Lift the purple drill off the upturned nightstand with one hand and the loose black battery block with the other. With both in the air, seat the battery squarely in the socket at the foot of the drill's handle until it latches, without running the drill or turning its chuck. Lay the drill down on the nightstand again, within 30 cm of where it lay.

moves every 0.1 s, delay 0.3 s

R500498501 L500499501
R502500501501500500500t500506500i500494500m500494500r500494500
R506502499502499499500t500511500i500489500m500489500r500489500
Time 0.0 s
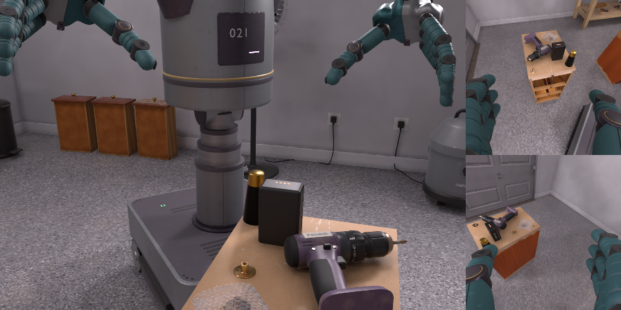C520 R435525447536553423415485449202t500381732i537616735m500616735r463616735e391369496 L584544489462566435414500550202t500620732i537383734m500383734r463383734e621378564

R511505496505498497500t500511500i500489500m500489500r500489500
R516508493508497496500t500509499i500489499m500489499r500489499
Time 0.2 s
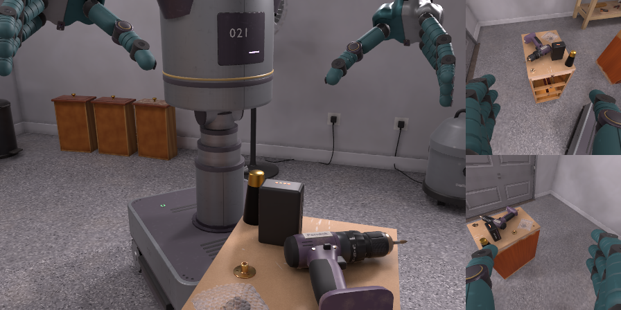C520 R435525447536554424415485449202t500381732i537616735m500616735r463616735e391369496 L584544489462566435414500550202t500620732i537383734m500383734r463383734e621378564

R522512490511497496500t500507499i500489499m500489499r500489499
R528517488513496496500t500506500i500489500m500489500r500489500
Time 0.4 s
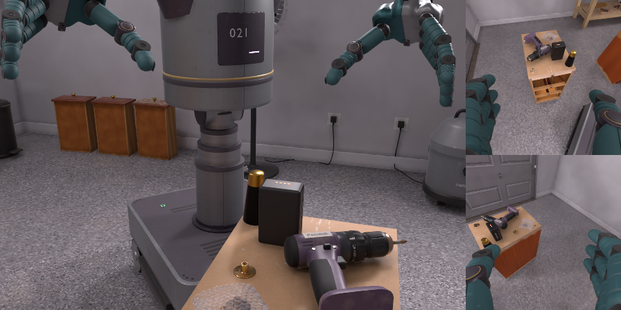C520 R438527446538555426416488448186t500391732i537606735m500606735r463606735e393369496 L584544489462566435414500550202t500620732i537383734m500383734r463383734e621378564

R533520486516495496500t500507500i500488500m500488500r500488500
R535521484517496496500t500507500i500487500m500487500r500487500
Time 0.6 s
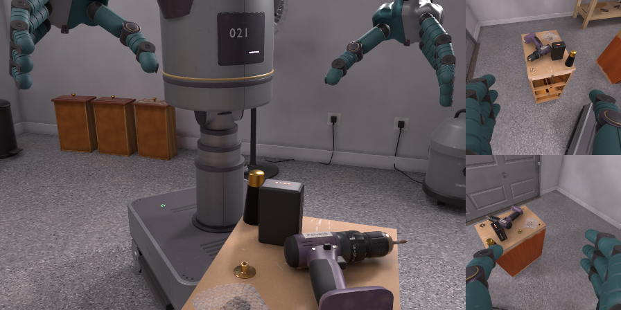C520 R441529444541558430416493446178t500394732i537601735m500601735r463601735e394368495 L584544489462566435414500550202t500620732i537383734m500383734r463383734e621378564

R535521483518497499500t500508500i500488500m500488500r500488500
R537521483518498501500t500509499i500488500m500488500r500488500
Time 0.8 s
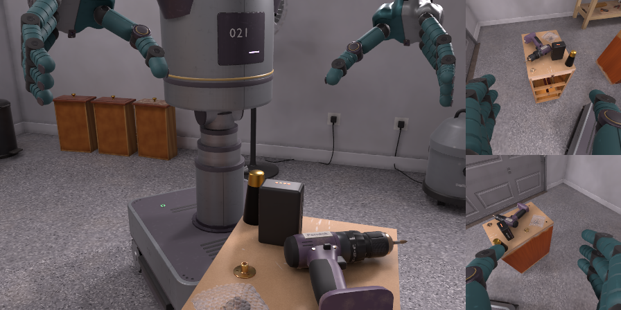C520 R447534442546563437418502443168t500398732i537594734m500594734r463594734e397368494 L584544489462566435414500550202t500620732i537383734m500383734r463383734e621378564

R538521481518499503500t500509499i500487500m500487500r500487500
R539521480517501505500t500510500i500488500m500488500r500488500e522510483
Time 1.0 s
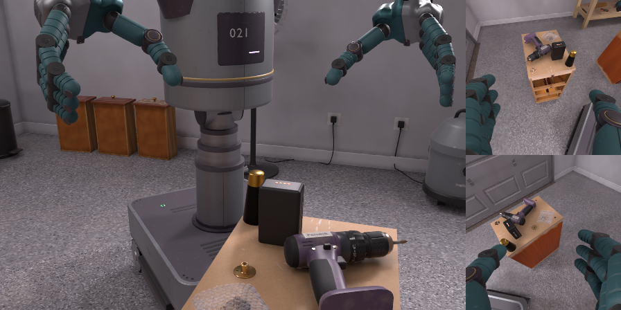C520 R457541438550571450420515441152t500403732i537583734m500583734r463583734e402369490 L584544489462566435414500550202t500620732i537383734m500383734r463383734e621378564

R539520479515502508500t500511500i500488500m500488500r500488500
R539519479514504510500t500512500i500488500m500488500r500488500
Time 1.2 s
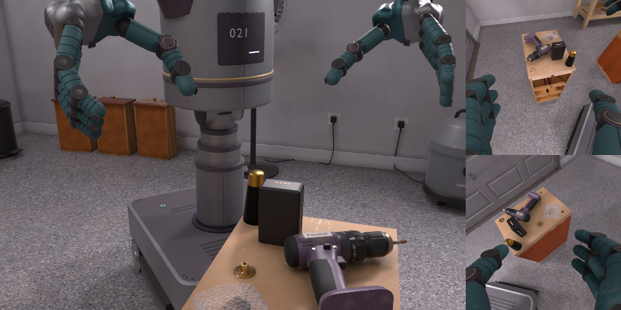C520 R463545435550576458421521442142t500408732i537578734m500578734r463578734e404369489 L584544489462566435414500550202t500620732i537383734m500383734r463383734e621378564

R539517477511506511500t500512500i500488500m500488500r500488500
R538516476509507512500t500512500i500488500m500488500r500488500 L500498501
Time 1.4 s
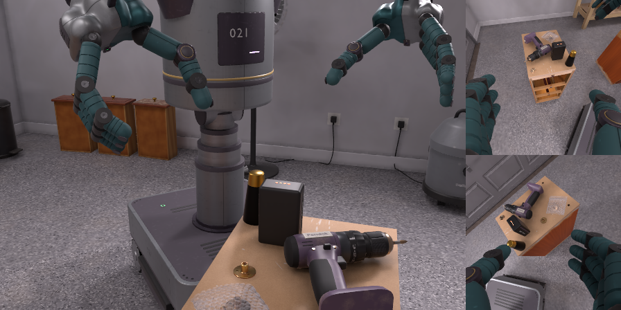C520 R471550431547582468420525446129t500413732i537570734m500570734r463570734e408372486 L584544489462566435414500550202t500620732i537383734m500383734r463383734e621378564

R536514478506507511500t500511500i500488500m500488500r500488500
R531511480502507510500t500512500i500495500m500495500r500495500e577503482
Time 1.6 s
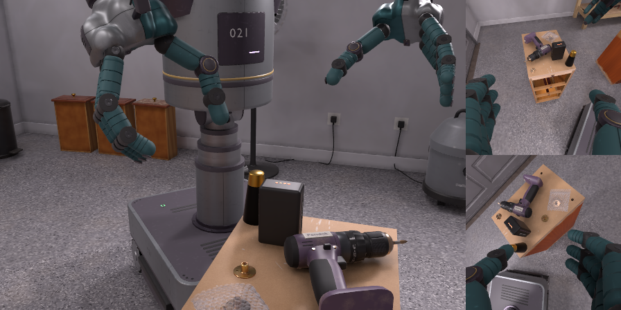C520 R481557425538589477415524452111t500421732i537561734m500561734r463561734e413378479 L584544489462566435414500550202t500620732i537383734m500383734r463383734e621378564

R528509481500507510500t500512500i500495500m500495500r500495500e580500487
R530507480498509511500t500512500i500497500m500497500r500497500e582503491
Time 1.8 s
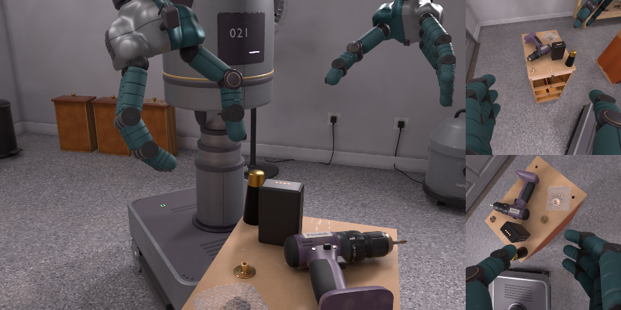C520 R488560420530594481411520458098t500428732i537554734m500554734r463554734e421382475 L584544489462566435414500550202t500620732i537383734m500383734r463383734e621377564

R533507477496510512500t500512500e583507494
R537506475494511512500t500502500e585511497
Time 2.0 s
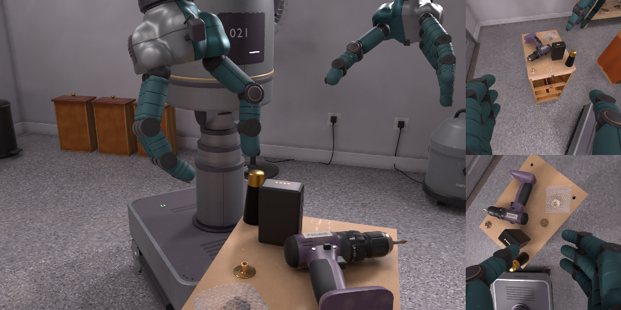C520 R494563416523595481408515463088t500435732i537552734m500552734r463552734e434383472 L584544489462566435414500550202t500620732i537383734m500383734r463383734e621377564

R539505474492512512500t500508498i500494499m500494499r500494499e589513502
R539504475489513511500t500504500i500499500m500499500r500499500e591515508
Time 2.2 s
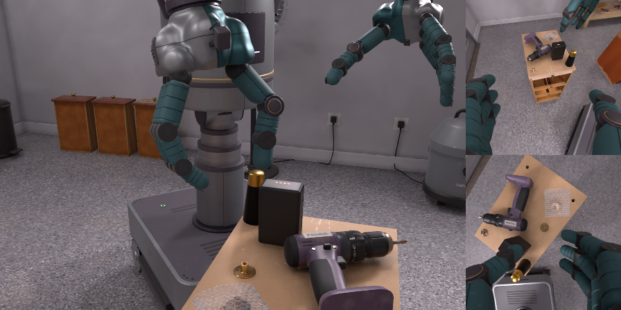C520 R499565413516597480406509468082t500440732i537550734m500550734r463550734e440384471 L584544489462566435414500550202t500620732i537383734m500383734r463383734e621377564

R539502476487513510500t500505500i500498500m500498500r500498500e588518513
R537503478487511508500t500511499i500496500m500496500r500496500e578523514
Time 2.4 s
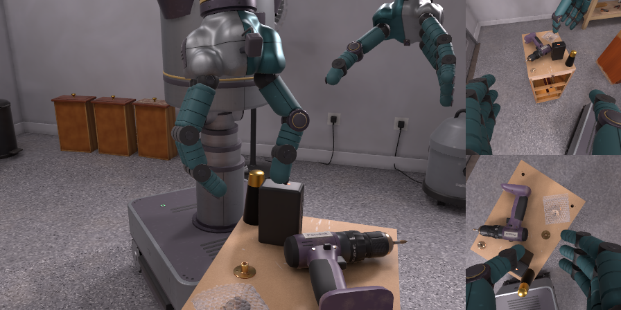C520 R506567407507597476403501475078t500443732i537549734m500549734r463549734e455386470 L584544489462566435414500550202t500620732i537383734m500383734r463383734e621377564

R535506480489509506500t500501500i500502500m500502500r500502500e566528513
R529512482491506504500e551533509
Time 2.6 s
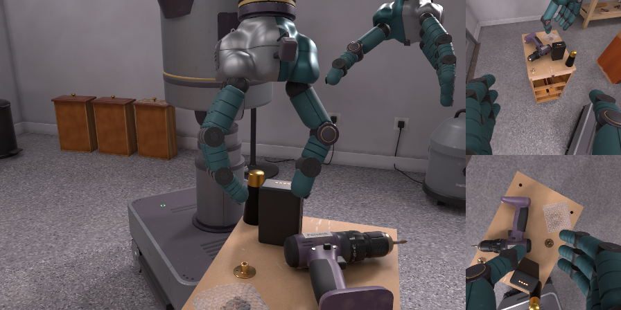C520 R514568402497595470401493485071t500447731i537547734m500547734r463547734e470389471 L584544489462566435414500550202t500620732i537383734m500383734r463383734e621377564

R526516484492504503500e538536506
R520518486e528535503
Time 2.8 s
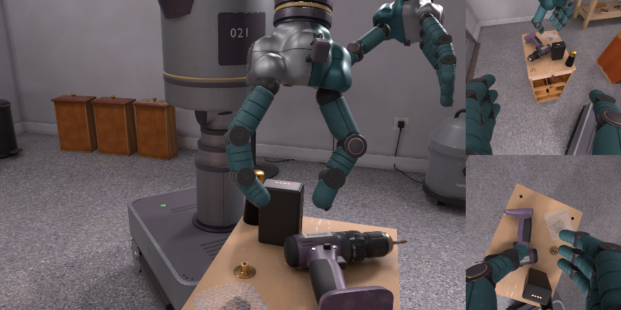C520 R522569397490593464401487494065t500452731i537545734m500545734r463545734e485394473 L584544489462566435414500550202t500620732i537383734m500383734r463383734e621377564

R516518490e517531500
R510514492
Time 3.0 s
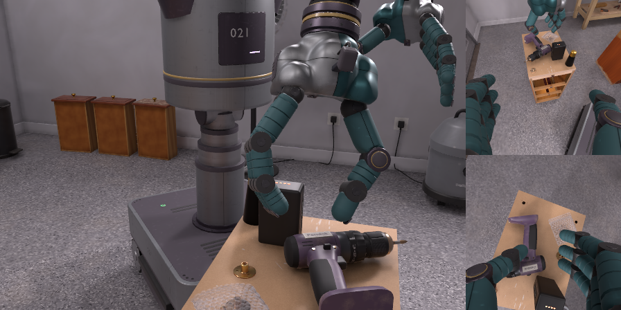C520 R530573392485590459401483500070t500449731i537548734m500548734r463548734e497404475 L584544489462566435413500550202t500620732i537383734m500383734r463383734e621377564

R506509495
R502504497
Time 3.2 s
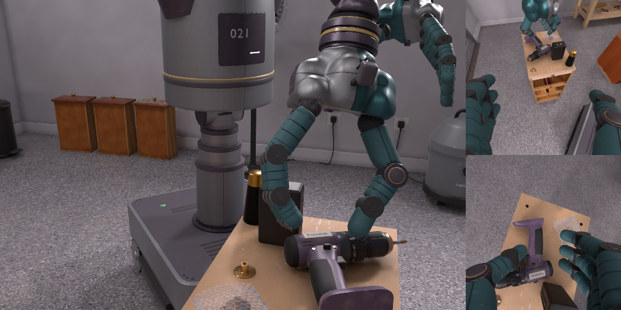C520 R533576390483589458402482501071t500449731i537549734m500549734r463549734e500407475 L584544489462566435414500550202t500620732i537383734m500383734r463383734e621377564

hold
hold
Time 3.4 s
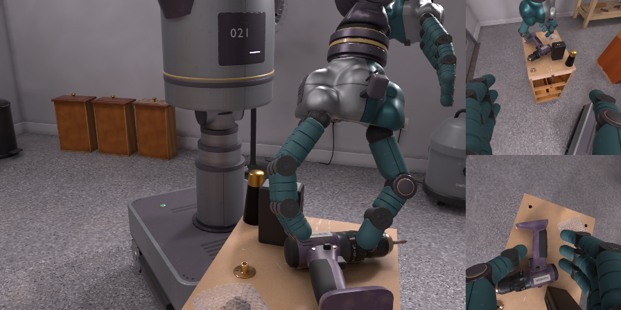C520 R535579389483589458402482501071t500449731i537549734m500549734r463549734e501412475 L584544489462566435414500550202t500620732i537383734m500383734r463383734e621377564

hold
hold
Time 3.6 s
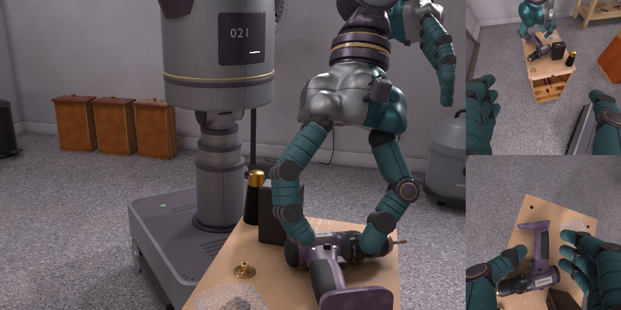C520 R536580388484589457402483501071t500449731i537549734m500549734r463549734e502414475 L584544489462566435414500550202t500620732i537383734m500383734r463383734e621377564

hold
hold
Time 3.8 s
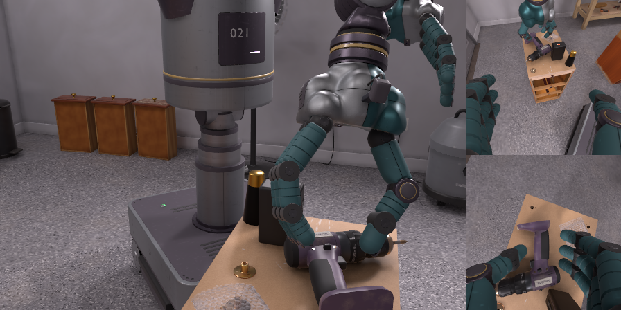C520 R536580388485589457401483500071t500449731i537549734m500549734r463549734e502413475 L584544489462566435414500550202t500620732i537383734m500383734r463383734e621377564

R498497501
hold
R498497500
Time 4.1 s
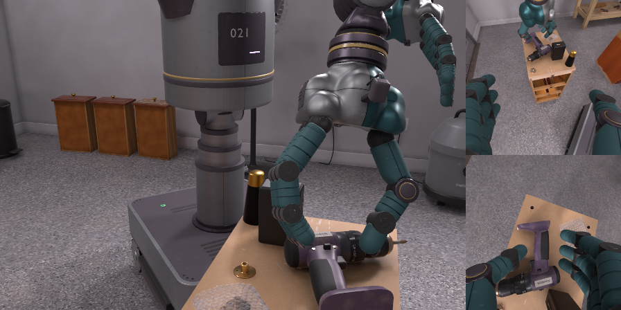C520 R536580388485589457401483500071t500449731i537549734m500549734r463549734e502413475 L584544489462566435414500550202t500620732i537383734m500383734r463383734e621377564

hold
hold
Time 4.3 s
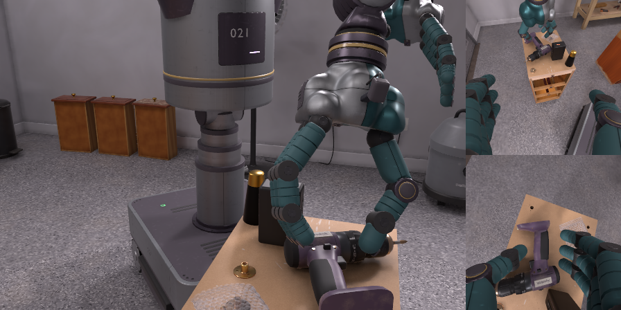C520 R536580388485589457401483500071t500449731i537549734m500549734r463549734e502413475 L584544489462566435414500550202t500620732i537383734m500383734r463383734e621377564

R498502501
R498507501
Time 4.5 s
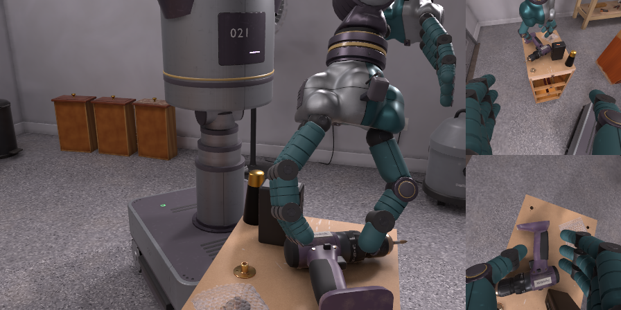C520 R535580388485589457401483500071t500449731i537549734m500549734r463549734e502413475 L584544489462566435414500550202t500620732i537383734m500383734r463383734e621377564

R497514500
R496520499
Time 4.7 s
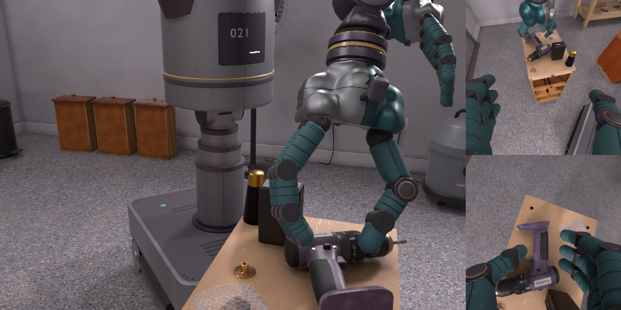C520 R535580388485589457401483500071t500449731i537549734m500549734r463549734e502413475 L584544489462566435414500550202t500620732i537383734m500383734r463383734e621377564

R496524500
R497525501
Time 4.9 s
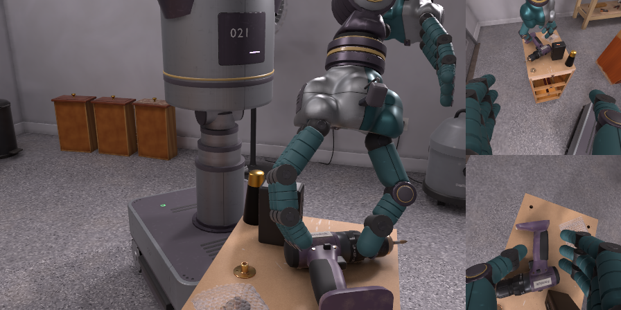C520 R535583388484589457401483500071t500449731i537549734m500549734r463549734e502416474 L584544489462566435414500550202t500620732i537383734m500383734r463383734e621377564

R499522502
R499518501499499500500t500502500i500498500m500498500r500498500
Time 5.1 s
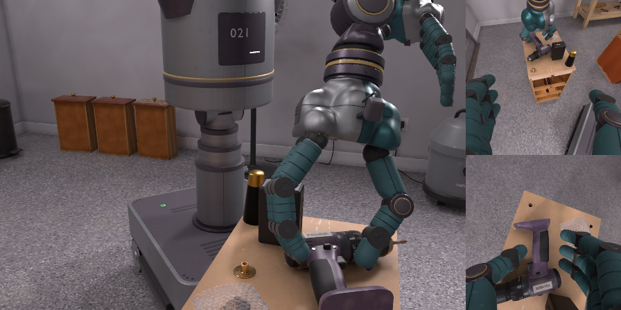C520 R534587388484589457402483501071t500449731i537549734m500549734r463549734e502418474 L584544489462566435414500550202t500620732i537383734m500383734r463383734e621377564

R499511501t500508500i500492500m500492500r500492500
R499505500t500511500i500489500m500489500r500489500
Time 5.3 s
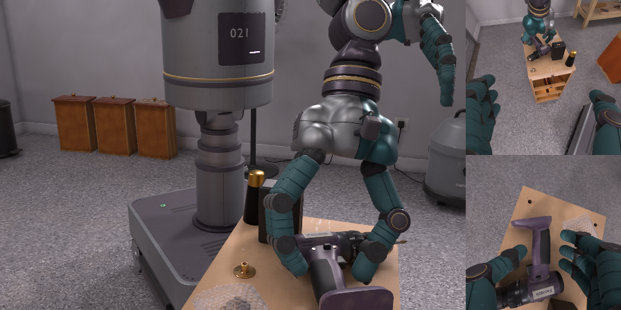C520 R534593388484589457402483501071t500449731i537549734m500549734r463549734e503423473 L584544489462566435414500550202t500620732i537383734m500383734r463383734e621377564

R499501501t500511500i500489500m500489500r500489500
Rt500511500i500489500m500489500r500489500
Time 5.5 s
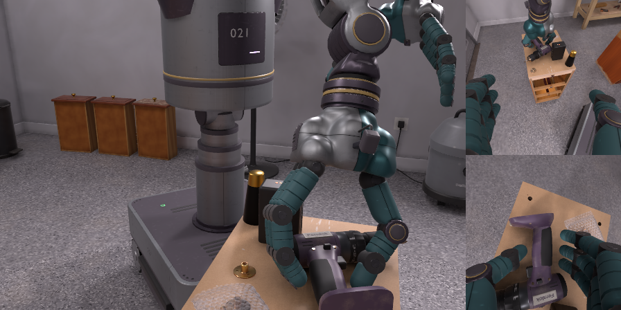C520 R534597388484589457402482500067t500451731i537546734m500546734r463546734e504428473 L584544489462566435414500550202t500620732i537383734m500383734r463383734e621377564

Rt500511500i500489500m500489500r500488500
R499500501t500498500i500489500m500489500r500488500
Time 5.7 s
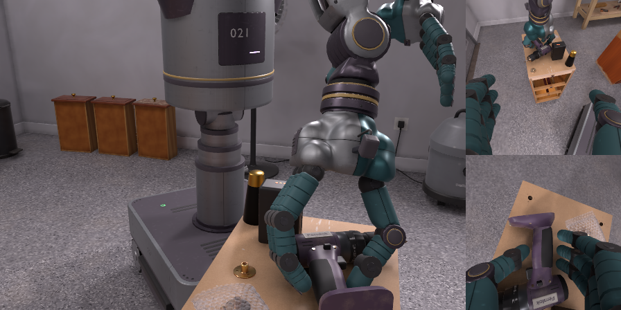C520 R534597387484589457402482500055t500456731i537540734m500540734r463541734e504429474 L584544489462566435414500550202t500620732i537383734m500383734r463383734e621377564

Rt500496500i500496500m500496500r500488500
Ri500501500m500501500r500493499
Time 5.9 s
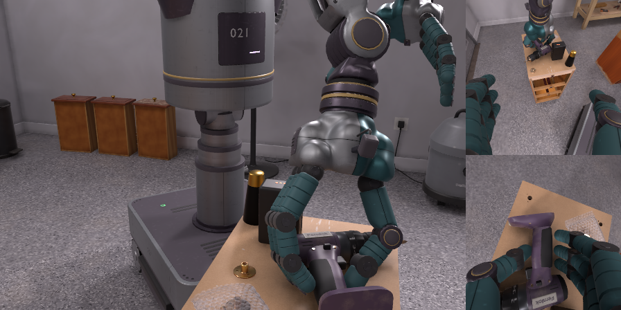C520 R534597388484589457402482500044t500461732i537534734m500534734r463537735e504429474 L584544489462566435414500550202t500620732i537383734m500383734r463383734e621377564

R501501501m500503500r500493499
Rt500505499i500498499m500497499r500496498
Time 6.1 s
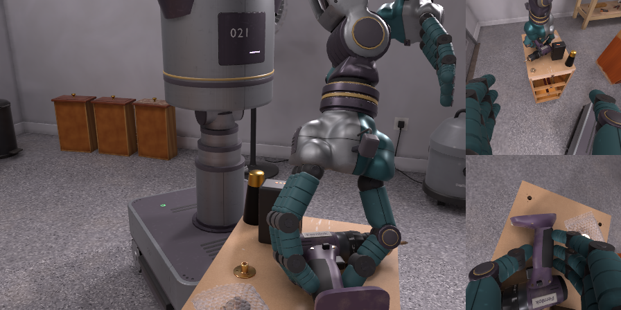C520 R533597388483589457402482500039t500461732i537528735m500529735r463533735e504429473 L584544489462566435414500550202t500620732i537383734m500383734r463383734e621377564

Rt500514496i500492498m500491498r500492497
Rt500522493i500488497m500487496r500487496
Rt500522492i500488496m500487496r500487496
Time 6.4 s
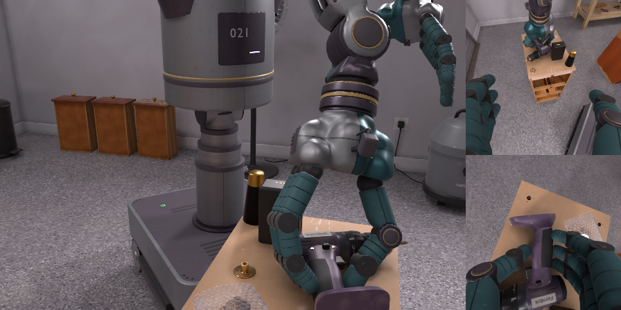C520 R533597387483589457402482500043t500459732i537529734m500530735r463530735e503429473 L584544489462566435414500550202t500620732i537383734m500383734r463383734e621377564

Rt500521493i500488496m500486496r500492498
L499497501
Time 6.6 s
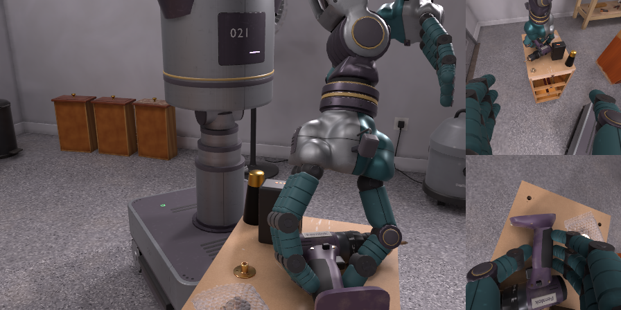C520 R533597387484589457402482500037t500463731i537527734m500528734r463527734e503429473 L584544489462566435414500550202t500620732i537383734m500383734r463383734e621377564

L498497501
hold
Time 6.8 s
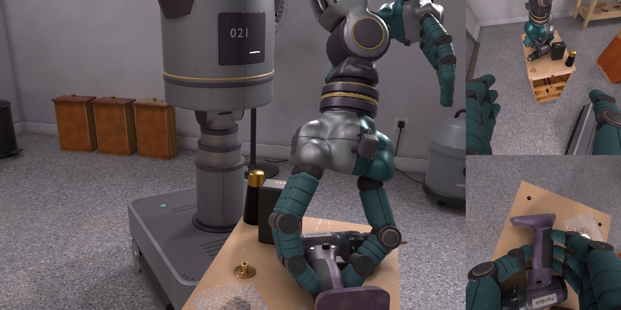C520 R533597387484589457402482500036t500464731i537526734m500528734r463524733e503429473 L584544489462566435414500550202t500620732i537383734m500383734r463383734e621377564

hold
L499498501
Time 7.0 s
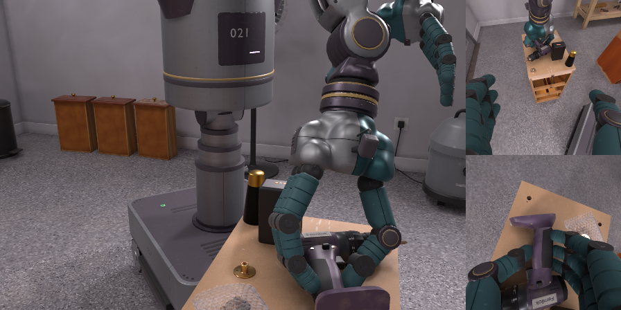C520 R533597387483589457402482500036t500464731i537526734m500528734r463525733e503429473 L584544489462566435414500550202t500620732i537383734m500383734r463383734e621377564

hold
R500498502
R500495502
R500487501e500492501
R500477501e499484501
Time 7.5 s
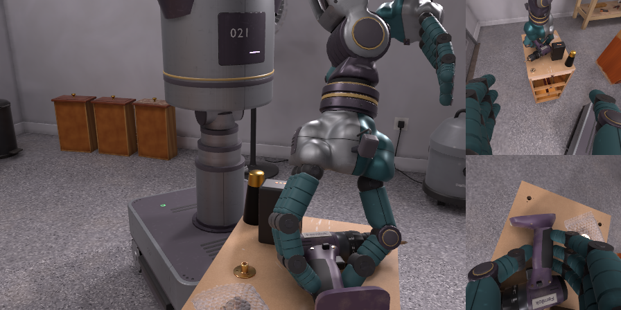C520 R533597387483589457402482500036t500464731i537526734m500528734r463525733e503429473 L584544489462566435414500550202t500620732i537383734m500383734r463383734e621377564

R500465501e495475500 Lt500494500i500506500m500506500r500506500
R499456502501499499500e490467499 Lt500489500i500511500m500511500r500511500
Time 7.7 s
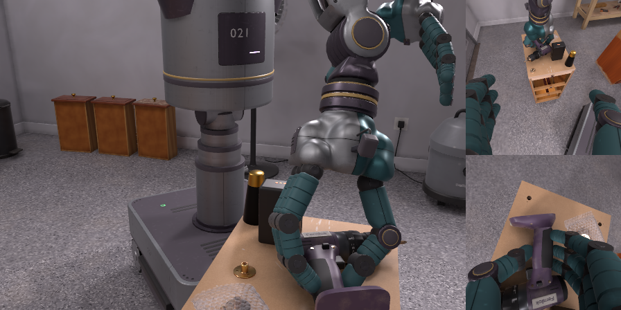C520 R533597388484589457402482500036t500464731i537526734m500528734r463524733e503428473 L584544489462566435414500550202t500620732i537383734m500383734r463383734e621377564

R498447503i500493499r500491497e484459499 L497499499t500488500i500512500m500512500r500512500
R496443505502498498500 L494500496500499501500t500490500i500511500m500511500r500511500
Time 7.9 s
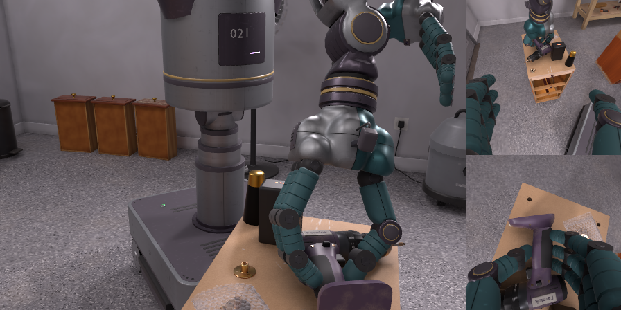C520 R533594388484589456402483500035t500463731i537524733m500527734r463525734e504425474 L584544489462566435414500550202t500620732i537383734m500383734r463383734e621377564

R492445509502496497500 L489500489t500493500i500511500m500511500r500511500
R486452513503494496500 L483502484499498501500t500494500i500511500m500511500r500511500
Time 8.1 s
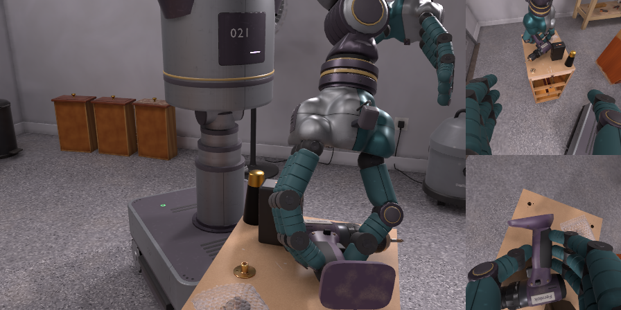C520 R533584388486588455401483499035t500463731i537523732m500527734r463526734e503412476 L584544489462566435414500550191t500611732i537392735m500392735r463392735e621377564

R481459518503491495500 L475503477499497502500t500494500i500511500m500511500r500511500
R476465521503488493500 L469505471499496503500t500493500i500511500m500511500r500511500
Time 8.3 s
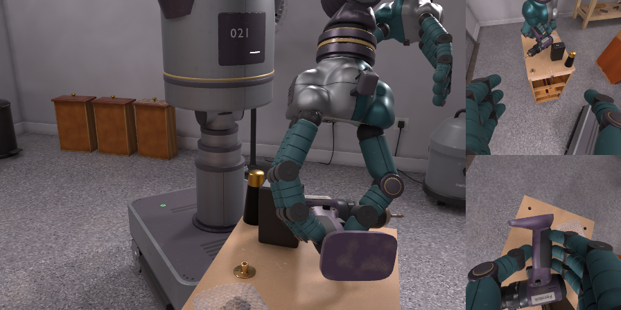C520 R533575389487588455401484498035t500463731i537523732m500527734r463526734e501406476 L583544488462566435413499550181t500607732i537397735m500397735r463397735e621377564

R475473524504488492500 L468505470499496503500t500492500i500511500m500511500r500511500e487517472
R476481523504489494500e454478494 L472504475499496502500t500491499i500511500m500511500r500511500e485514473
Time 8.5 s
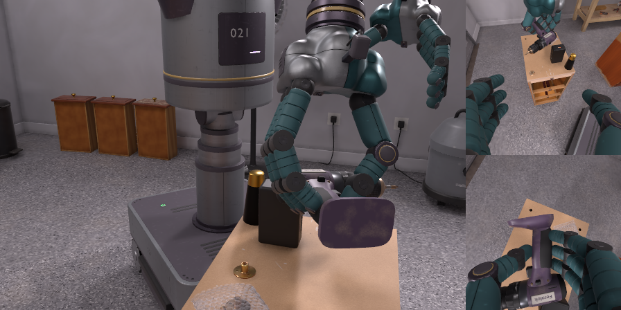C520 R529564393493589455401488492035t500463731i537523732m500527734r463526734e495389479 L579545484461565434413498549168t500602733i537406735m500406735r463406735e620380559

R478486521504492494500e437490485 L475503478499497501500t500491499i500511500m500511500r500511500
R476488521504490494500e434494487 L476503479498497500500t500491499i500512500m500512500r500512500
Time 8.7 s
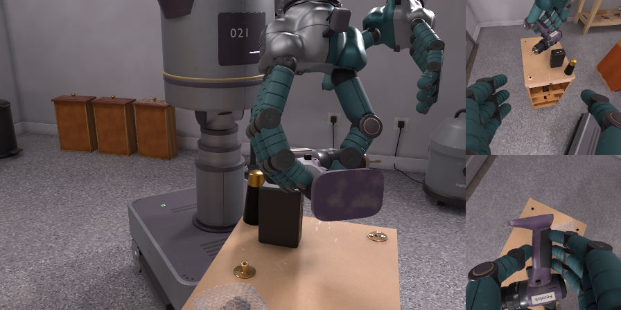C520 R526559396500590456402492484035t500463731i537523733m500527734r463526734e493384480 L574546479461564433412496547160t500599733i537411735m500411735r463411735e619382557

R472490525506490493500e438494493 L474503478498497500500t500490500i500512500m500512500r500512500
R475487527506488492500e438495497 L473504477498496501500t500490500i500512500m500512500r500512500
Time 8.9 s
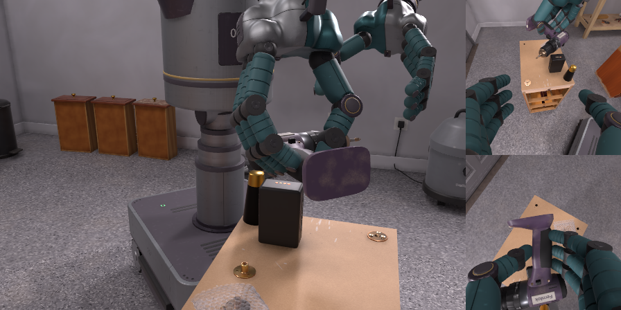C520 R522555401510590458403498474035t500463731i537523733m500527734r463526734e474377477 L567548472462562432411494544145t500592732i537420735m500420735r463420735e615386549

R475485526505488492500e440495502 L472504475498496501500t500489500i500505500m500505500r500505500
R474485526505488491500e442496506 L470505475498496500500t500489500i500505500m500505500r500505500
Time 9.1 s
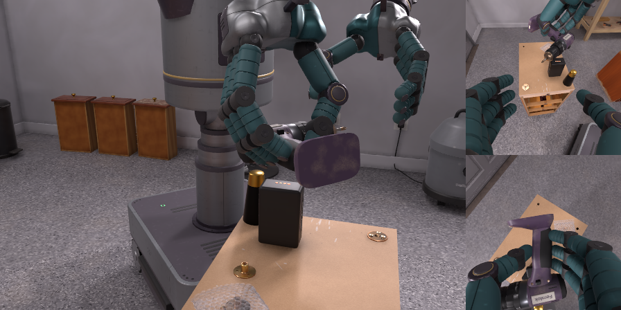C520 R519553404514590459405500470035t500463731i537523733m500527734r463526735e466376476 L563549468462562431410494544135t500589732i537425735m500425735r463425735e613387547

R474484527505487491500 L470505474497496499500t500489500
R473482526505486491500i500494499r500490496 L467505474497496499500t500489500
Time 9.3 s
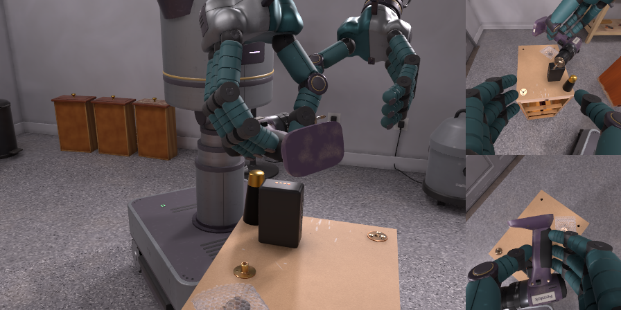C520 R514551409521590462408506462035t500463731i537523733m500527734r463526735e450375475 L558550463464561429409494541123t500583732i537432735m500432735r463432735e610389543

R473481527506485490500 L465506473497497499500t500498500i500502500m500502500r500502500e467517471
R472480528506485490500 L465506472496497498500t500499500i500501500m500501500r500501500
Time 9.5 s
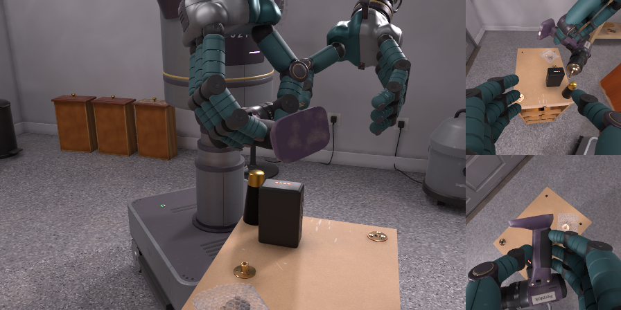C520 R508548416531589467413512452035t500463731i537523733m500527734r463526735e429374478 L550551455466560427408494539112t500575732i537435735m500435735r463435735e603393535

R472479529505485490500 L465509472496496498500t500499500
R474479529505485490500 L467511473496496498500t500492500i500504500m500504500r500504500
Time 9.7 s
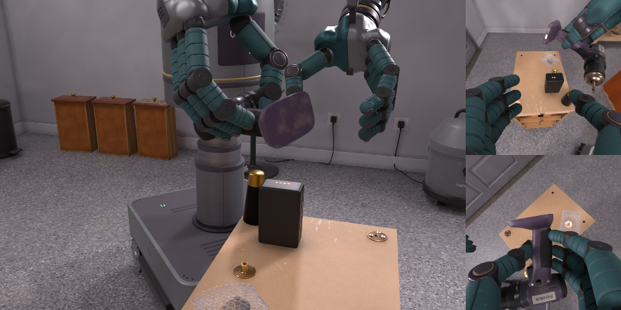C520 R503545422539588472419518444035t500463731i537523733m500527735r463526735e417373481 L543553449467558425407495537104t500569732i537437735m500437735r463437735e597397529

R477482525504487491500 L470513476t500499500i500499500m500499500r500500499e466523477
R482485519504490493500 L476513480498498499500t500499500i500500499m500500499r500500499
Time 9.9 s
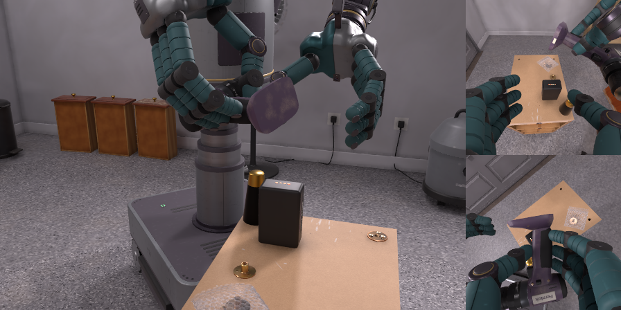C520 R497541427547586479427525436035t500464731i537523733m500527735r463527735e406372486 L536555443469557423406497535104t500570732i537437735m500437735r463437735e590401523

R489488513504493495500 L482513485t500499500i500498500m500498500r500498500
R494491507503495497500 L488511490t500499500
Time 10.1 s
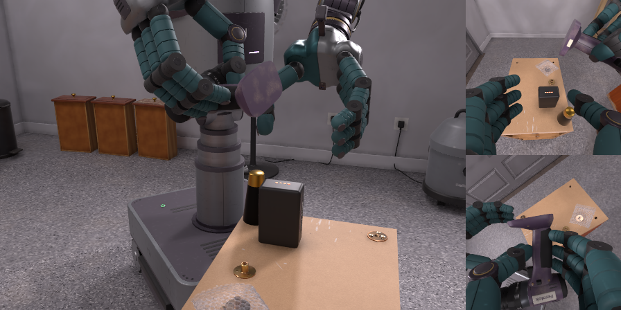C520 R493538432553584485434529431035t500464731i537523733m500527735r463527735e402372488 L531557438471555422406498533102t500568732i537438735m500438735r463438735e586403521

R498493504 L493507494
Ri500494499m500486495r500488496 L496503497
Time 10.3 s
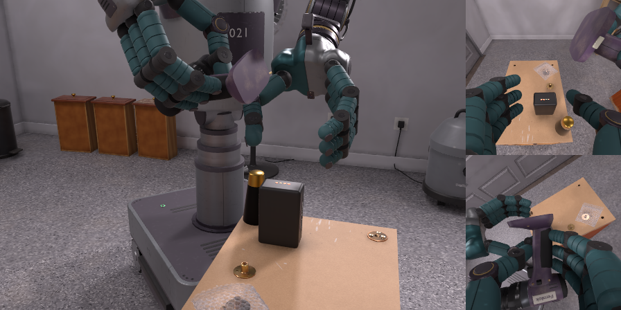C520 R489536437558581490441534427035t500464731i537523733m500527735r463527735e396372491 L526560433472555421405499532100t500567732i537438735m500438735r463439734e580407517

hold
R500496501 L499498501
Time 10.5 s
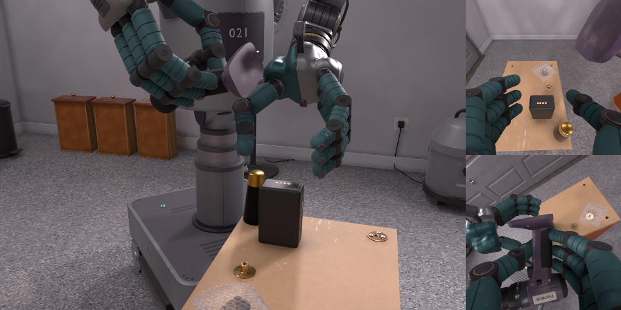C520 R488535438561579493445536425035t500464731i537523733m500527735r463527735e394372492 L522564430473554420405500532101t500566732i537437735m500437735r463437734e577411515

hold
hold
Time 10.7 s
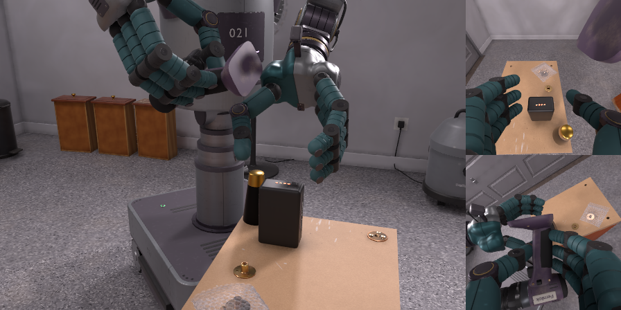C520 R488534439561579494445536425035t500464731i537524733m500527735r463527735e394372492 L522564429473554421405500532101t500566732i537437735m500437735r463437734e577412514

hold
R500495502502500501500
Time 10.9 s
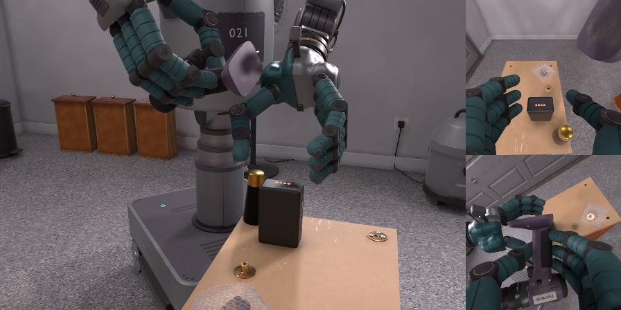C520 R488534438561579494445536425035t500464731i537524733m500527735r463527735e394372492 L521564429473554421405500532101t500566732i537437735m500437735r463437734e576412514

R501496503 L502498502
R503496503502500501500
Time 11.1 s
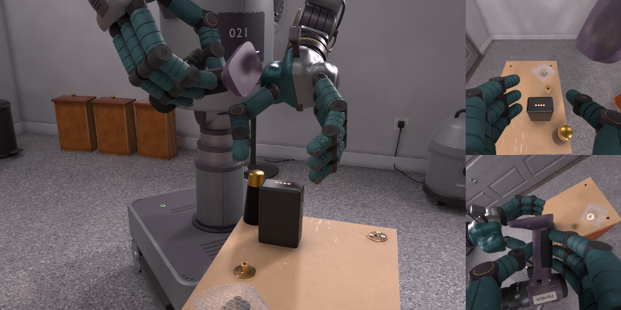C520 R488535438561579494445536425035t500464731i537524733m500527735r463527735e395372492 L521564429473555421405500532101t500566732i537437735m500437735r463437734e576412514

L502498502
hold
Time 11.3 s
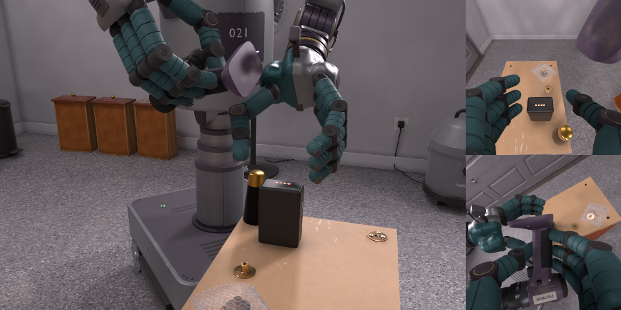C520 R488534438561579494445537425035t500464731i537524733m500527735r463527735e395372492 L521564429473555421405500532101t500566732i537437735m500437735r463437734e576412514

hold
R499496502502500500500
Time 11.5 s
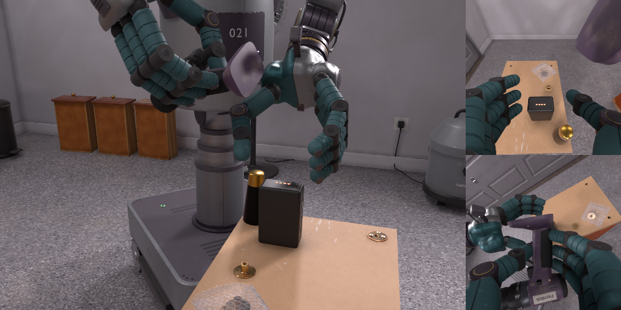C520 R489535439561579494445537425035t500464731i537524733m500527735r463527735e396372491 L522564429473555421405500532101t500566732i537437735m500437735r463437734e576412514

L500499501
L501503500
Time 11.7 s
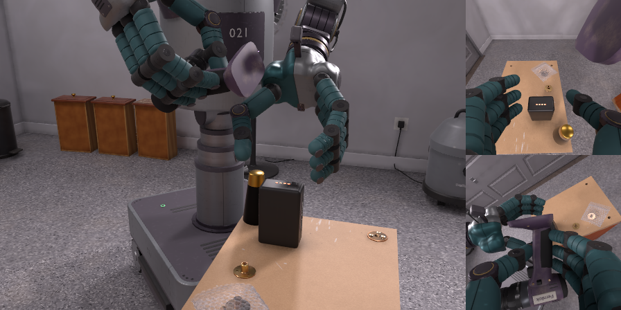C520 R489535439560579494445537425035t500464731i537524733m500527735r463527735e396372491 L522564429473555421405500532101t500566732i537437735m500437735r463437734e577412514

R500495502 L502509500
L503518499500499500500
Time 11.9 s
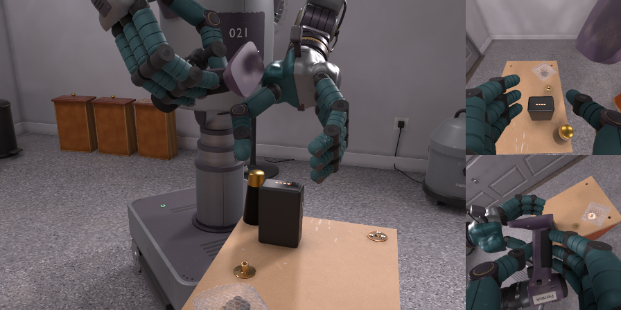C520 R489535439561579495445537425035t500464731i537523733m500527735r463527735e396372491 L522564429473555421405500532101t500566732i537437735m500437735r463437734e577412514

Ri500495499m500485494r500487495 L503525499500498500500e495528494
L502529500e492533493
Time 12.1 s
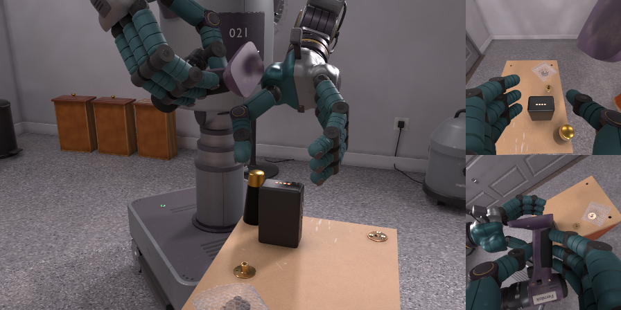C520 R489535439561579495445537425035t500464731i537523733m500527735r463527735e396372491 L522567429473555421405500532101t500566732i537437735m500437735r463437734e577414514

L501529502
L502526502
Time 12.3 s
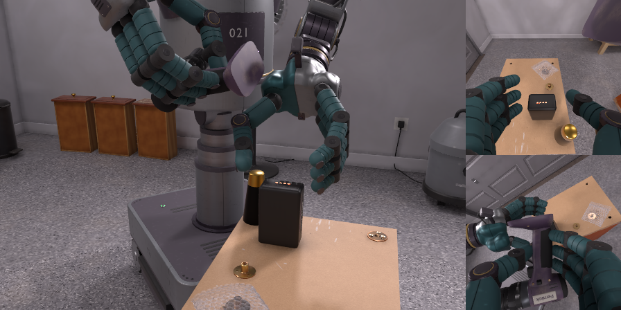C520 R489534439561579495445537425035t500464731i537524733m500527735r463527735e396372491 L522570428474555421405500531101t500566732i537437735m500437735r463437734e577416514

R500496502 L502521502t500496500i500504500m500504500r500504500
L501513502t500491500i500510500m500510500r500510500
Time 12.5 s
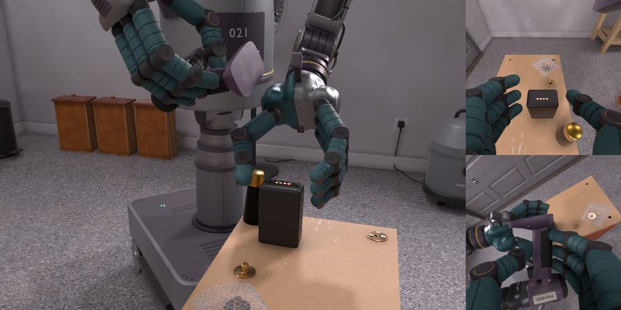C520 R489534439561579495445537425035t500464731i537524733m500527735r463527735e396372491 L523577428474555420405500531101t500566732i537437735m500437735r463437734e576422512

L500506502t500494500i500512500m500512500r500512500
L502502502500499499500t500502500i500512500m500512500r500512500
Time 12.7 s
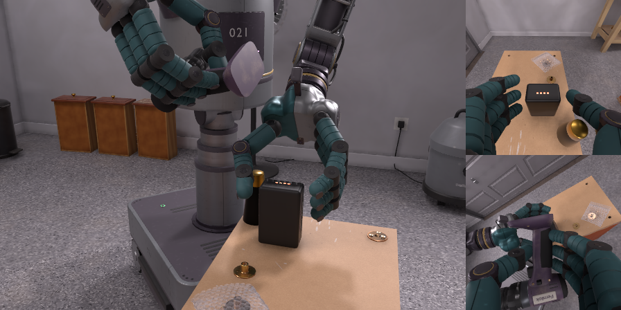C520 R489534439561579495445537425035t500464731i537524733m500527735r463527735e396372491 L523584428474554420405500530100t500566732i537438735m500438735r463438735e576431512

Li500512500m500512500r500512500
Li500512500m500512500r500512500
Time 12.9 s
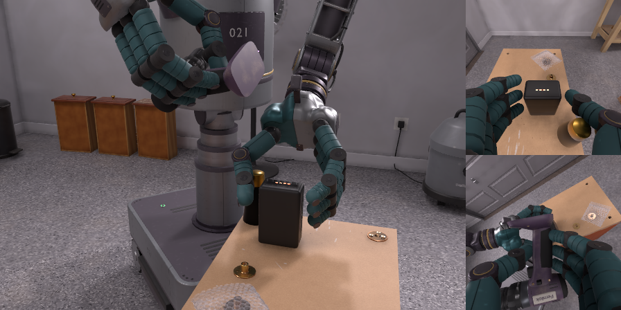C520 R489534439561579495445537425035t500464731i537524733m500527735r463527735e396372491 L522586428474554420405499530088t500561732i537445735m500445735r463445735e575432512

Lt500497500i500499500m500499500r500499500
Lt500488499i500498499m500498499r500498499
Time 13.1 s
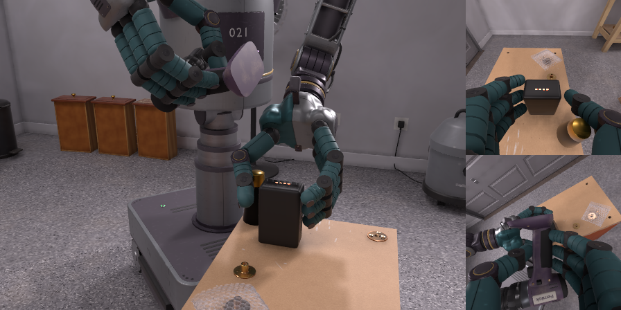C520 R489535439561579495445537425035t500464731i537524733m500527735r463527735e396372491 L523586428475555420404500529085t500564732i537452735m500451735r463451735e575433512

Lt500480497i500502498m500502498r500502498
Lt500474495i500510497m500510497r500510497
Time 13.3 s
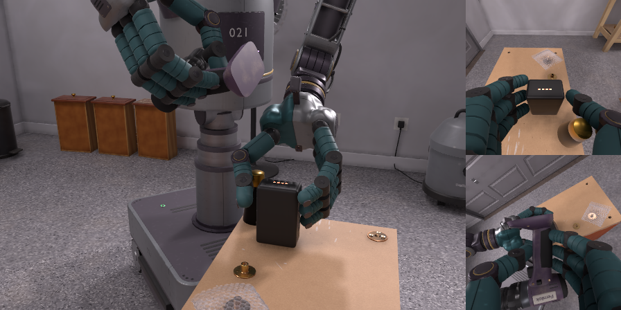C520 R489535439561579495445537425035t500464731i537524733m500527735r463527735e396372491 L523586428476555420404500529081t500565732i537457735m500456735r463456735e575432512

Lt500479496i500509498m500509498r500509498
Lt500479496i500513498m500513498r500513498
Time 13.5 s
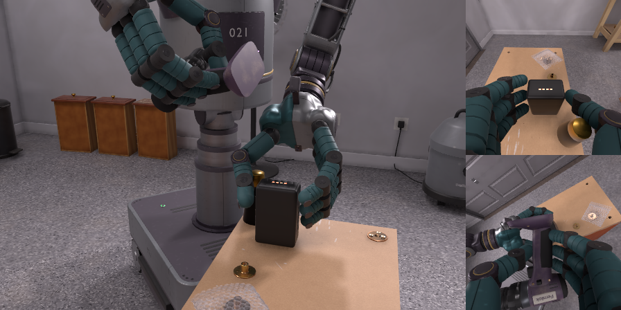C520 R489535439561579495445537425035t500464731i537524733m500527735r463527735e396372491 L522586428476555420404500529075t500558731i537454734m500454734r463454734e574432511

Ri500496500 L505498501
L505497501
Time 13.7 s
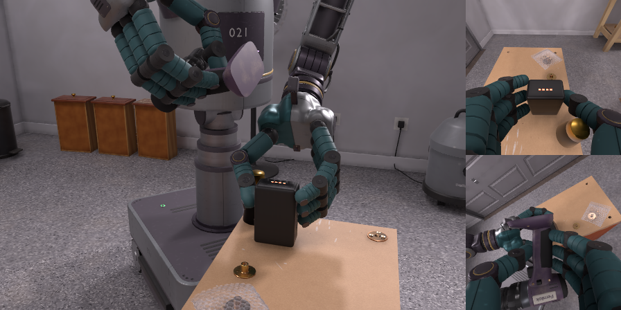C520 R488535439561579495445537425035t500464731i537524733m500527735r463527735e396372491 L522586428476555420404500528068t500553730i537457733m500457733r463457733e574432511

L505493501i500511498r500511498
R501496501 L505487501r500510498
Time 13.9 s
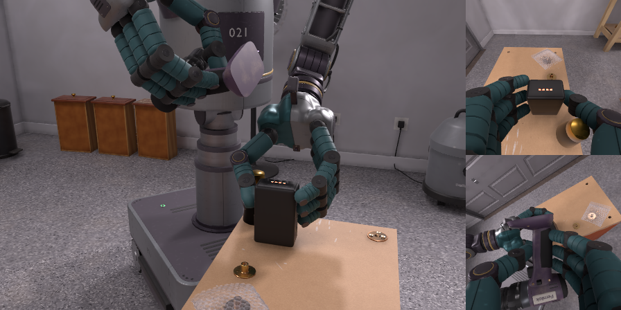C520 R489535439561579495445537425035t500464731i537524733m500527735r463527735e396372491 L522586428476555420404500528067t500553730i537458733m500458733r463458733e574432511

L504479501i500510498m500510498
R502495502 L503472501498504500500e505478503
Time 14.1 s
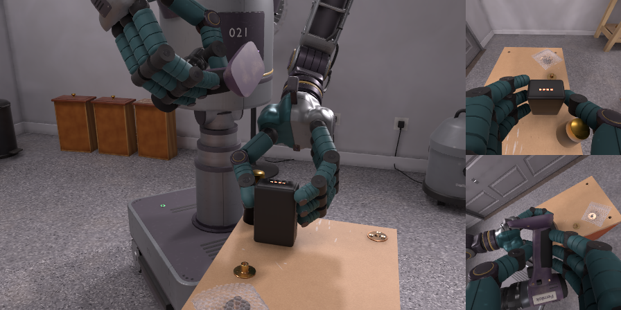C520 R489535439561579495445537425035t500464731i537524734m500527735r463527735e396372491 L522586428477555420404500528066t500554730i537459734m500459734r463459733e574432511

R502495502 L502468500497506499500
R502496502 L503466500496507498500
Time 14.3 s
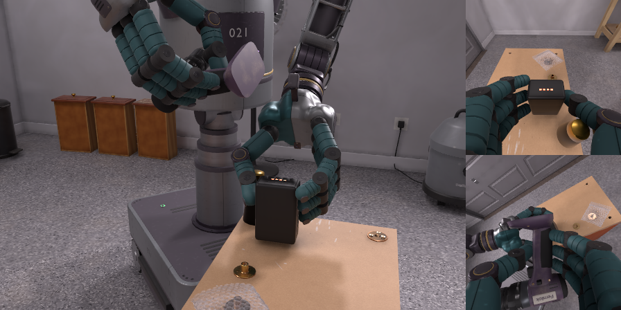C520 R489535438561579495445538425035t500464731i537524734m500527735r463527735e396372491 L523582428477555420404500528066t500553730i537459734m500459734r463459734e575429512

R501496501 L504469500494509497500
R502496501 L505474500492512496500
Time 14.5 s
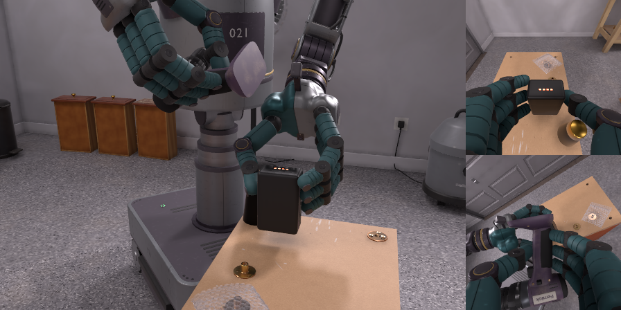C520 R490534439561579495445537425035t500464731i537524734m500527735r463527735e396372491 L524578428475554420405501530066t500553730i537459734m500458734r463458734e575426512

L506479499490514495500
R502495501 L508481498489515495500e513501505
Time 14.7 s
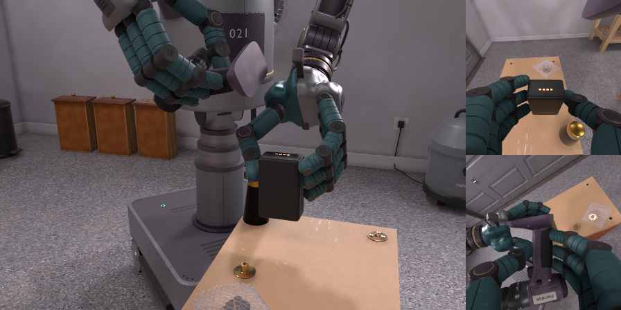C520 R490535438561579495445537425035t500464731i537524734m500527735r463527735e397372491 L524572428472553420406504535066t500553730i537459734m500458734r463458734e576421513

R502495501 L508482499489515495500
R503495501 L507482499489515494500
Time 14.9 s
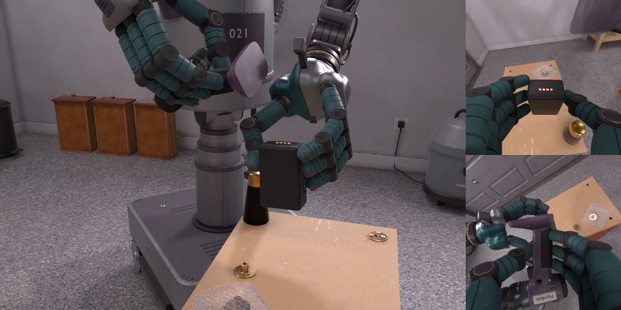C520 R490535438561579495445537425035t500464731i537524734m500527735r463527735e397372490 L525566428465548420412512546066t500553730i537459734m500458734r463458734e580418515

R503496502 L507482499489515494500
R503496501 L507482499490516494500
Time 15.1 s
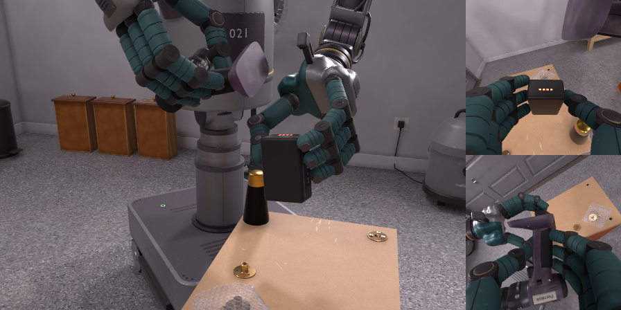C520 R491534438561579495445537425035t500464731i537524734m500527735r463527735e397372490 L526563427458544420418519554066t500553731i537459734m500458734r463458734e583417516

R503496501 L508483499490515494500
L507482498489515494500
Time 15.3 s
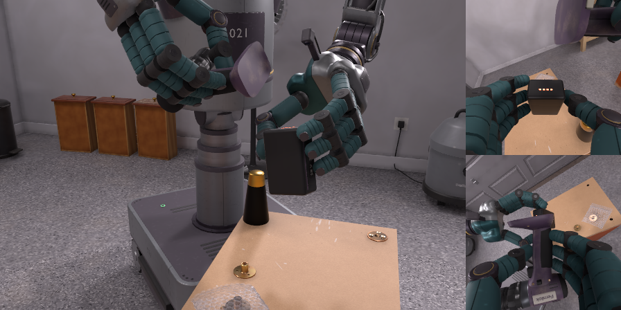C520 R492534438561579495445537425035t500464731i537524734m500527735r463527735e397372490 L527559427451540422426528561066t500553730i537459734m500458734r463458734e585417517

R502495502 L507482498489515494500e499503499
R502495501 L507481498490515494500
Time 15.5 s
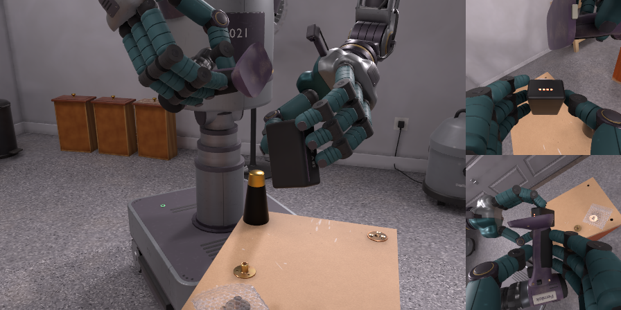C520 R492534438561579495445537425035t500464731i537524734m500527735r463527735e398372490 L528556427444537426435535567066t500553730i537459734m500458734r463458734e586417518

R503495501 L506481498490515494500
R503496501 L507482498489515494500
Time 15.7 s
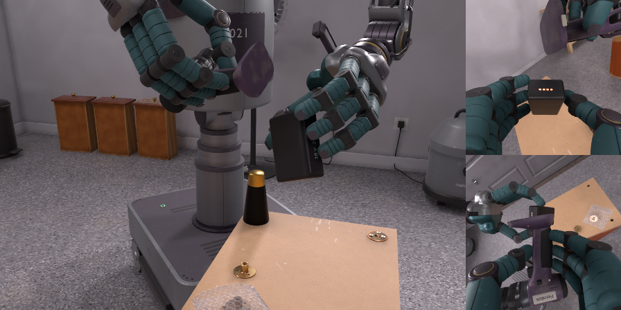C520 R493534438561579495445537425035t500464731i537524734m500527735r463527735e398372490 L530553426437534430445544571066t500553731i537459734m500458734r463458734e587416518

R503496502 L507482498489515494500
R502496501 L507482498489514494500
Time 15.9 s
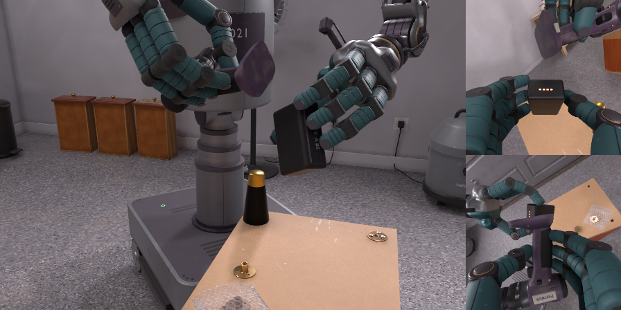C520 R493534437561579495445537425035t500464731i537524734m500527735r463527735e398372490 L530550426433533434452549573066t500553731i537459734m500458734r463458734e586416518

R502495501 L506481497489514494500
R502495501 L506481498489514494500
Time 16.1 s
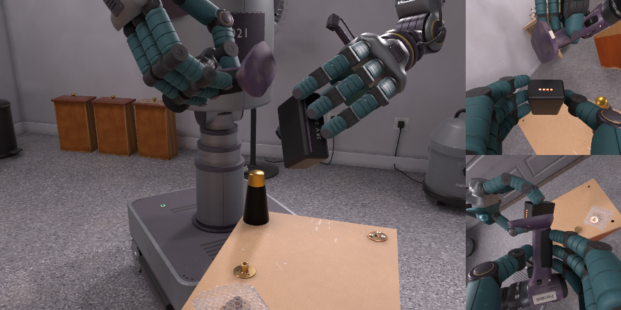C520 R494534437561579495445537425035t500464731i537524734m500527735r463527735e399372489 L532547426427531440464557574066t500553731i537459734m500459734r463458734e586416518

R503496502 L506481497490515494500
R503496502 L506482498490515494500
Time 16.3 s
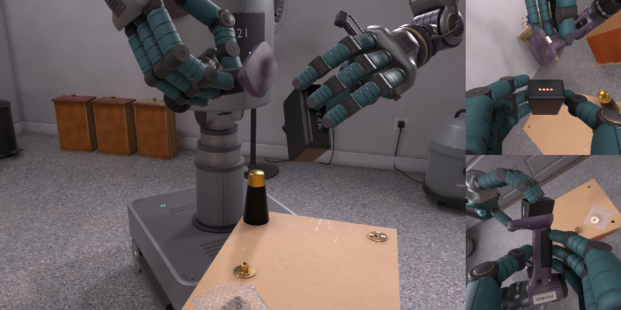C520 R494534437561579495445537425035t500464731i537524734m500527735r463527735e399373489 L533544425422531445475564572066t500553731i537459734m500459734r463458734e586416518

R503496501 L505481497489514494500
R503495501 L506482498489514494500
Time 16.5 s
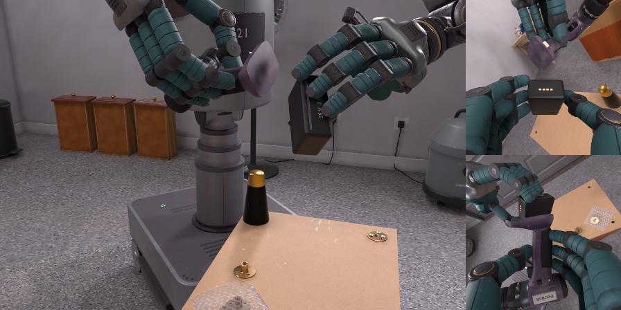C520 R495534437561579495445537425035t500464731i537524734m500527735r463527735e400373489 L534540425417531454489572569066t500553731i537459734m500459734r463458734e585417517

R502495501 L506481498489514494500
R502495502m500484494r500486494 L505481498490515494500
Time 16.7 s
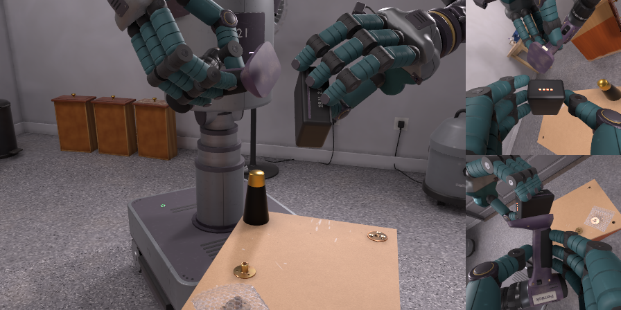C520 R496534437561579495445537425035t500464731i537524734m500527735r463527735e400373489 L535537424414532460497576565066t500553731i537459734m500459734r463458734e584417517

R501496501 L505481497490514495500
R502496502 L505481497489514495500
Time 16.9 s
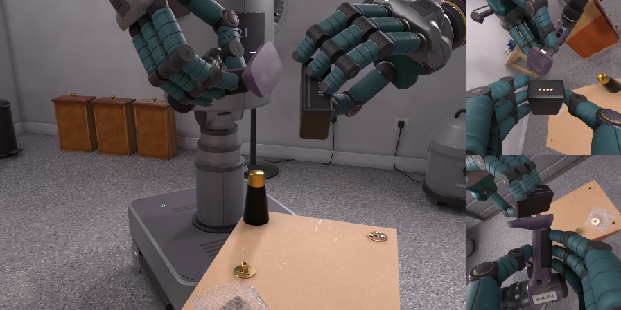C520 R496534437561579495445537425035t500464731i537524734m500527735r463527735e400373488 L537533424411534469511581557066t500553731i537459734m500459734r463458734e582418516

R502496501 L505481498489514494500
L504481499490514494500
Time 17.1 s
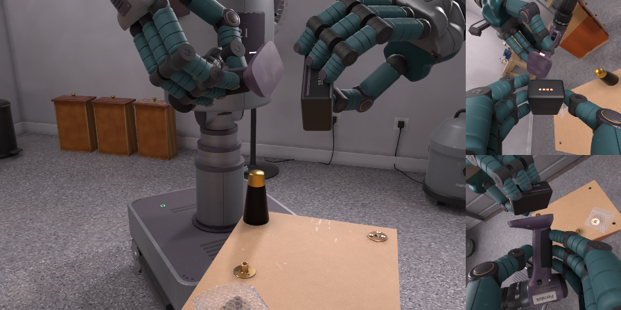C520 R497534436561579495445537425035t500464731i537524734m500527735r463527734e400373488 L538530423410536477521584550066t500553731i537459734m500459734r463458734e581419515

R501495501 L500484501491513495500
R501496502 L496488503492511497500
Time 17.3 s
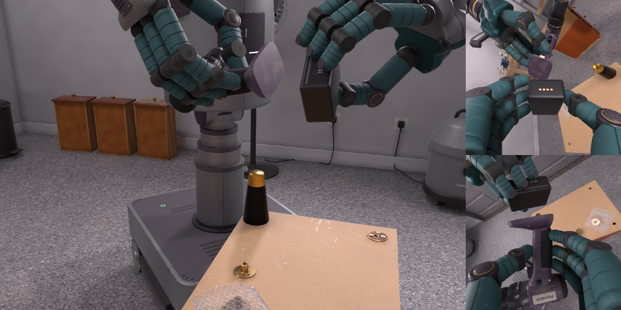C520 R497534436561579495445537425035t500464731i537524734m500527735r463527734e401373488 L539527423409539484530587540066t500553731i537459734m500459734r463459734e580421514

R502496501 L491492506494508498500
R502496502 L488496509495505498500
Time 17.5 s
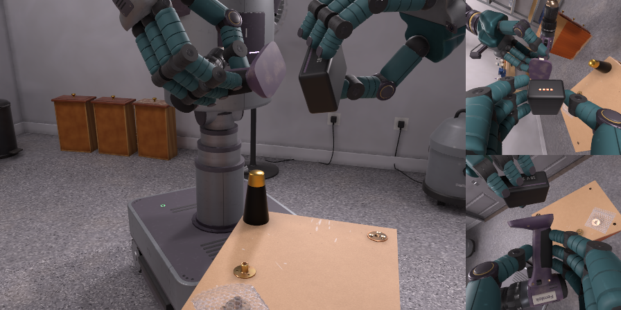C520 R497534436561579495445537425035t500464731i537524734m500527735r463527734e401373488 L539524423410542491538587531066t500553731i537459734m500459734r463458734e578422513

R501495502 L486498511
L488499510
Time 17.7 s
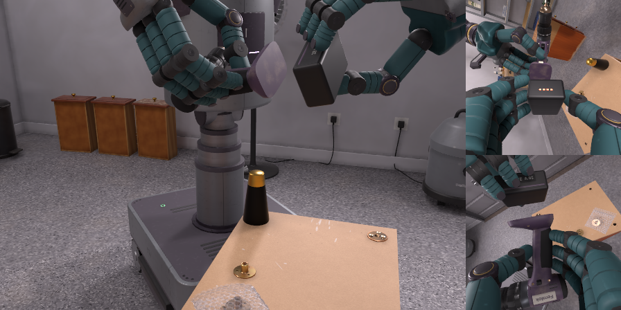C520 R498534436561579495445537425035t500464731i537524734m500527735r463527734e401373488 L538523423410543494541588525066t500553731i537459734m500459734r463458734e577422513

L491499508
L494500506500501500500
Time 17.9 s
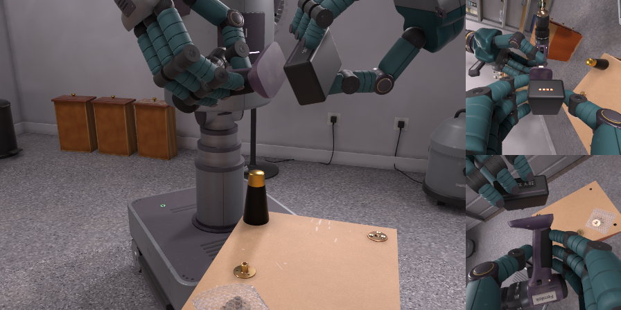C520 R498534436561579495445537425035t500464731i537524734m500527735r463527734e401373488 L535523425411545496543588521066t500553731i537459734m500459734r463458734e575420513

hold
hold
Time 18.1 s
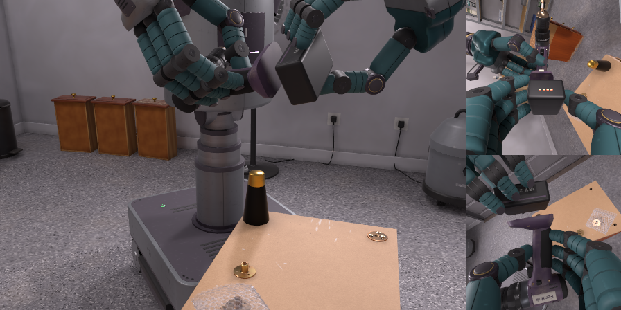C520 R498534436561579495445537425035t500464731i537524734m500527735r463527734e401373488 L532523427411544495542588522066t500553731i537459734m500459734r463458734e574417513

hold
hold
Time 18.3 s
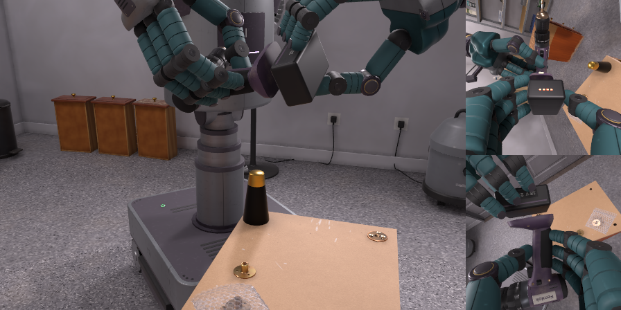C520 R498534436561579495445537425035t500464731i537524734m500527735r463527734e401373488 L531524428411545496543588521066t500553731i537459734m500459734r463458734e573416513

hold
hold
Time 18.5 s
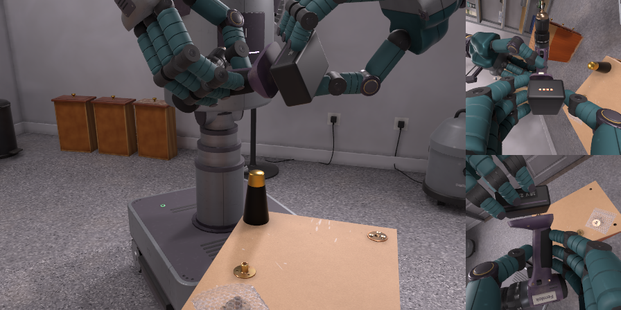C520 R498534436561579495445537425035t500464731i537524734m500527735r463527734e401373488 L531524428411545496543588521066t500553731i537459734m500459734r463458734e573416512

R499496502 L500497502
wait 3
L498496502
L496496501499500501500
L493495500
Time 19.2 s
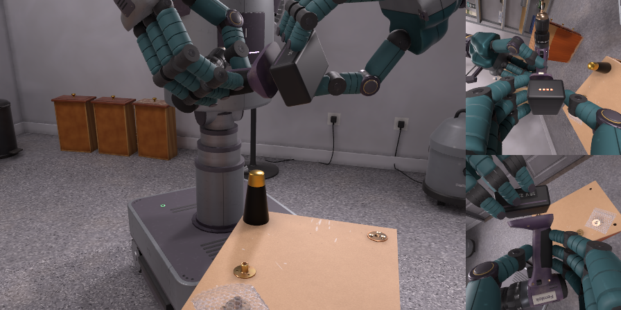C520 R498534436561579495445537425035t500464731i537524734m500527735r463527734e401373488 L531524428411545496543588521066t500553731i537459734m500459734r463458734e573416512

L492495500498500500500
L491495501498499500500
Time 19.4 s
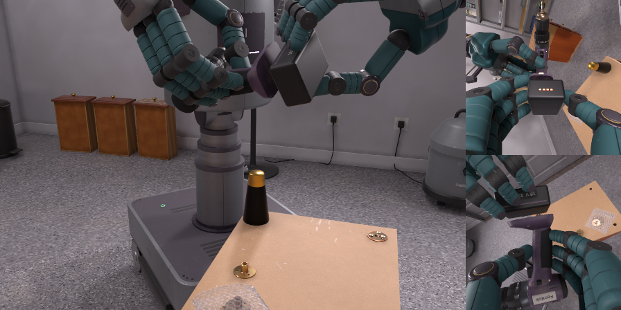C520 R498534436561579495445537425035t500464731i537524734m500527735r463527734e401373488 L530524428410544496543588521066t500553731i537459734m500459734r463458734e573416512

L492496503
L493498504
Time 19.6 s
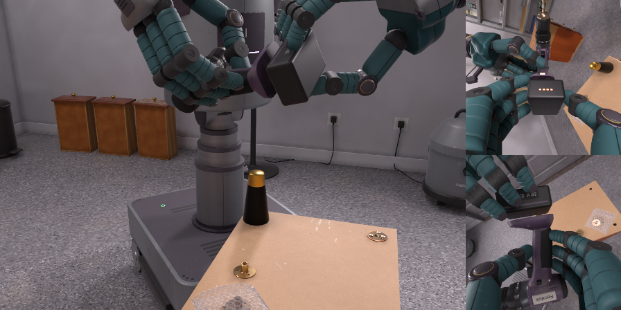C520 R498534436561579495445537425035t500464731i537524734m500527735r463527734e401373488 L529524427410544496542588521066t500553731i537459734m500459734r463459734e573416512

L494499505
L493500507
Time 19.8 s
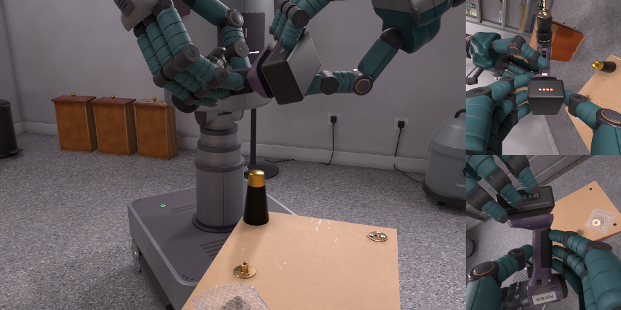C520 R498534436561579495445537425035t500464731i537524734m500527735r463527734e401373488 L527523427410544495542588520066t500553731i537459734m500459734r463458734e572414512

L493500507
L491500508
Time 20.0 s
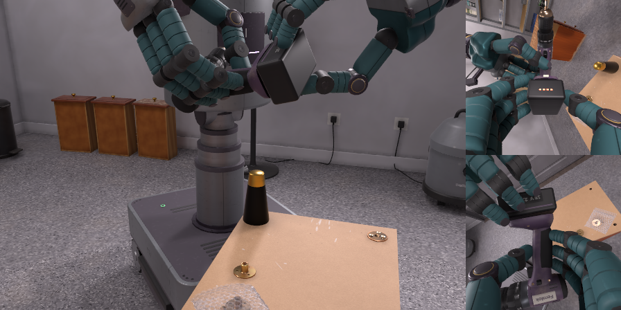C520 R498534436561579495445537425035t500464731i537524734m500527735r463527734e401373488 L525523428410544494542588520066t500553731i537459734m500459734r463458734e571413512

L490500508
Ri500491497m500487496r500488496 L490500508
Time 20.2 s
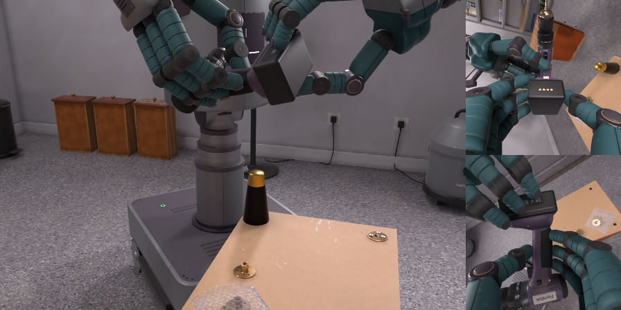C520 R498535436561579495445537425035t500464731i537524734m500527735r463527734e401373488 L525524428410544494542588520066t500553731i537459734m500459734r463459734e570412512

hold
L494499504
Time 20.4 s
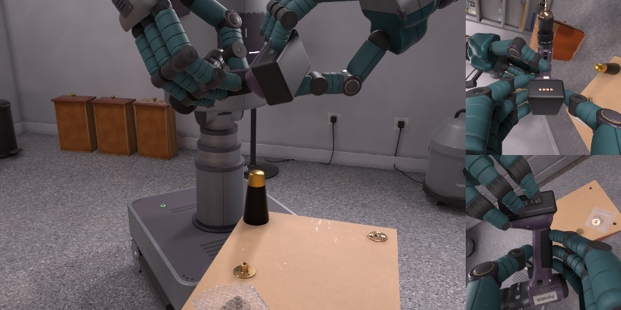C520 R497535436561579495445537425035t500465731i537524734m500528735r463528735e401373488 L524524429411544493542588520066t500553731i537459734m500459734r463459733e570410513

L498498501501502501500
L502497499
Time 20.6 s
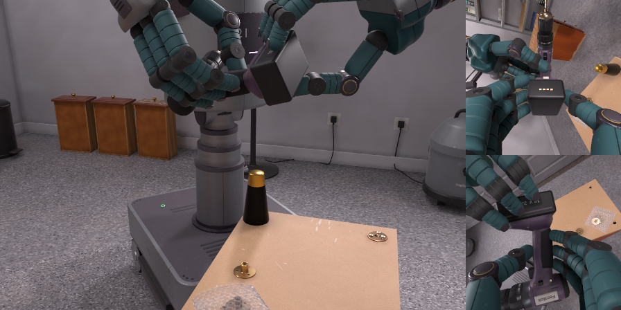C520 R496535437560579495445537425035t500465731i537524734m500528735r463530735e401373488 L523524430411544493542588520066t500553730i537459734m500459734r463459733e570409513

L506496497
L507495497
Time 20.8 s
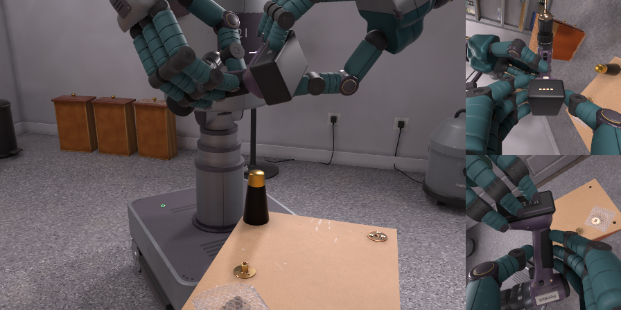C520 R496535436560580495445537425035t500465731i537524734m500529735r463530735e401373488 L523524430411545493543588520066t500553731i537459734m500459734r463459733e570410513

L507495497
hold
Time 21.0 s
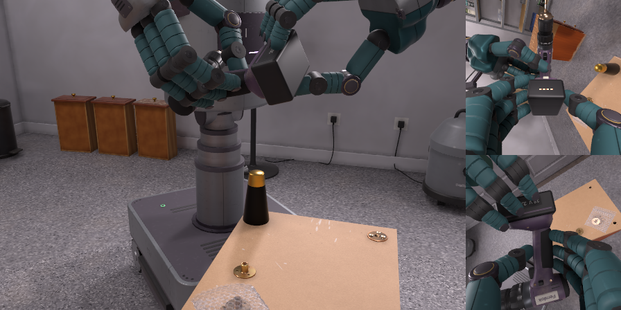C520 R497535436560580495445538426035t500465731i537524734m500529735r463530735e402373488 L524524429411544494543588520066t500553731i537459734m500459734r463459733e570412512

hold
hold
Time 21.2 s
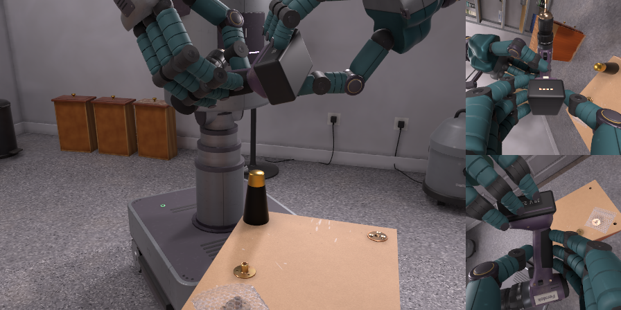C520 R498534436560579495444538426035t500465731i537524734m500528735r463529735e402373487 L525523428410544495542588520066t500553731i537459734m500459734r463459734e571413512

L501497502t500489499i500506499m500506499r500505499
L499498503t500501500i500501500m500501500r500501500
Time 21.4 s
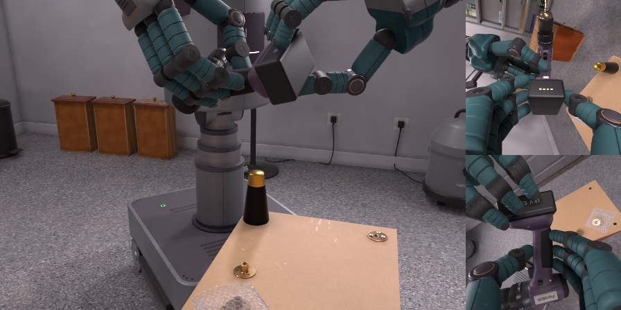C520 R498534436560580495444538426035t500465731i537524734m500528735r463529735e402373487 L525523428410544495542588520066t500553731i537459734m500459734r463459734e571413512

Li500499500m500499500r500499500
L500497502t500501500i500498500m500498500r500498500
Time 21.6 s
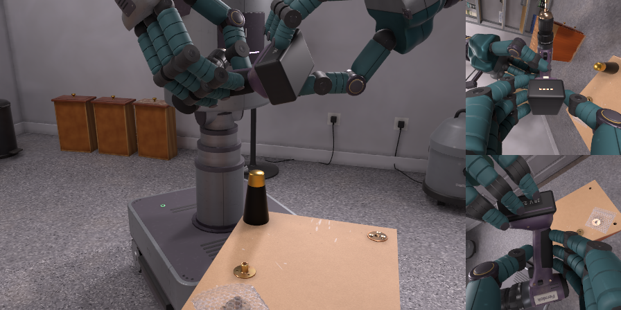C520 R498534436560580495444538426035t500465731i537524734m500528735r463529735e402373487 L525524428410544495542588520067t500554731i537459734m500459734r463458734e571413512

Lt500501500i500497500m500497500r500497500
Lt500501500i500496500m500496500r500497500
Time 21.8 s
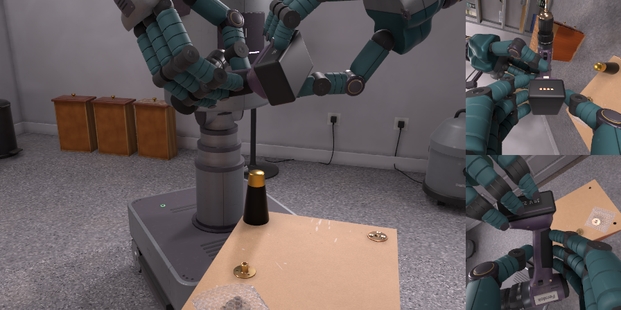C520 R498535436560580495444538426035t500465731i537524734m500528735r463529735e402373487 L525524428410544495542588520069t500556731i537459734m500459734r463458734e571413512

Lt500506500i500488500m500488500r500489500
Lt500507500i500488500r500489500
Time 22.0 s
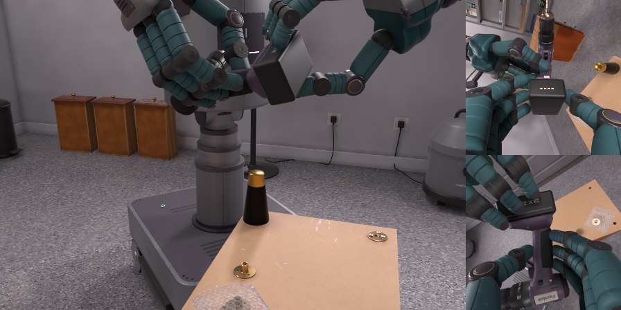C520 R498535436560580495444537426035t500465731i537524734m500528735r463529735e402373487 L525523428410544495542588520071t500557731i537458734m500457734r463457734e571413512

Lt500507500
L501498502i500495500m500495500r500495500
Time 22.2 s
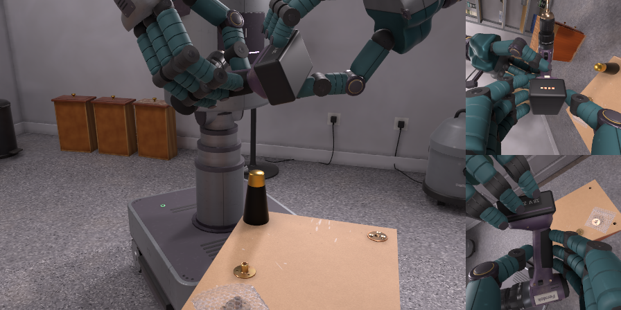C520 R498535436560580495444537426035t500465731i537524734m500528735r463529735e402373487 L525523428410544495542589520078t500559731i537453734m500453734r463453734e571413512

L505496502t500507501i500492501m500491501r500491501
L511493501t500509501i500489501m500488501r500488501
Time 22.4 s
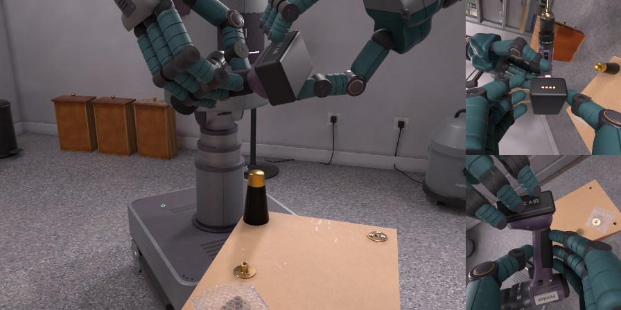C520 R498535436560580495445537426035t500465731i537524734m500528735r463529735e402373487 L525523428410544495542589520089t500563731i537445734m500446734r463446734e571413512

R501497500501502501500 L520489499t500507500i500491500
R503500498501504502500 L528486498t500502500
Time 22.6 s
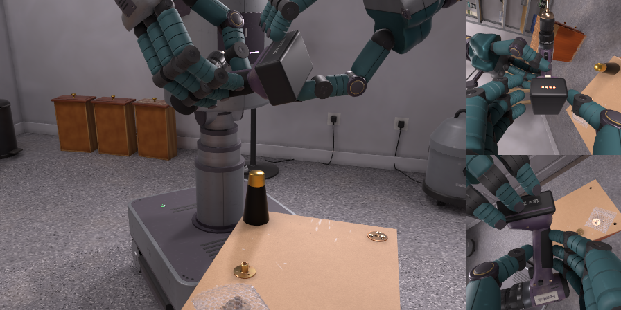C520 R498535436560580495445537425035t500465731i537524734m500528735r463529735e402373487 L525523428410544495542589520092t500565731i537444734m500444734r463444734e571413512

R508504496501506503500 L535484500t500499500
R510508494500509504500 L539484503t500498500
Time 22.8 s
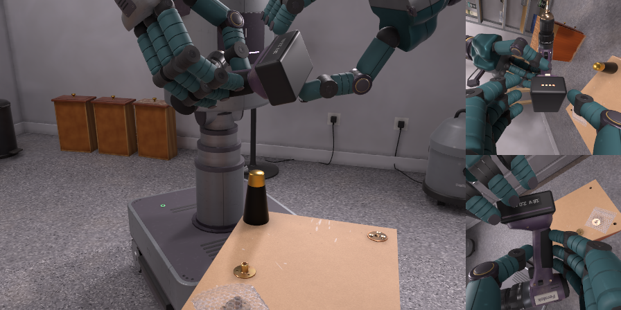C520 R498535436560580495444537426035t500465731i537523734m500528735r463529735e403372487 L528522428410544495542589520106t500570732i537437735m500436735r463436735e571413512

R515512491500512506500 L543486509
R517516488500514507500 L544488514
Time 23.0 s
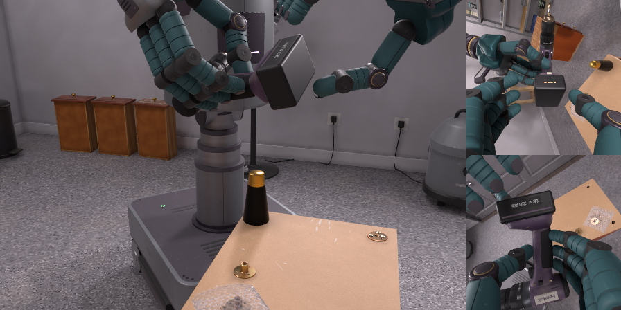C520 R499537434557582492440535428035t500465731i537523734m500528735r463529735e405373486 L536518427410544495542588520109t500571732i537434735m500434735r463434735e576414514

R521518486500516508500 L544490516
R520519485499517509500 L540491516
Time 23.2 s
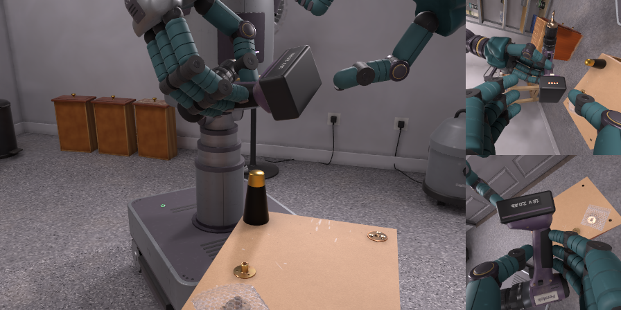C520 R502541432553584487433532434035t500465731i537523734m500528735r463529735e409374483 L545516428410544495543588520109t500570732i537434735m500434735r463434735e580414515

R521519485499517509500e546516480 L530492513
R520520485499517509500e551518481 L519495509
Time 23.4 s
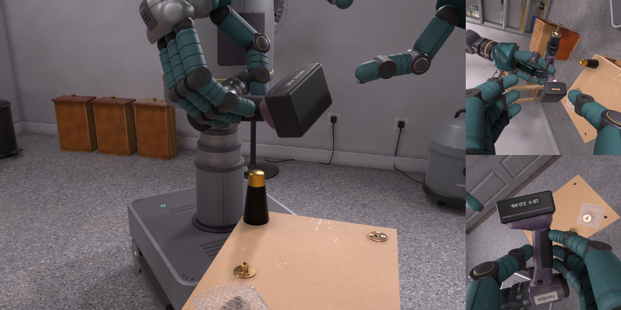C520 R506546429546587482424528442035t500465731i537523733m500528735r463529735e417376479 L555514431410544494542588520109t500570732i537434735m500434735r463434735e584414517

R520522486500517510500e564517483 L507496505
R524521485499517509500e573516487
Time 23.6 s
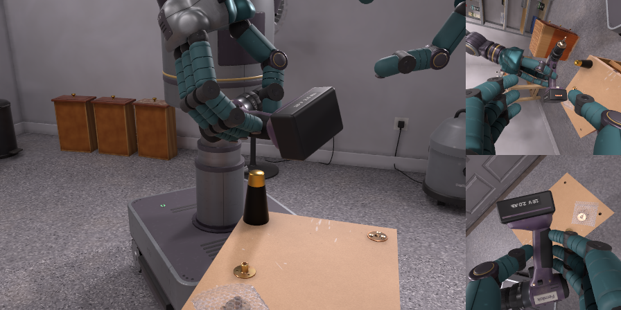C520 R509550426540589477418524449035t500465731i537523733m500528735r463529735e422377478 L561513434410544494542588520109t500570732i537434735m500434735r463434735e586414518

R522519485498517509500e576516492 L500498502
R522519485498517509500e575520495
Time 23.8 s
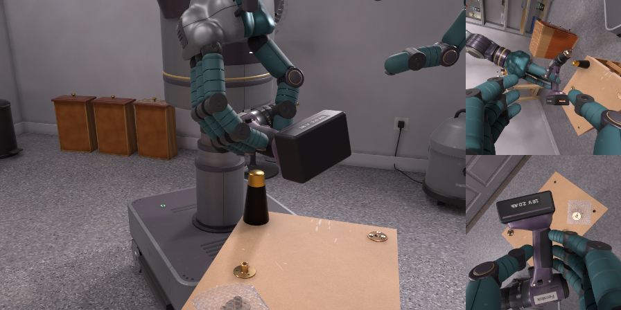C520 R514558421529592472409517462035t500464731i537523733m500528735r463529735e437382472 L564512435410544494542589520109t500570732i537434735m500434735r463434735e589414519

R520520486499515509500e569526497
R518521487499513508500e558531498
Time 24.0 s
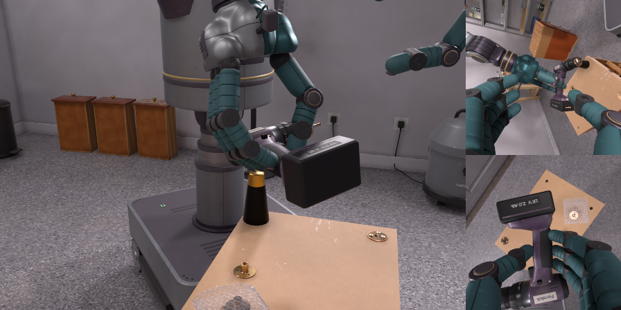C520 R518562418521593469405512470035t500464731i537523733m500528735r463529735e445384471 L564512435410544494542589520109t500570732i537434735m500434735r463434735e589414519

R514522490498511506500e543534497
R511522492498509504500
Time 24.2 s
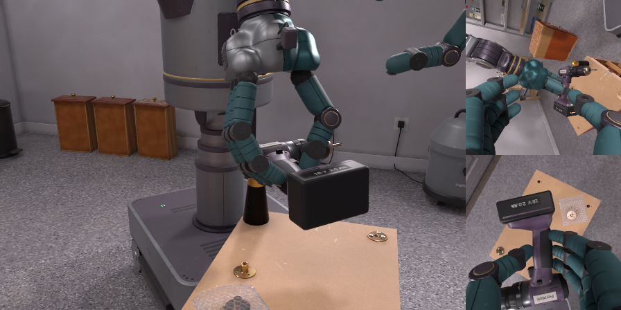C520 R523570414508594467401503485035t500464731i537523733m500528735r463529735e467390470 L564512435410544495542589520109t500570732i537434735m500434735r463434735e589414519

R506518495498505502500
R503514497498502500500
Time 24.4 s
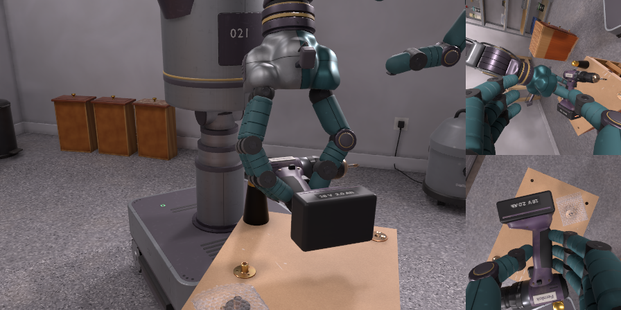C520 R526576411500594466400497493035t500464731i537523733m500528735r463529735e476397469 L564512435410544495542589520109t500570732i537434735m500434735r463434735e589414519

R500509499
R500504500
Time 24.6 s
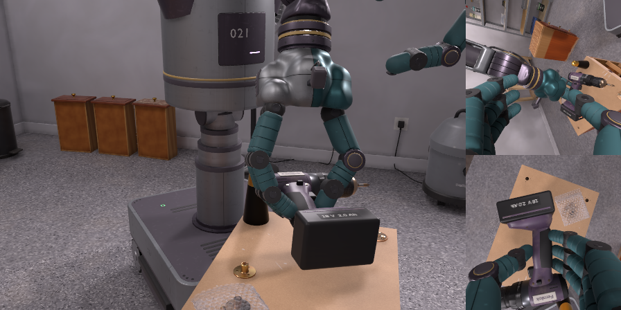C520 R527580410496594466400495497035t500464731i537523733m500528735r463529735e479400469 L564512435410544495542589520109t500570732i537434735m500434735r463434735e589414519

hold
L500498502
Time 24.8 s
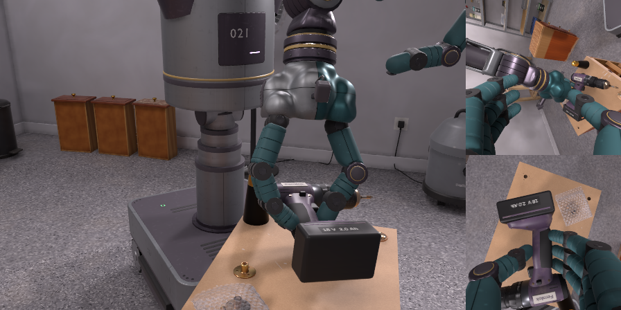C520 R528585410495593465400494498035t500464731i537522733m500527735r463528735e483407468 L564512435410544495542589520109t500570732i537434735m500434735r463434735e589414519

R499494501
R499494502500500498500
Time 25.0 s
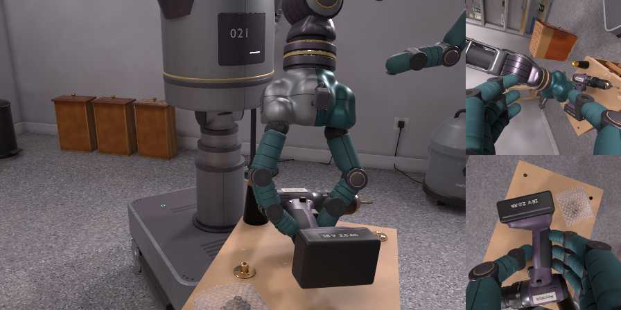C520 R528586409495593464400494498035t500464731i537522733m500527735r463528735e483407468 L564512435410544495542589520109t500570732i537434735m500434735r463434735e589414519

R500494502499500498500
R500494502
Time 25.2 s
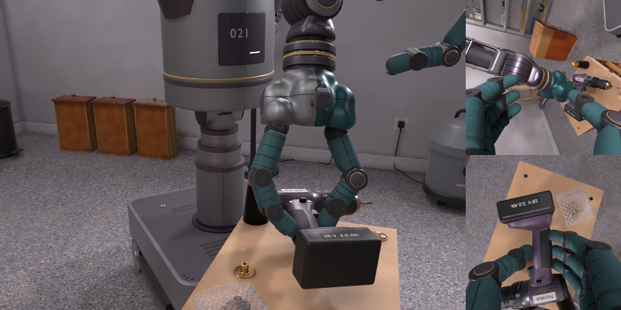C520 R528586409495593464400494498035t500464731i537522733m500527735r463528735e483407468 L564512435410544495542589520109t500570732i537434735m500434735r463434735e589415519

R500494502500500498500
hold
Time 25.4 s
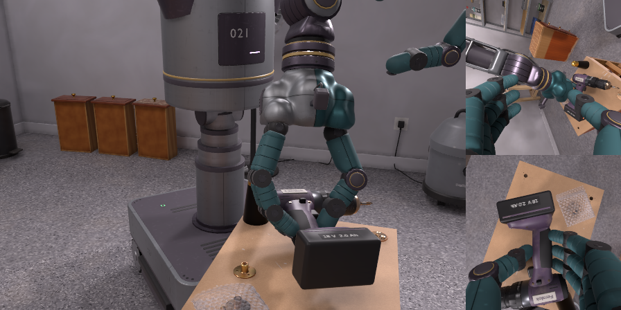C520 R527586409496593464400495498035t500464731i537522733m500527735r463528735e483407468 L564512435410544495542589520109t500570732i537434735m500434735r463434735e589415519

hold
hold
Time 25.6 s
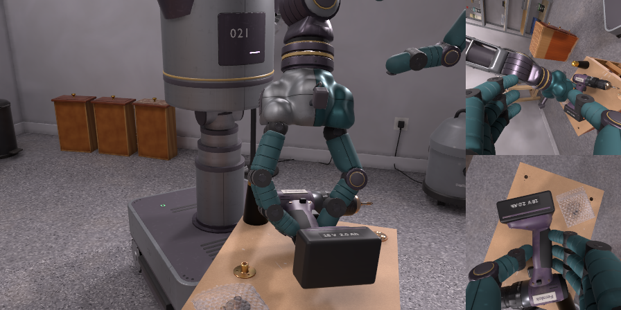C520 R528586409496593463400495498035t500464731i537522733m500527735r463528735e483407468 L564512435410544495542589520109t500570732i537434735m500434735r463434735e589415519

hold
hold
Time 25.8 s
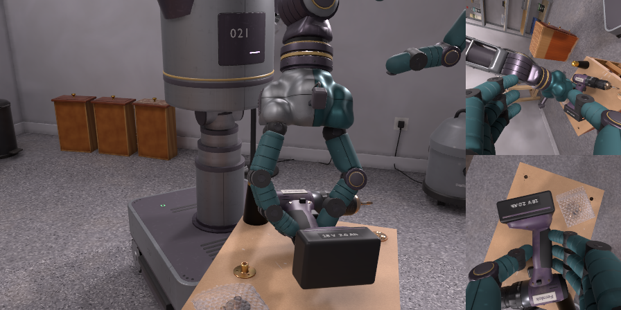C520 R527586409497593463400496498035t500464731i537522733m500527735r463528735e483407468 L564512435410544495542589520109t500570732i537434735m500434735r463434735e589415519

R499493501
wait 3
R500497502499500498500
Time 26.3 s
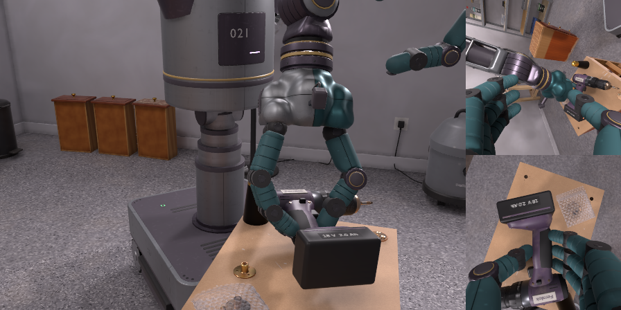C520 R527586409497593464400496498035t500464731i537522733m500527735r463528735e483407468 L564512435410544495542589520109t500570732i537434735m500434735r463434735e589415519

R500500502499500497500
R499504502499500496500
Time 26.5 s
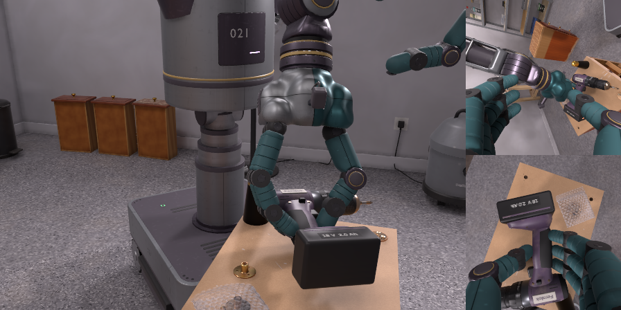C520 R527586409497593464400496498035t500464731i537522733m500527735r463528735e482407468 L564512435410544495542589520109t500570732i537434735m500434735r463434735e589415519

R499507501499500495500
R499509501499500495500 L499498502
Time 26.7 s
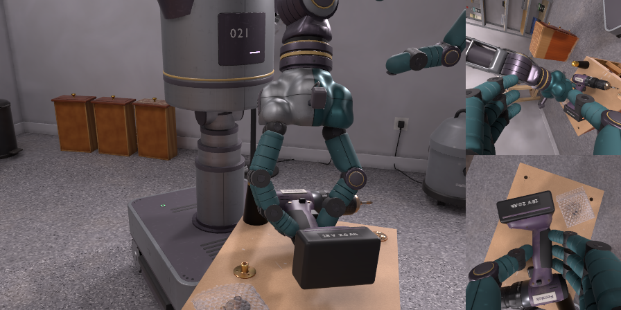C520 R527587409497593463400496498035t500464731i537522733m500527735r463528735e482408468 L564512435410544495542589520109t500570732i537434735m500434735r463434735e589415519

R499507501500500495500
R499504501500500496500
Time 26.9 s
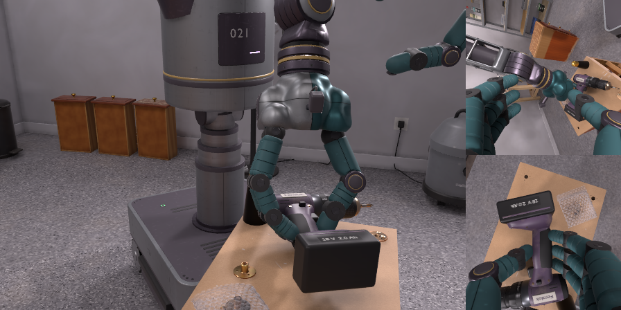C520 R527589409499593462400498498035t500464731i537522733m500527735r463528735e481410467 L564512435410544495542589520109t500570732i537434735m500434735r463434735e589415519

R499501502
R501499503
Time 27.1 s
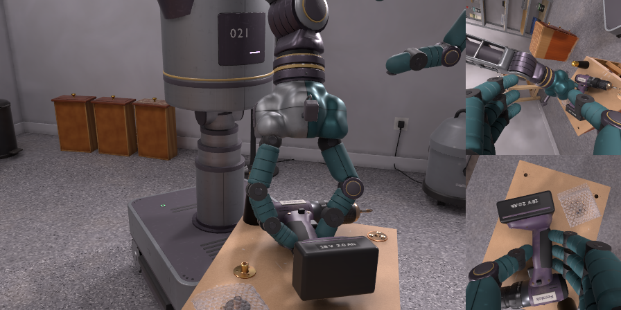C520 R527592409501592462400500498035t500464731i537522733m500527735r463528735e480411466 L564512435410544495542589520109t500570732i537434735m500434735r463434735e589415519

R500500501500500500500t500516495i500494498m500491497r500490497
Rt500505498i500498499m500497499r500497499
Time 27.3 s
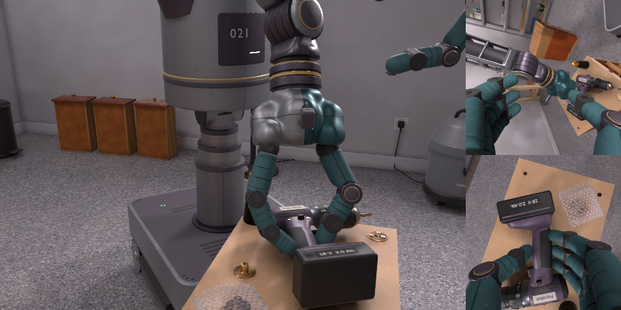C520 R527594408503592462400502498035t500464731i537522733m500527735r463528735e479414466 L564512435410544495542589520109t500570732i537434735m500434735r463434735e589415519

Rt500499500i500501500m500501500r500501500
Rt500499500i500502500m500501500r500502500
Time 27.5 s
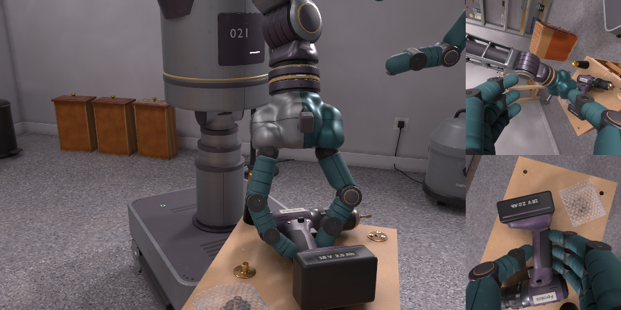C520 R527595409503592462400503498035t500464731i537522733m500527735r463528735e479415465 L564512435410544495542589520109t500570732i537434735m500434735r463434735e589415519

Rt500499500i500502500m500502500r500502500
Rt500498500i500503500m500502500r500502500
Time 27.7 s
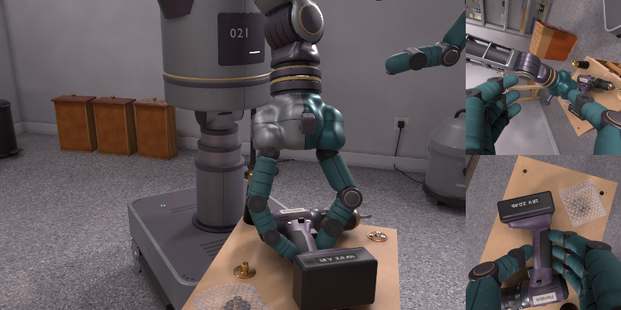C520 R527595408502592462400502498037t500463732i537523733m500528735r463529735e480415466 L564512435410544495542589520109t500570732i537434735m500434735r463434735e589415519

Rt500494500i500508500m500507500r500507500
Rt500493500i500512501m500509500r500508500
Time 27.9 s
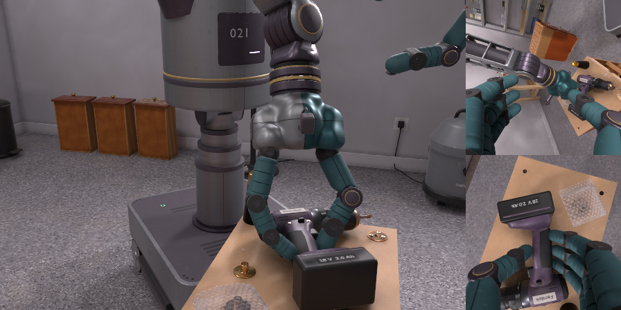C520 R527595408503592462400502498039t500462732i537524733m500529735r463530735e479415465 L564512435410544495542589520109t500570732i537434735m500434735r463434735e589415519

Rt500496500i500511501
Rt500499500
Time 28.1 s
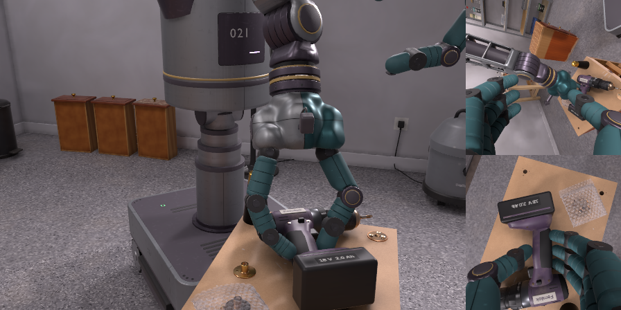C520 R527595408503592462400502498041t500461732i537525733m500530735r463531735e479415465 L564512435410544495542589520109t500570732i537434735m500434735r463434735e589415519

Rt500503500
Ri500502500
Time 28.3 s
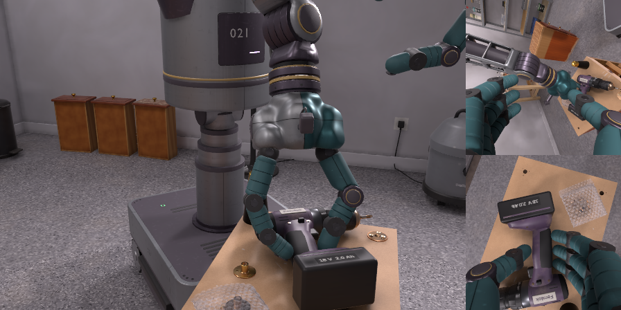C520 R527595408503592462400503498050t500457732i537531734m500535735r463536735e479415465 L564512435410544495542589520109t500570732i537434735m500434735r463434735e589415519

hold
hold
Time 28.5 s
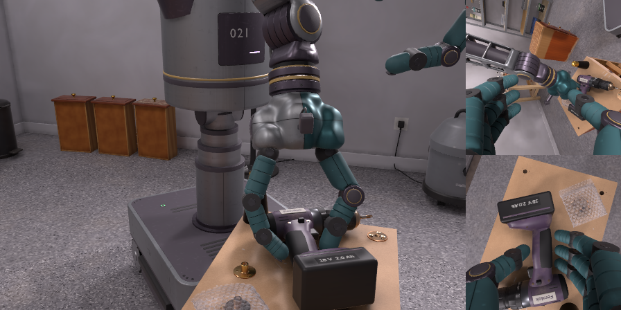C520 R527595408503592462400503498055t500456732i537537734m500539735r463539735e479415465 L564512435410544495542589520109t500570732i537434735m500434735r463434735e589415519

R500494502t500498500i500503500m500503499r500503499
R500489502t500492500i500509500m500508499r500508499
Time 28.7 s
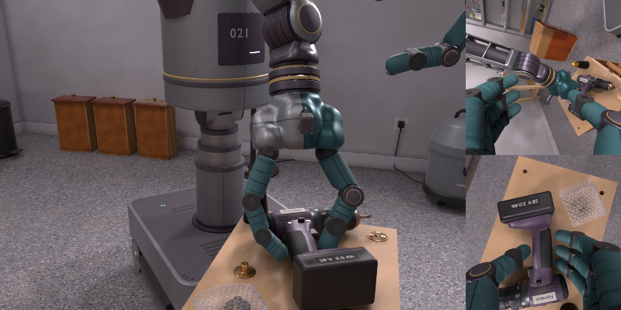C520 R527595409503592462400503498053t500458732i537538734m500539735r463539735e479415465 L564512435410544495542589520109t500570732i537434735m500434735r463434735e589415519

R500481501t500490500i500510500m500509500r500510500
R500475502m500507500r500507500
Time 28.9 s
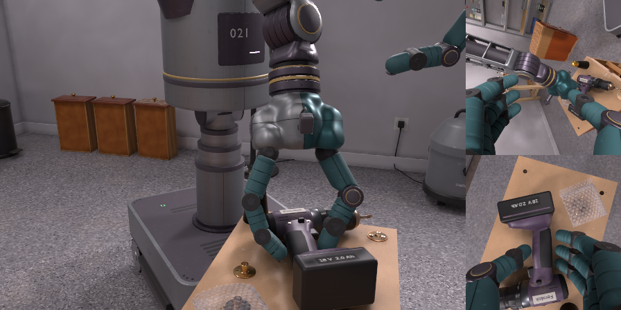C520 R527595409503592462400503498053t500458732i537539734m500539735r463539735e479414465 L564512435410544495542589520109t500570732i537434735m500434735r463434735e589415519

R499467504t500496500
R497462509500500500500
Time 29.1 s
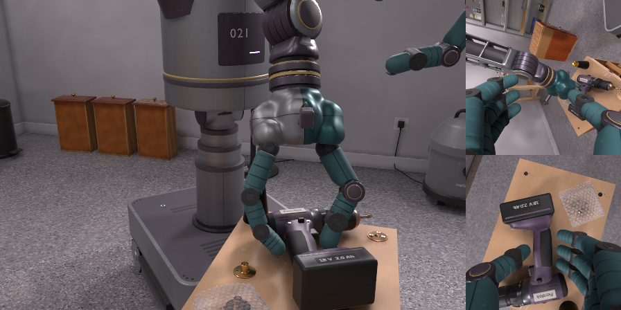C520 R527592409503592462400503498064t500452732i537546734m500545734r463545734e478411466 L564512435410544495542589520109t500570732i537434735m500434735r463434735e589415519

R494459516
R490458522
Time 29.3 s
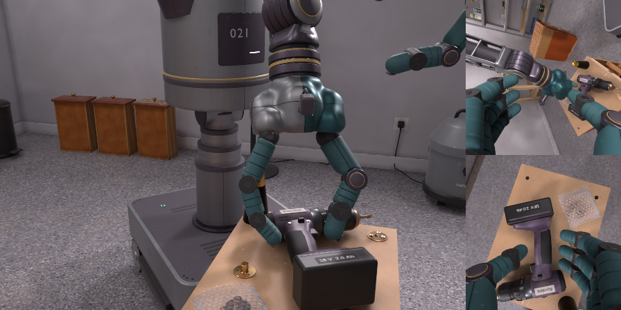C520 R527585409503592462400503498071t500449732i537549734m500548734r463548734e477406467 L564512435410544495542589520109t500570732i537434735m500434735r463434735e589415519

R488457528
R486458531
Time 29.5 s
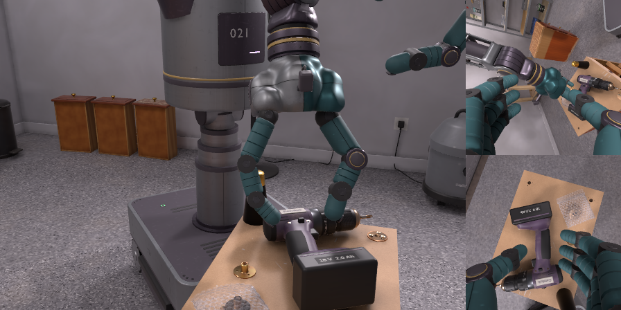C520 R527579411504592461400503498071t500449732i537549734m500548734r463548734e476402468 L564512435410544495542589520109t500570732i537434735m500434735r463434735e589415519

R486462531
R487468527e489472512
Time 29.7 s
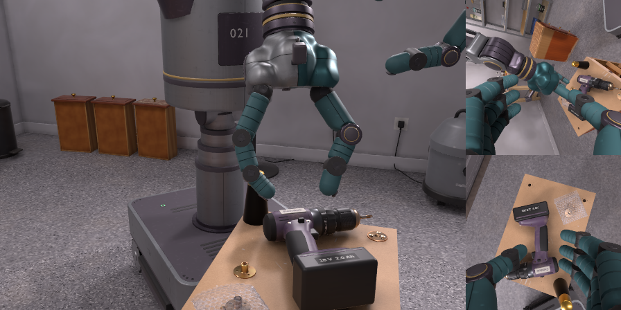C520 R524568417504592461400504498071t500449732i537549734m500549734r463548734e472389471 L564512435410544495542589520109t500570732i537434735m500434735r463434735e589415519

R491477520
R494486512
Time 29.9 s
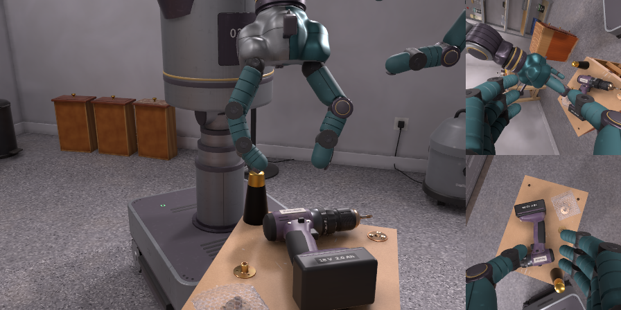C520 R521559423505592461400504498071t500449732i537549734m500549734r463548734e468380475 L564512435410544495542589520109t500570732i537434735m500434735r463434735e589416519

R497494507
hold
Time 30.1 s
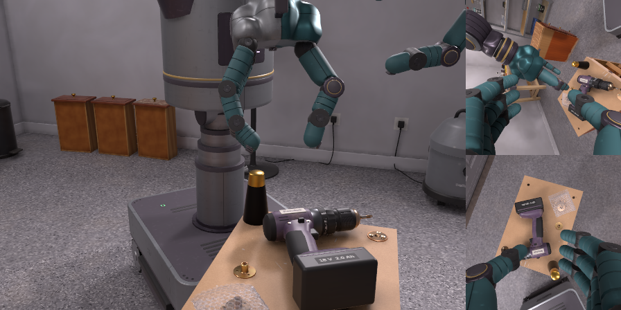C520 R519554428504592461400504498071t500449732i537549734m500549734r463549734e465375477 L564512435410544495542589520109t500570732i537434735m500434735r463434735e589416519

hold
hold
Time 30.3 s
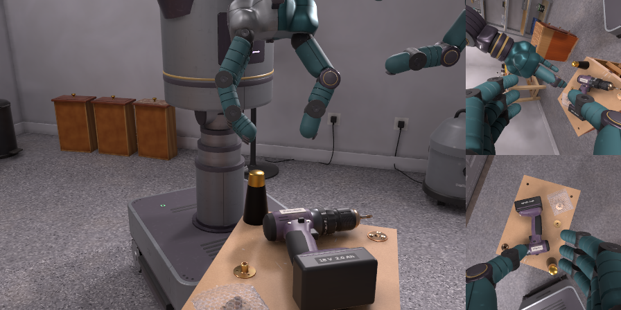C520 R518553429504592461400504498071t500449732i537549734m500549734r463549734e465374477 L564512435410544495542589520109t500570732i537434735m500434735r463434735e589416519

hold
hold
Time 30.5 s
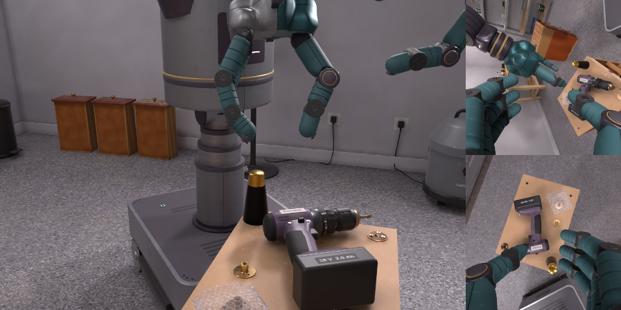C520 R518553429504592462400503498071t500449732i537549734m500549734r463549734e465373478 L564512435410544495542589520109t500570732i537434735m500434735r463434735e589415519

hold
hold
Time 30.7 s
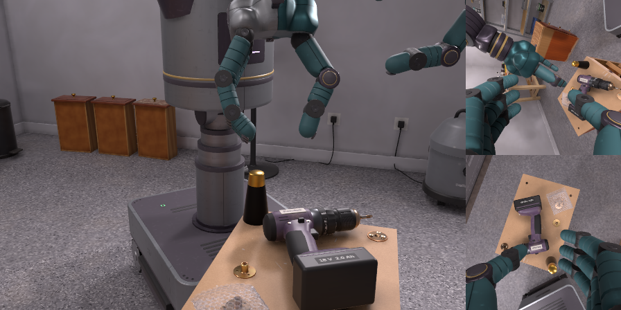C520 R518553429503592462400503498071t500449732i537549734m500549734r463549734e465373478 L564512435410544495542589520109t500570732i537434735m500434735r463434735e589415519

hold
hold
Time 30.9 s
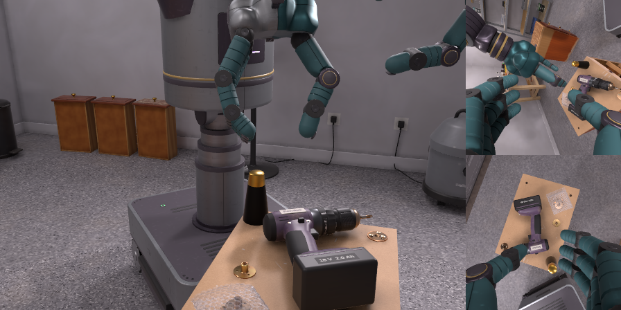C520 R518553429503592462400503498071t500449732i537549734m500549734r463549734e465373478 L564512435410544495542589520109t500570732i537434735m500434735r463434735e589415519

hold
hold
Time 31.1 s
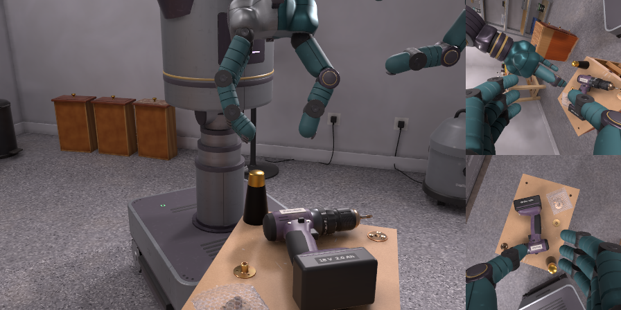C520 R518553429503592462400503498071t500449732i537549734m500549734r463549734e465373478 L564512435410544495542589520109t500570732i537434735m500434735r463434735e589415519

hold
hold
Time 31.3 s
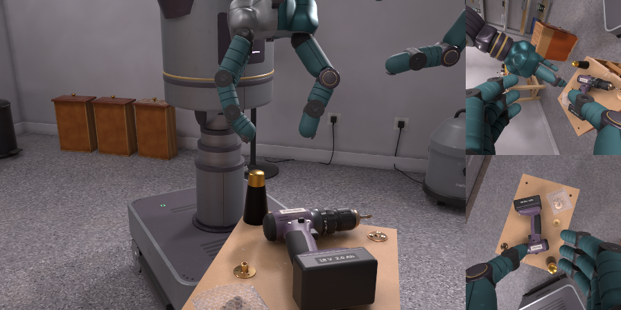C520 R518553429503592462400503498071t500449732i537549734m500549734r463549734e465373478 L564512435410544495542589520109t500570732i537434735m500434735r463434735e589415519

done
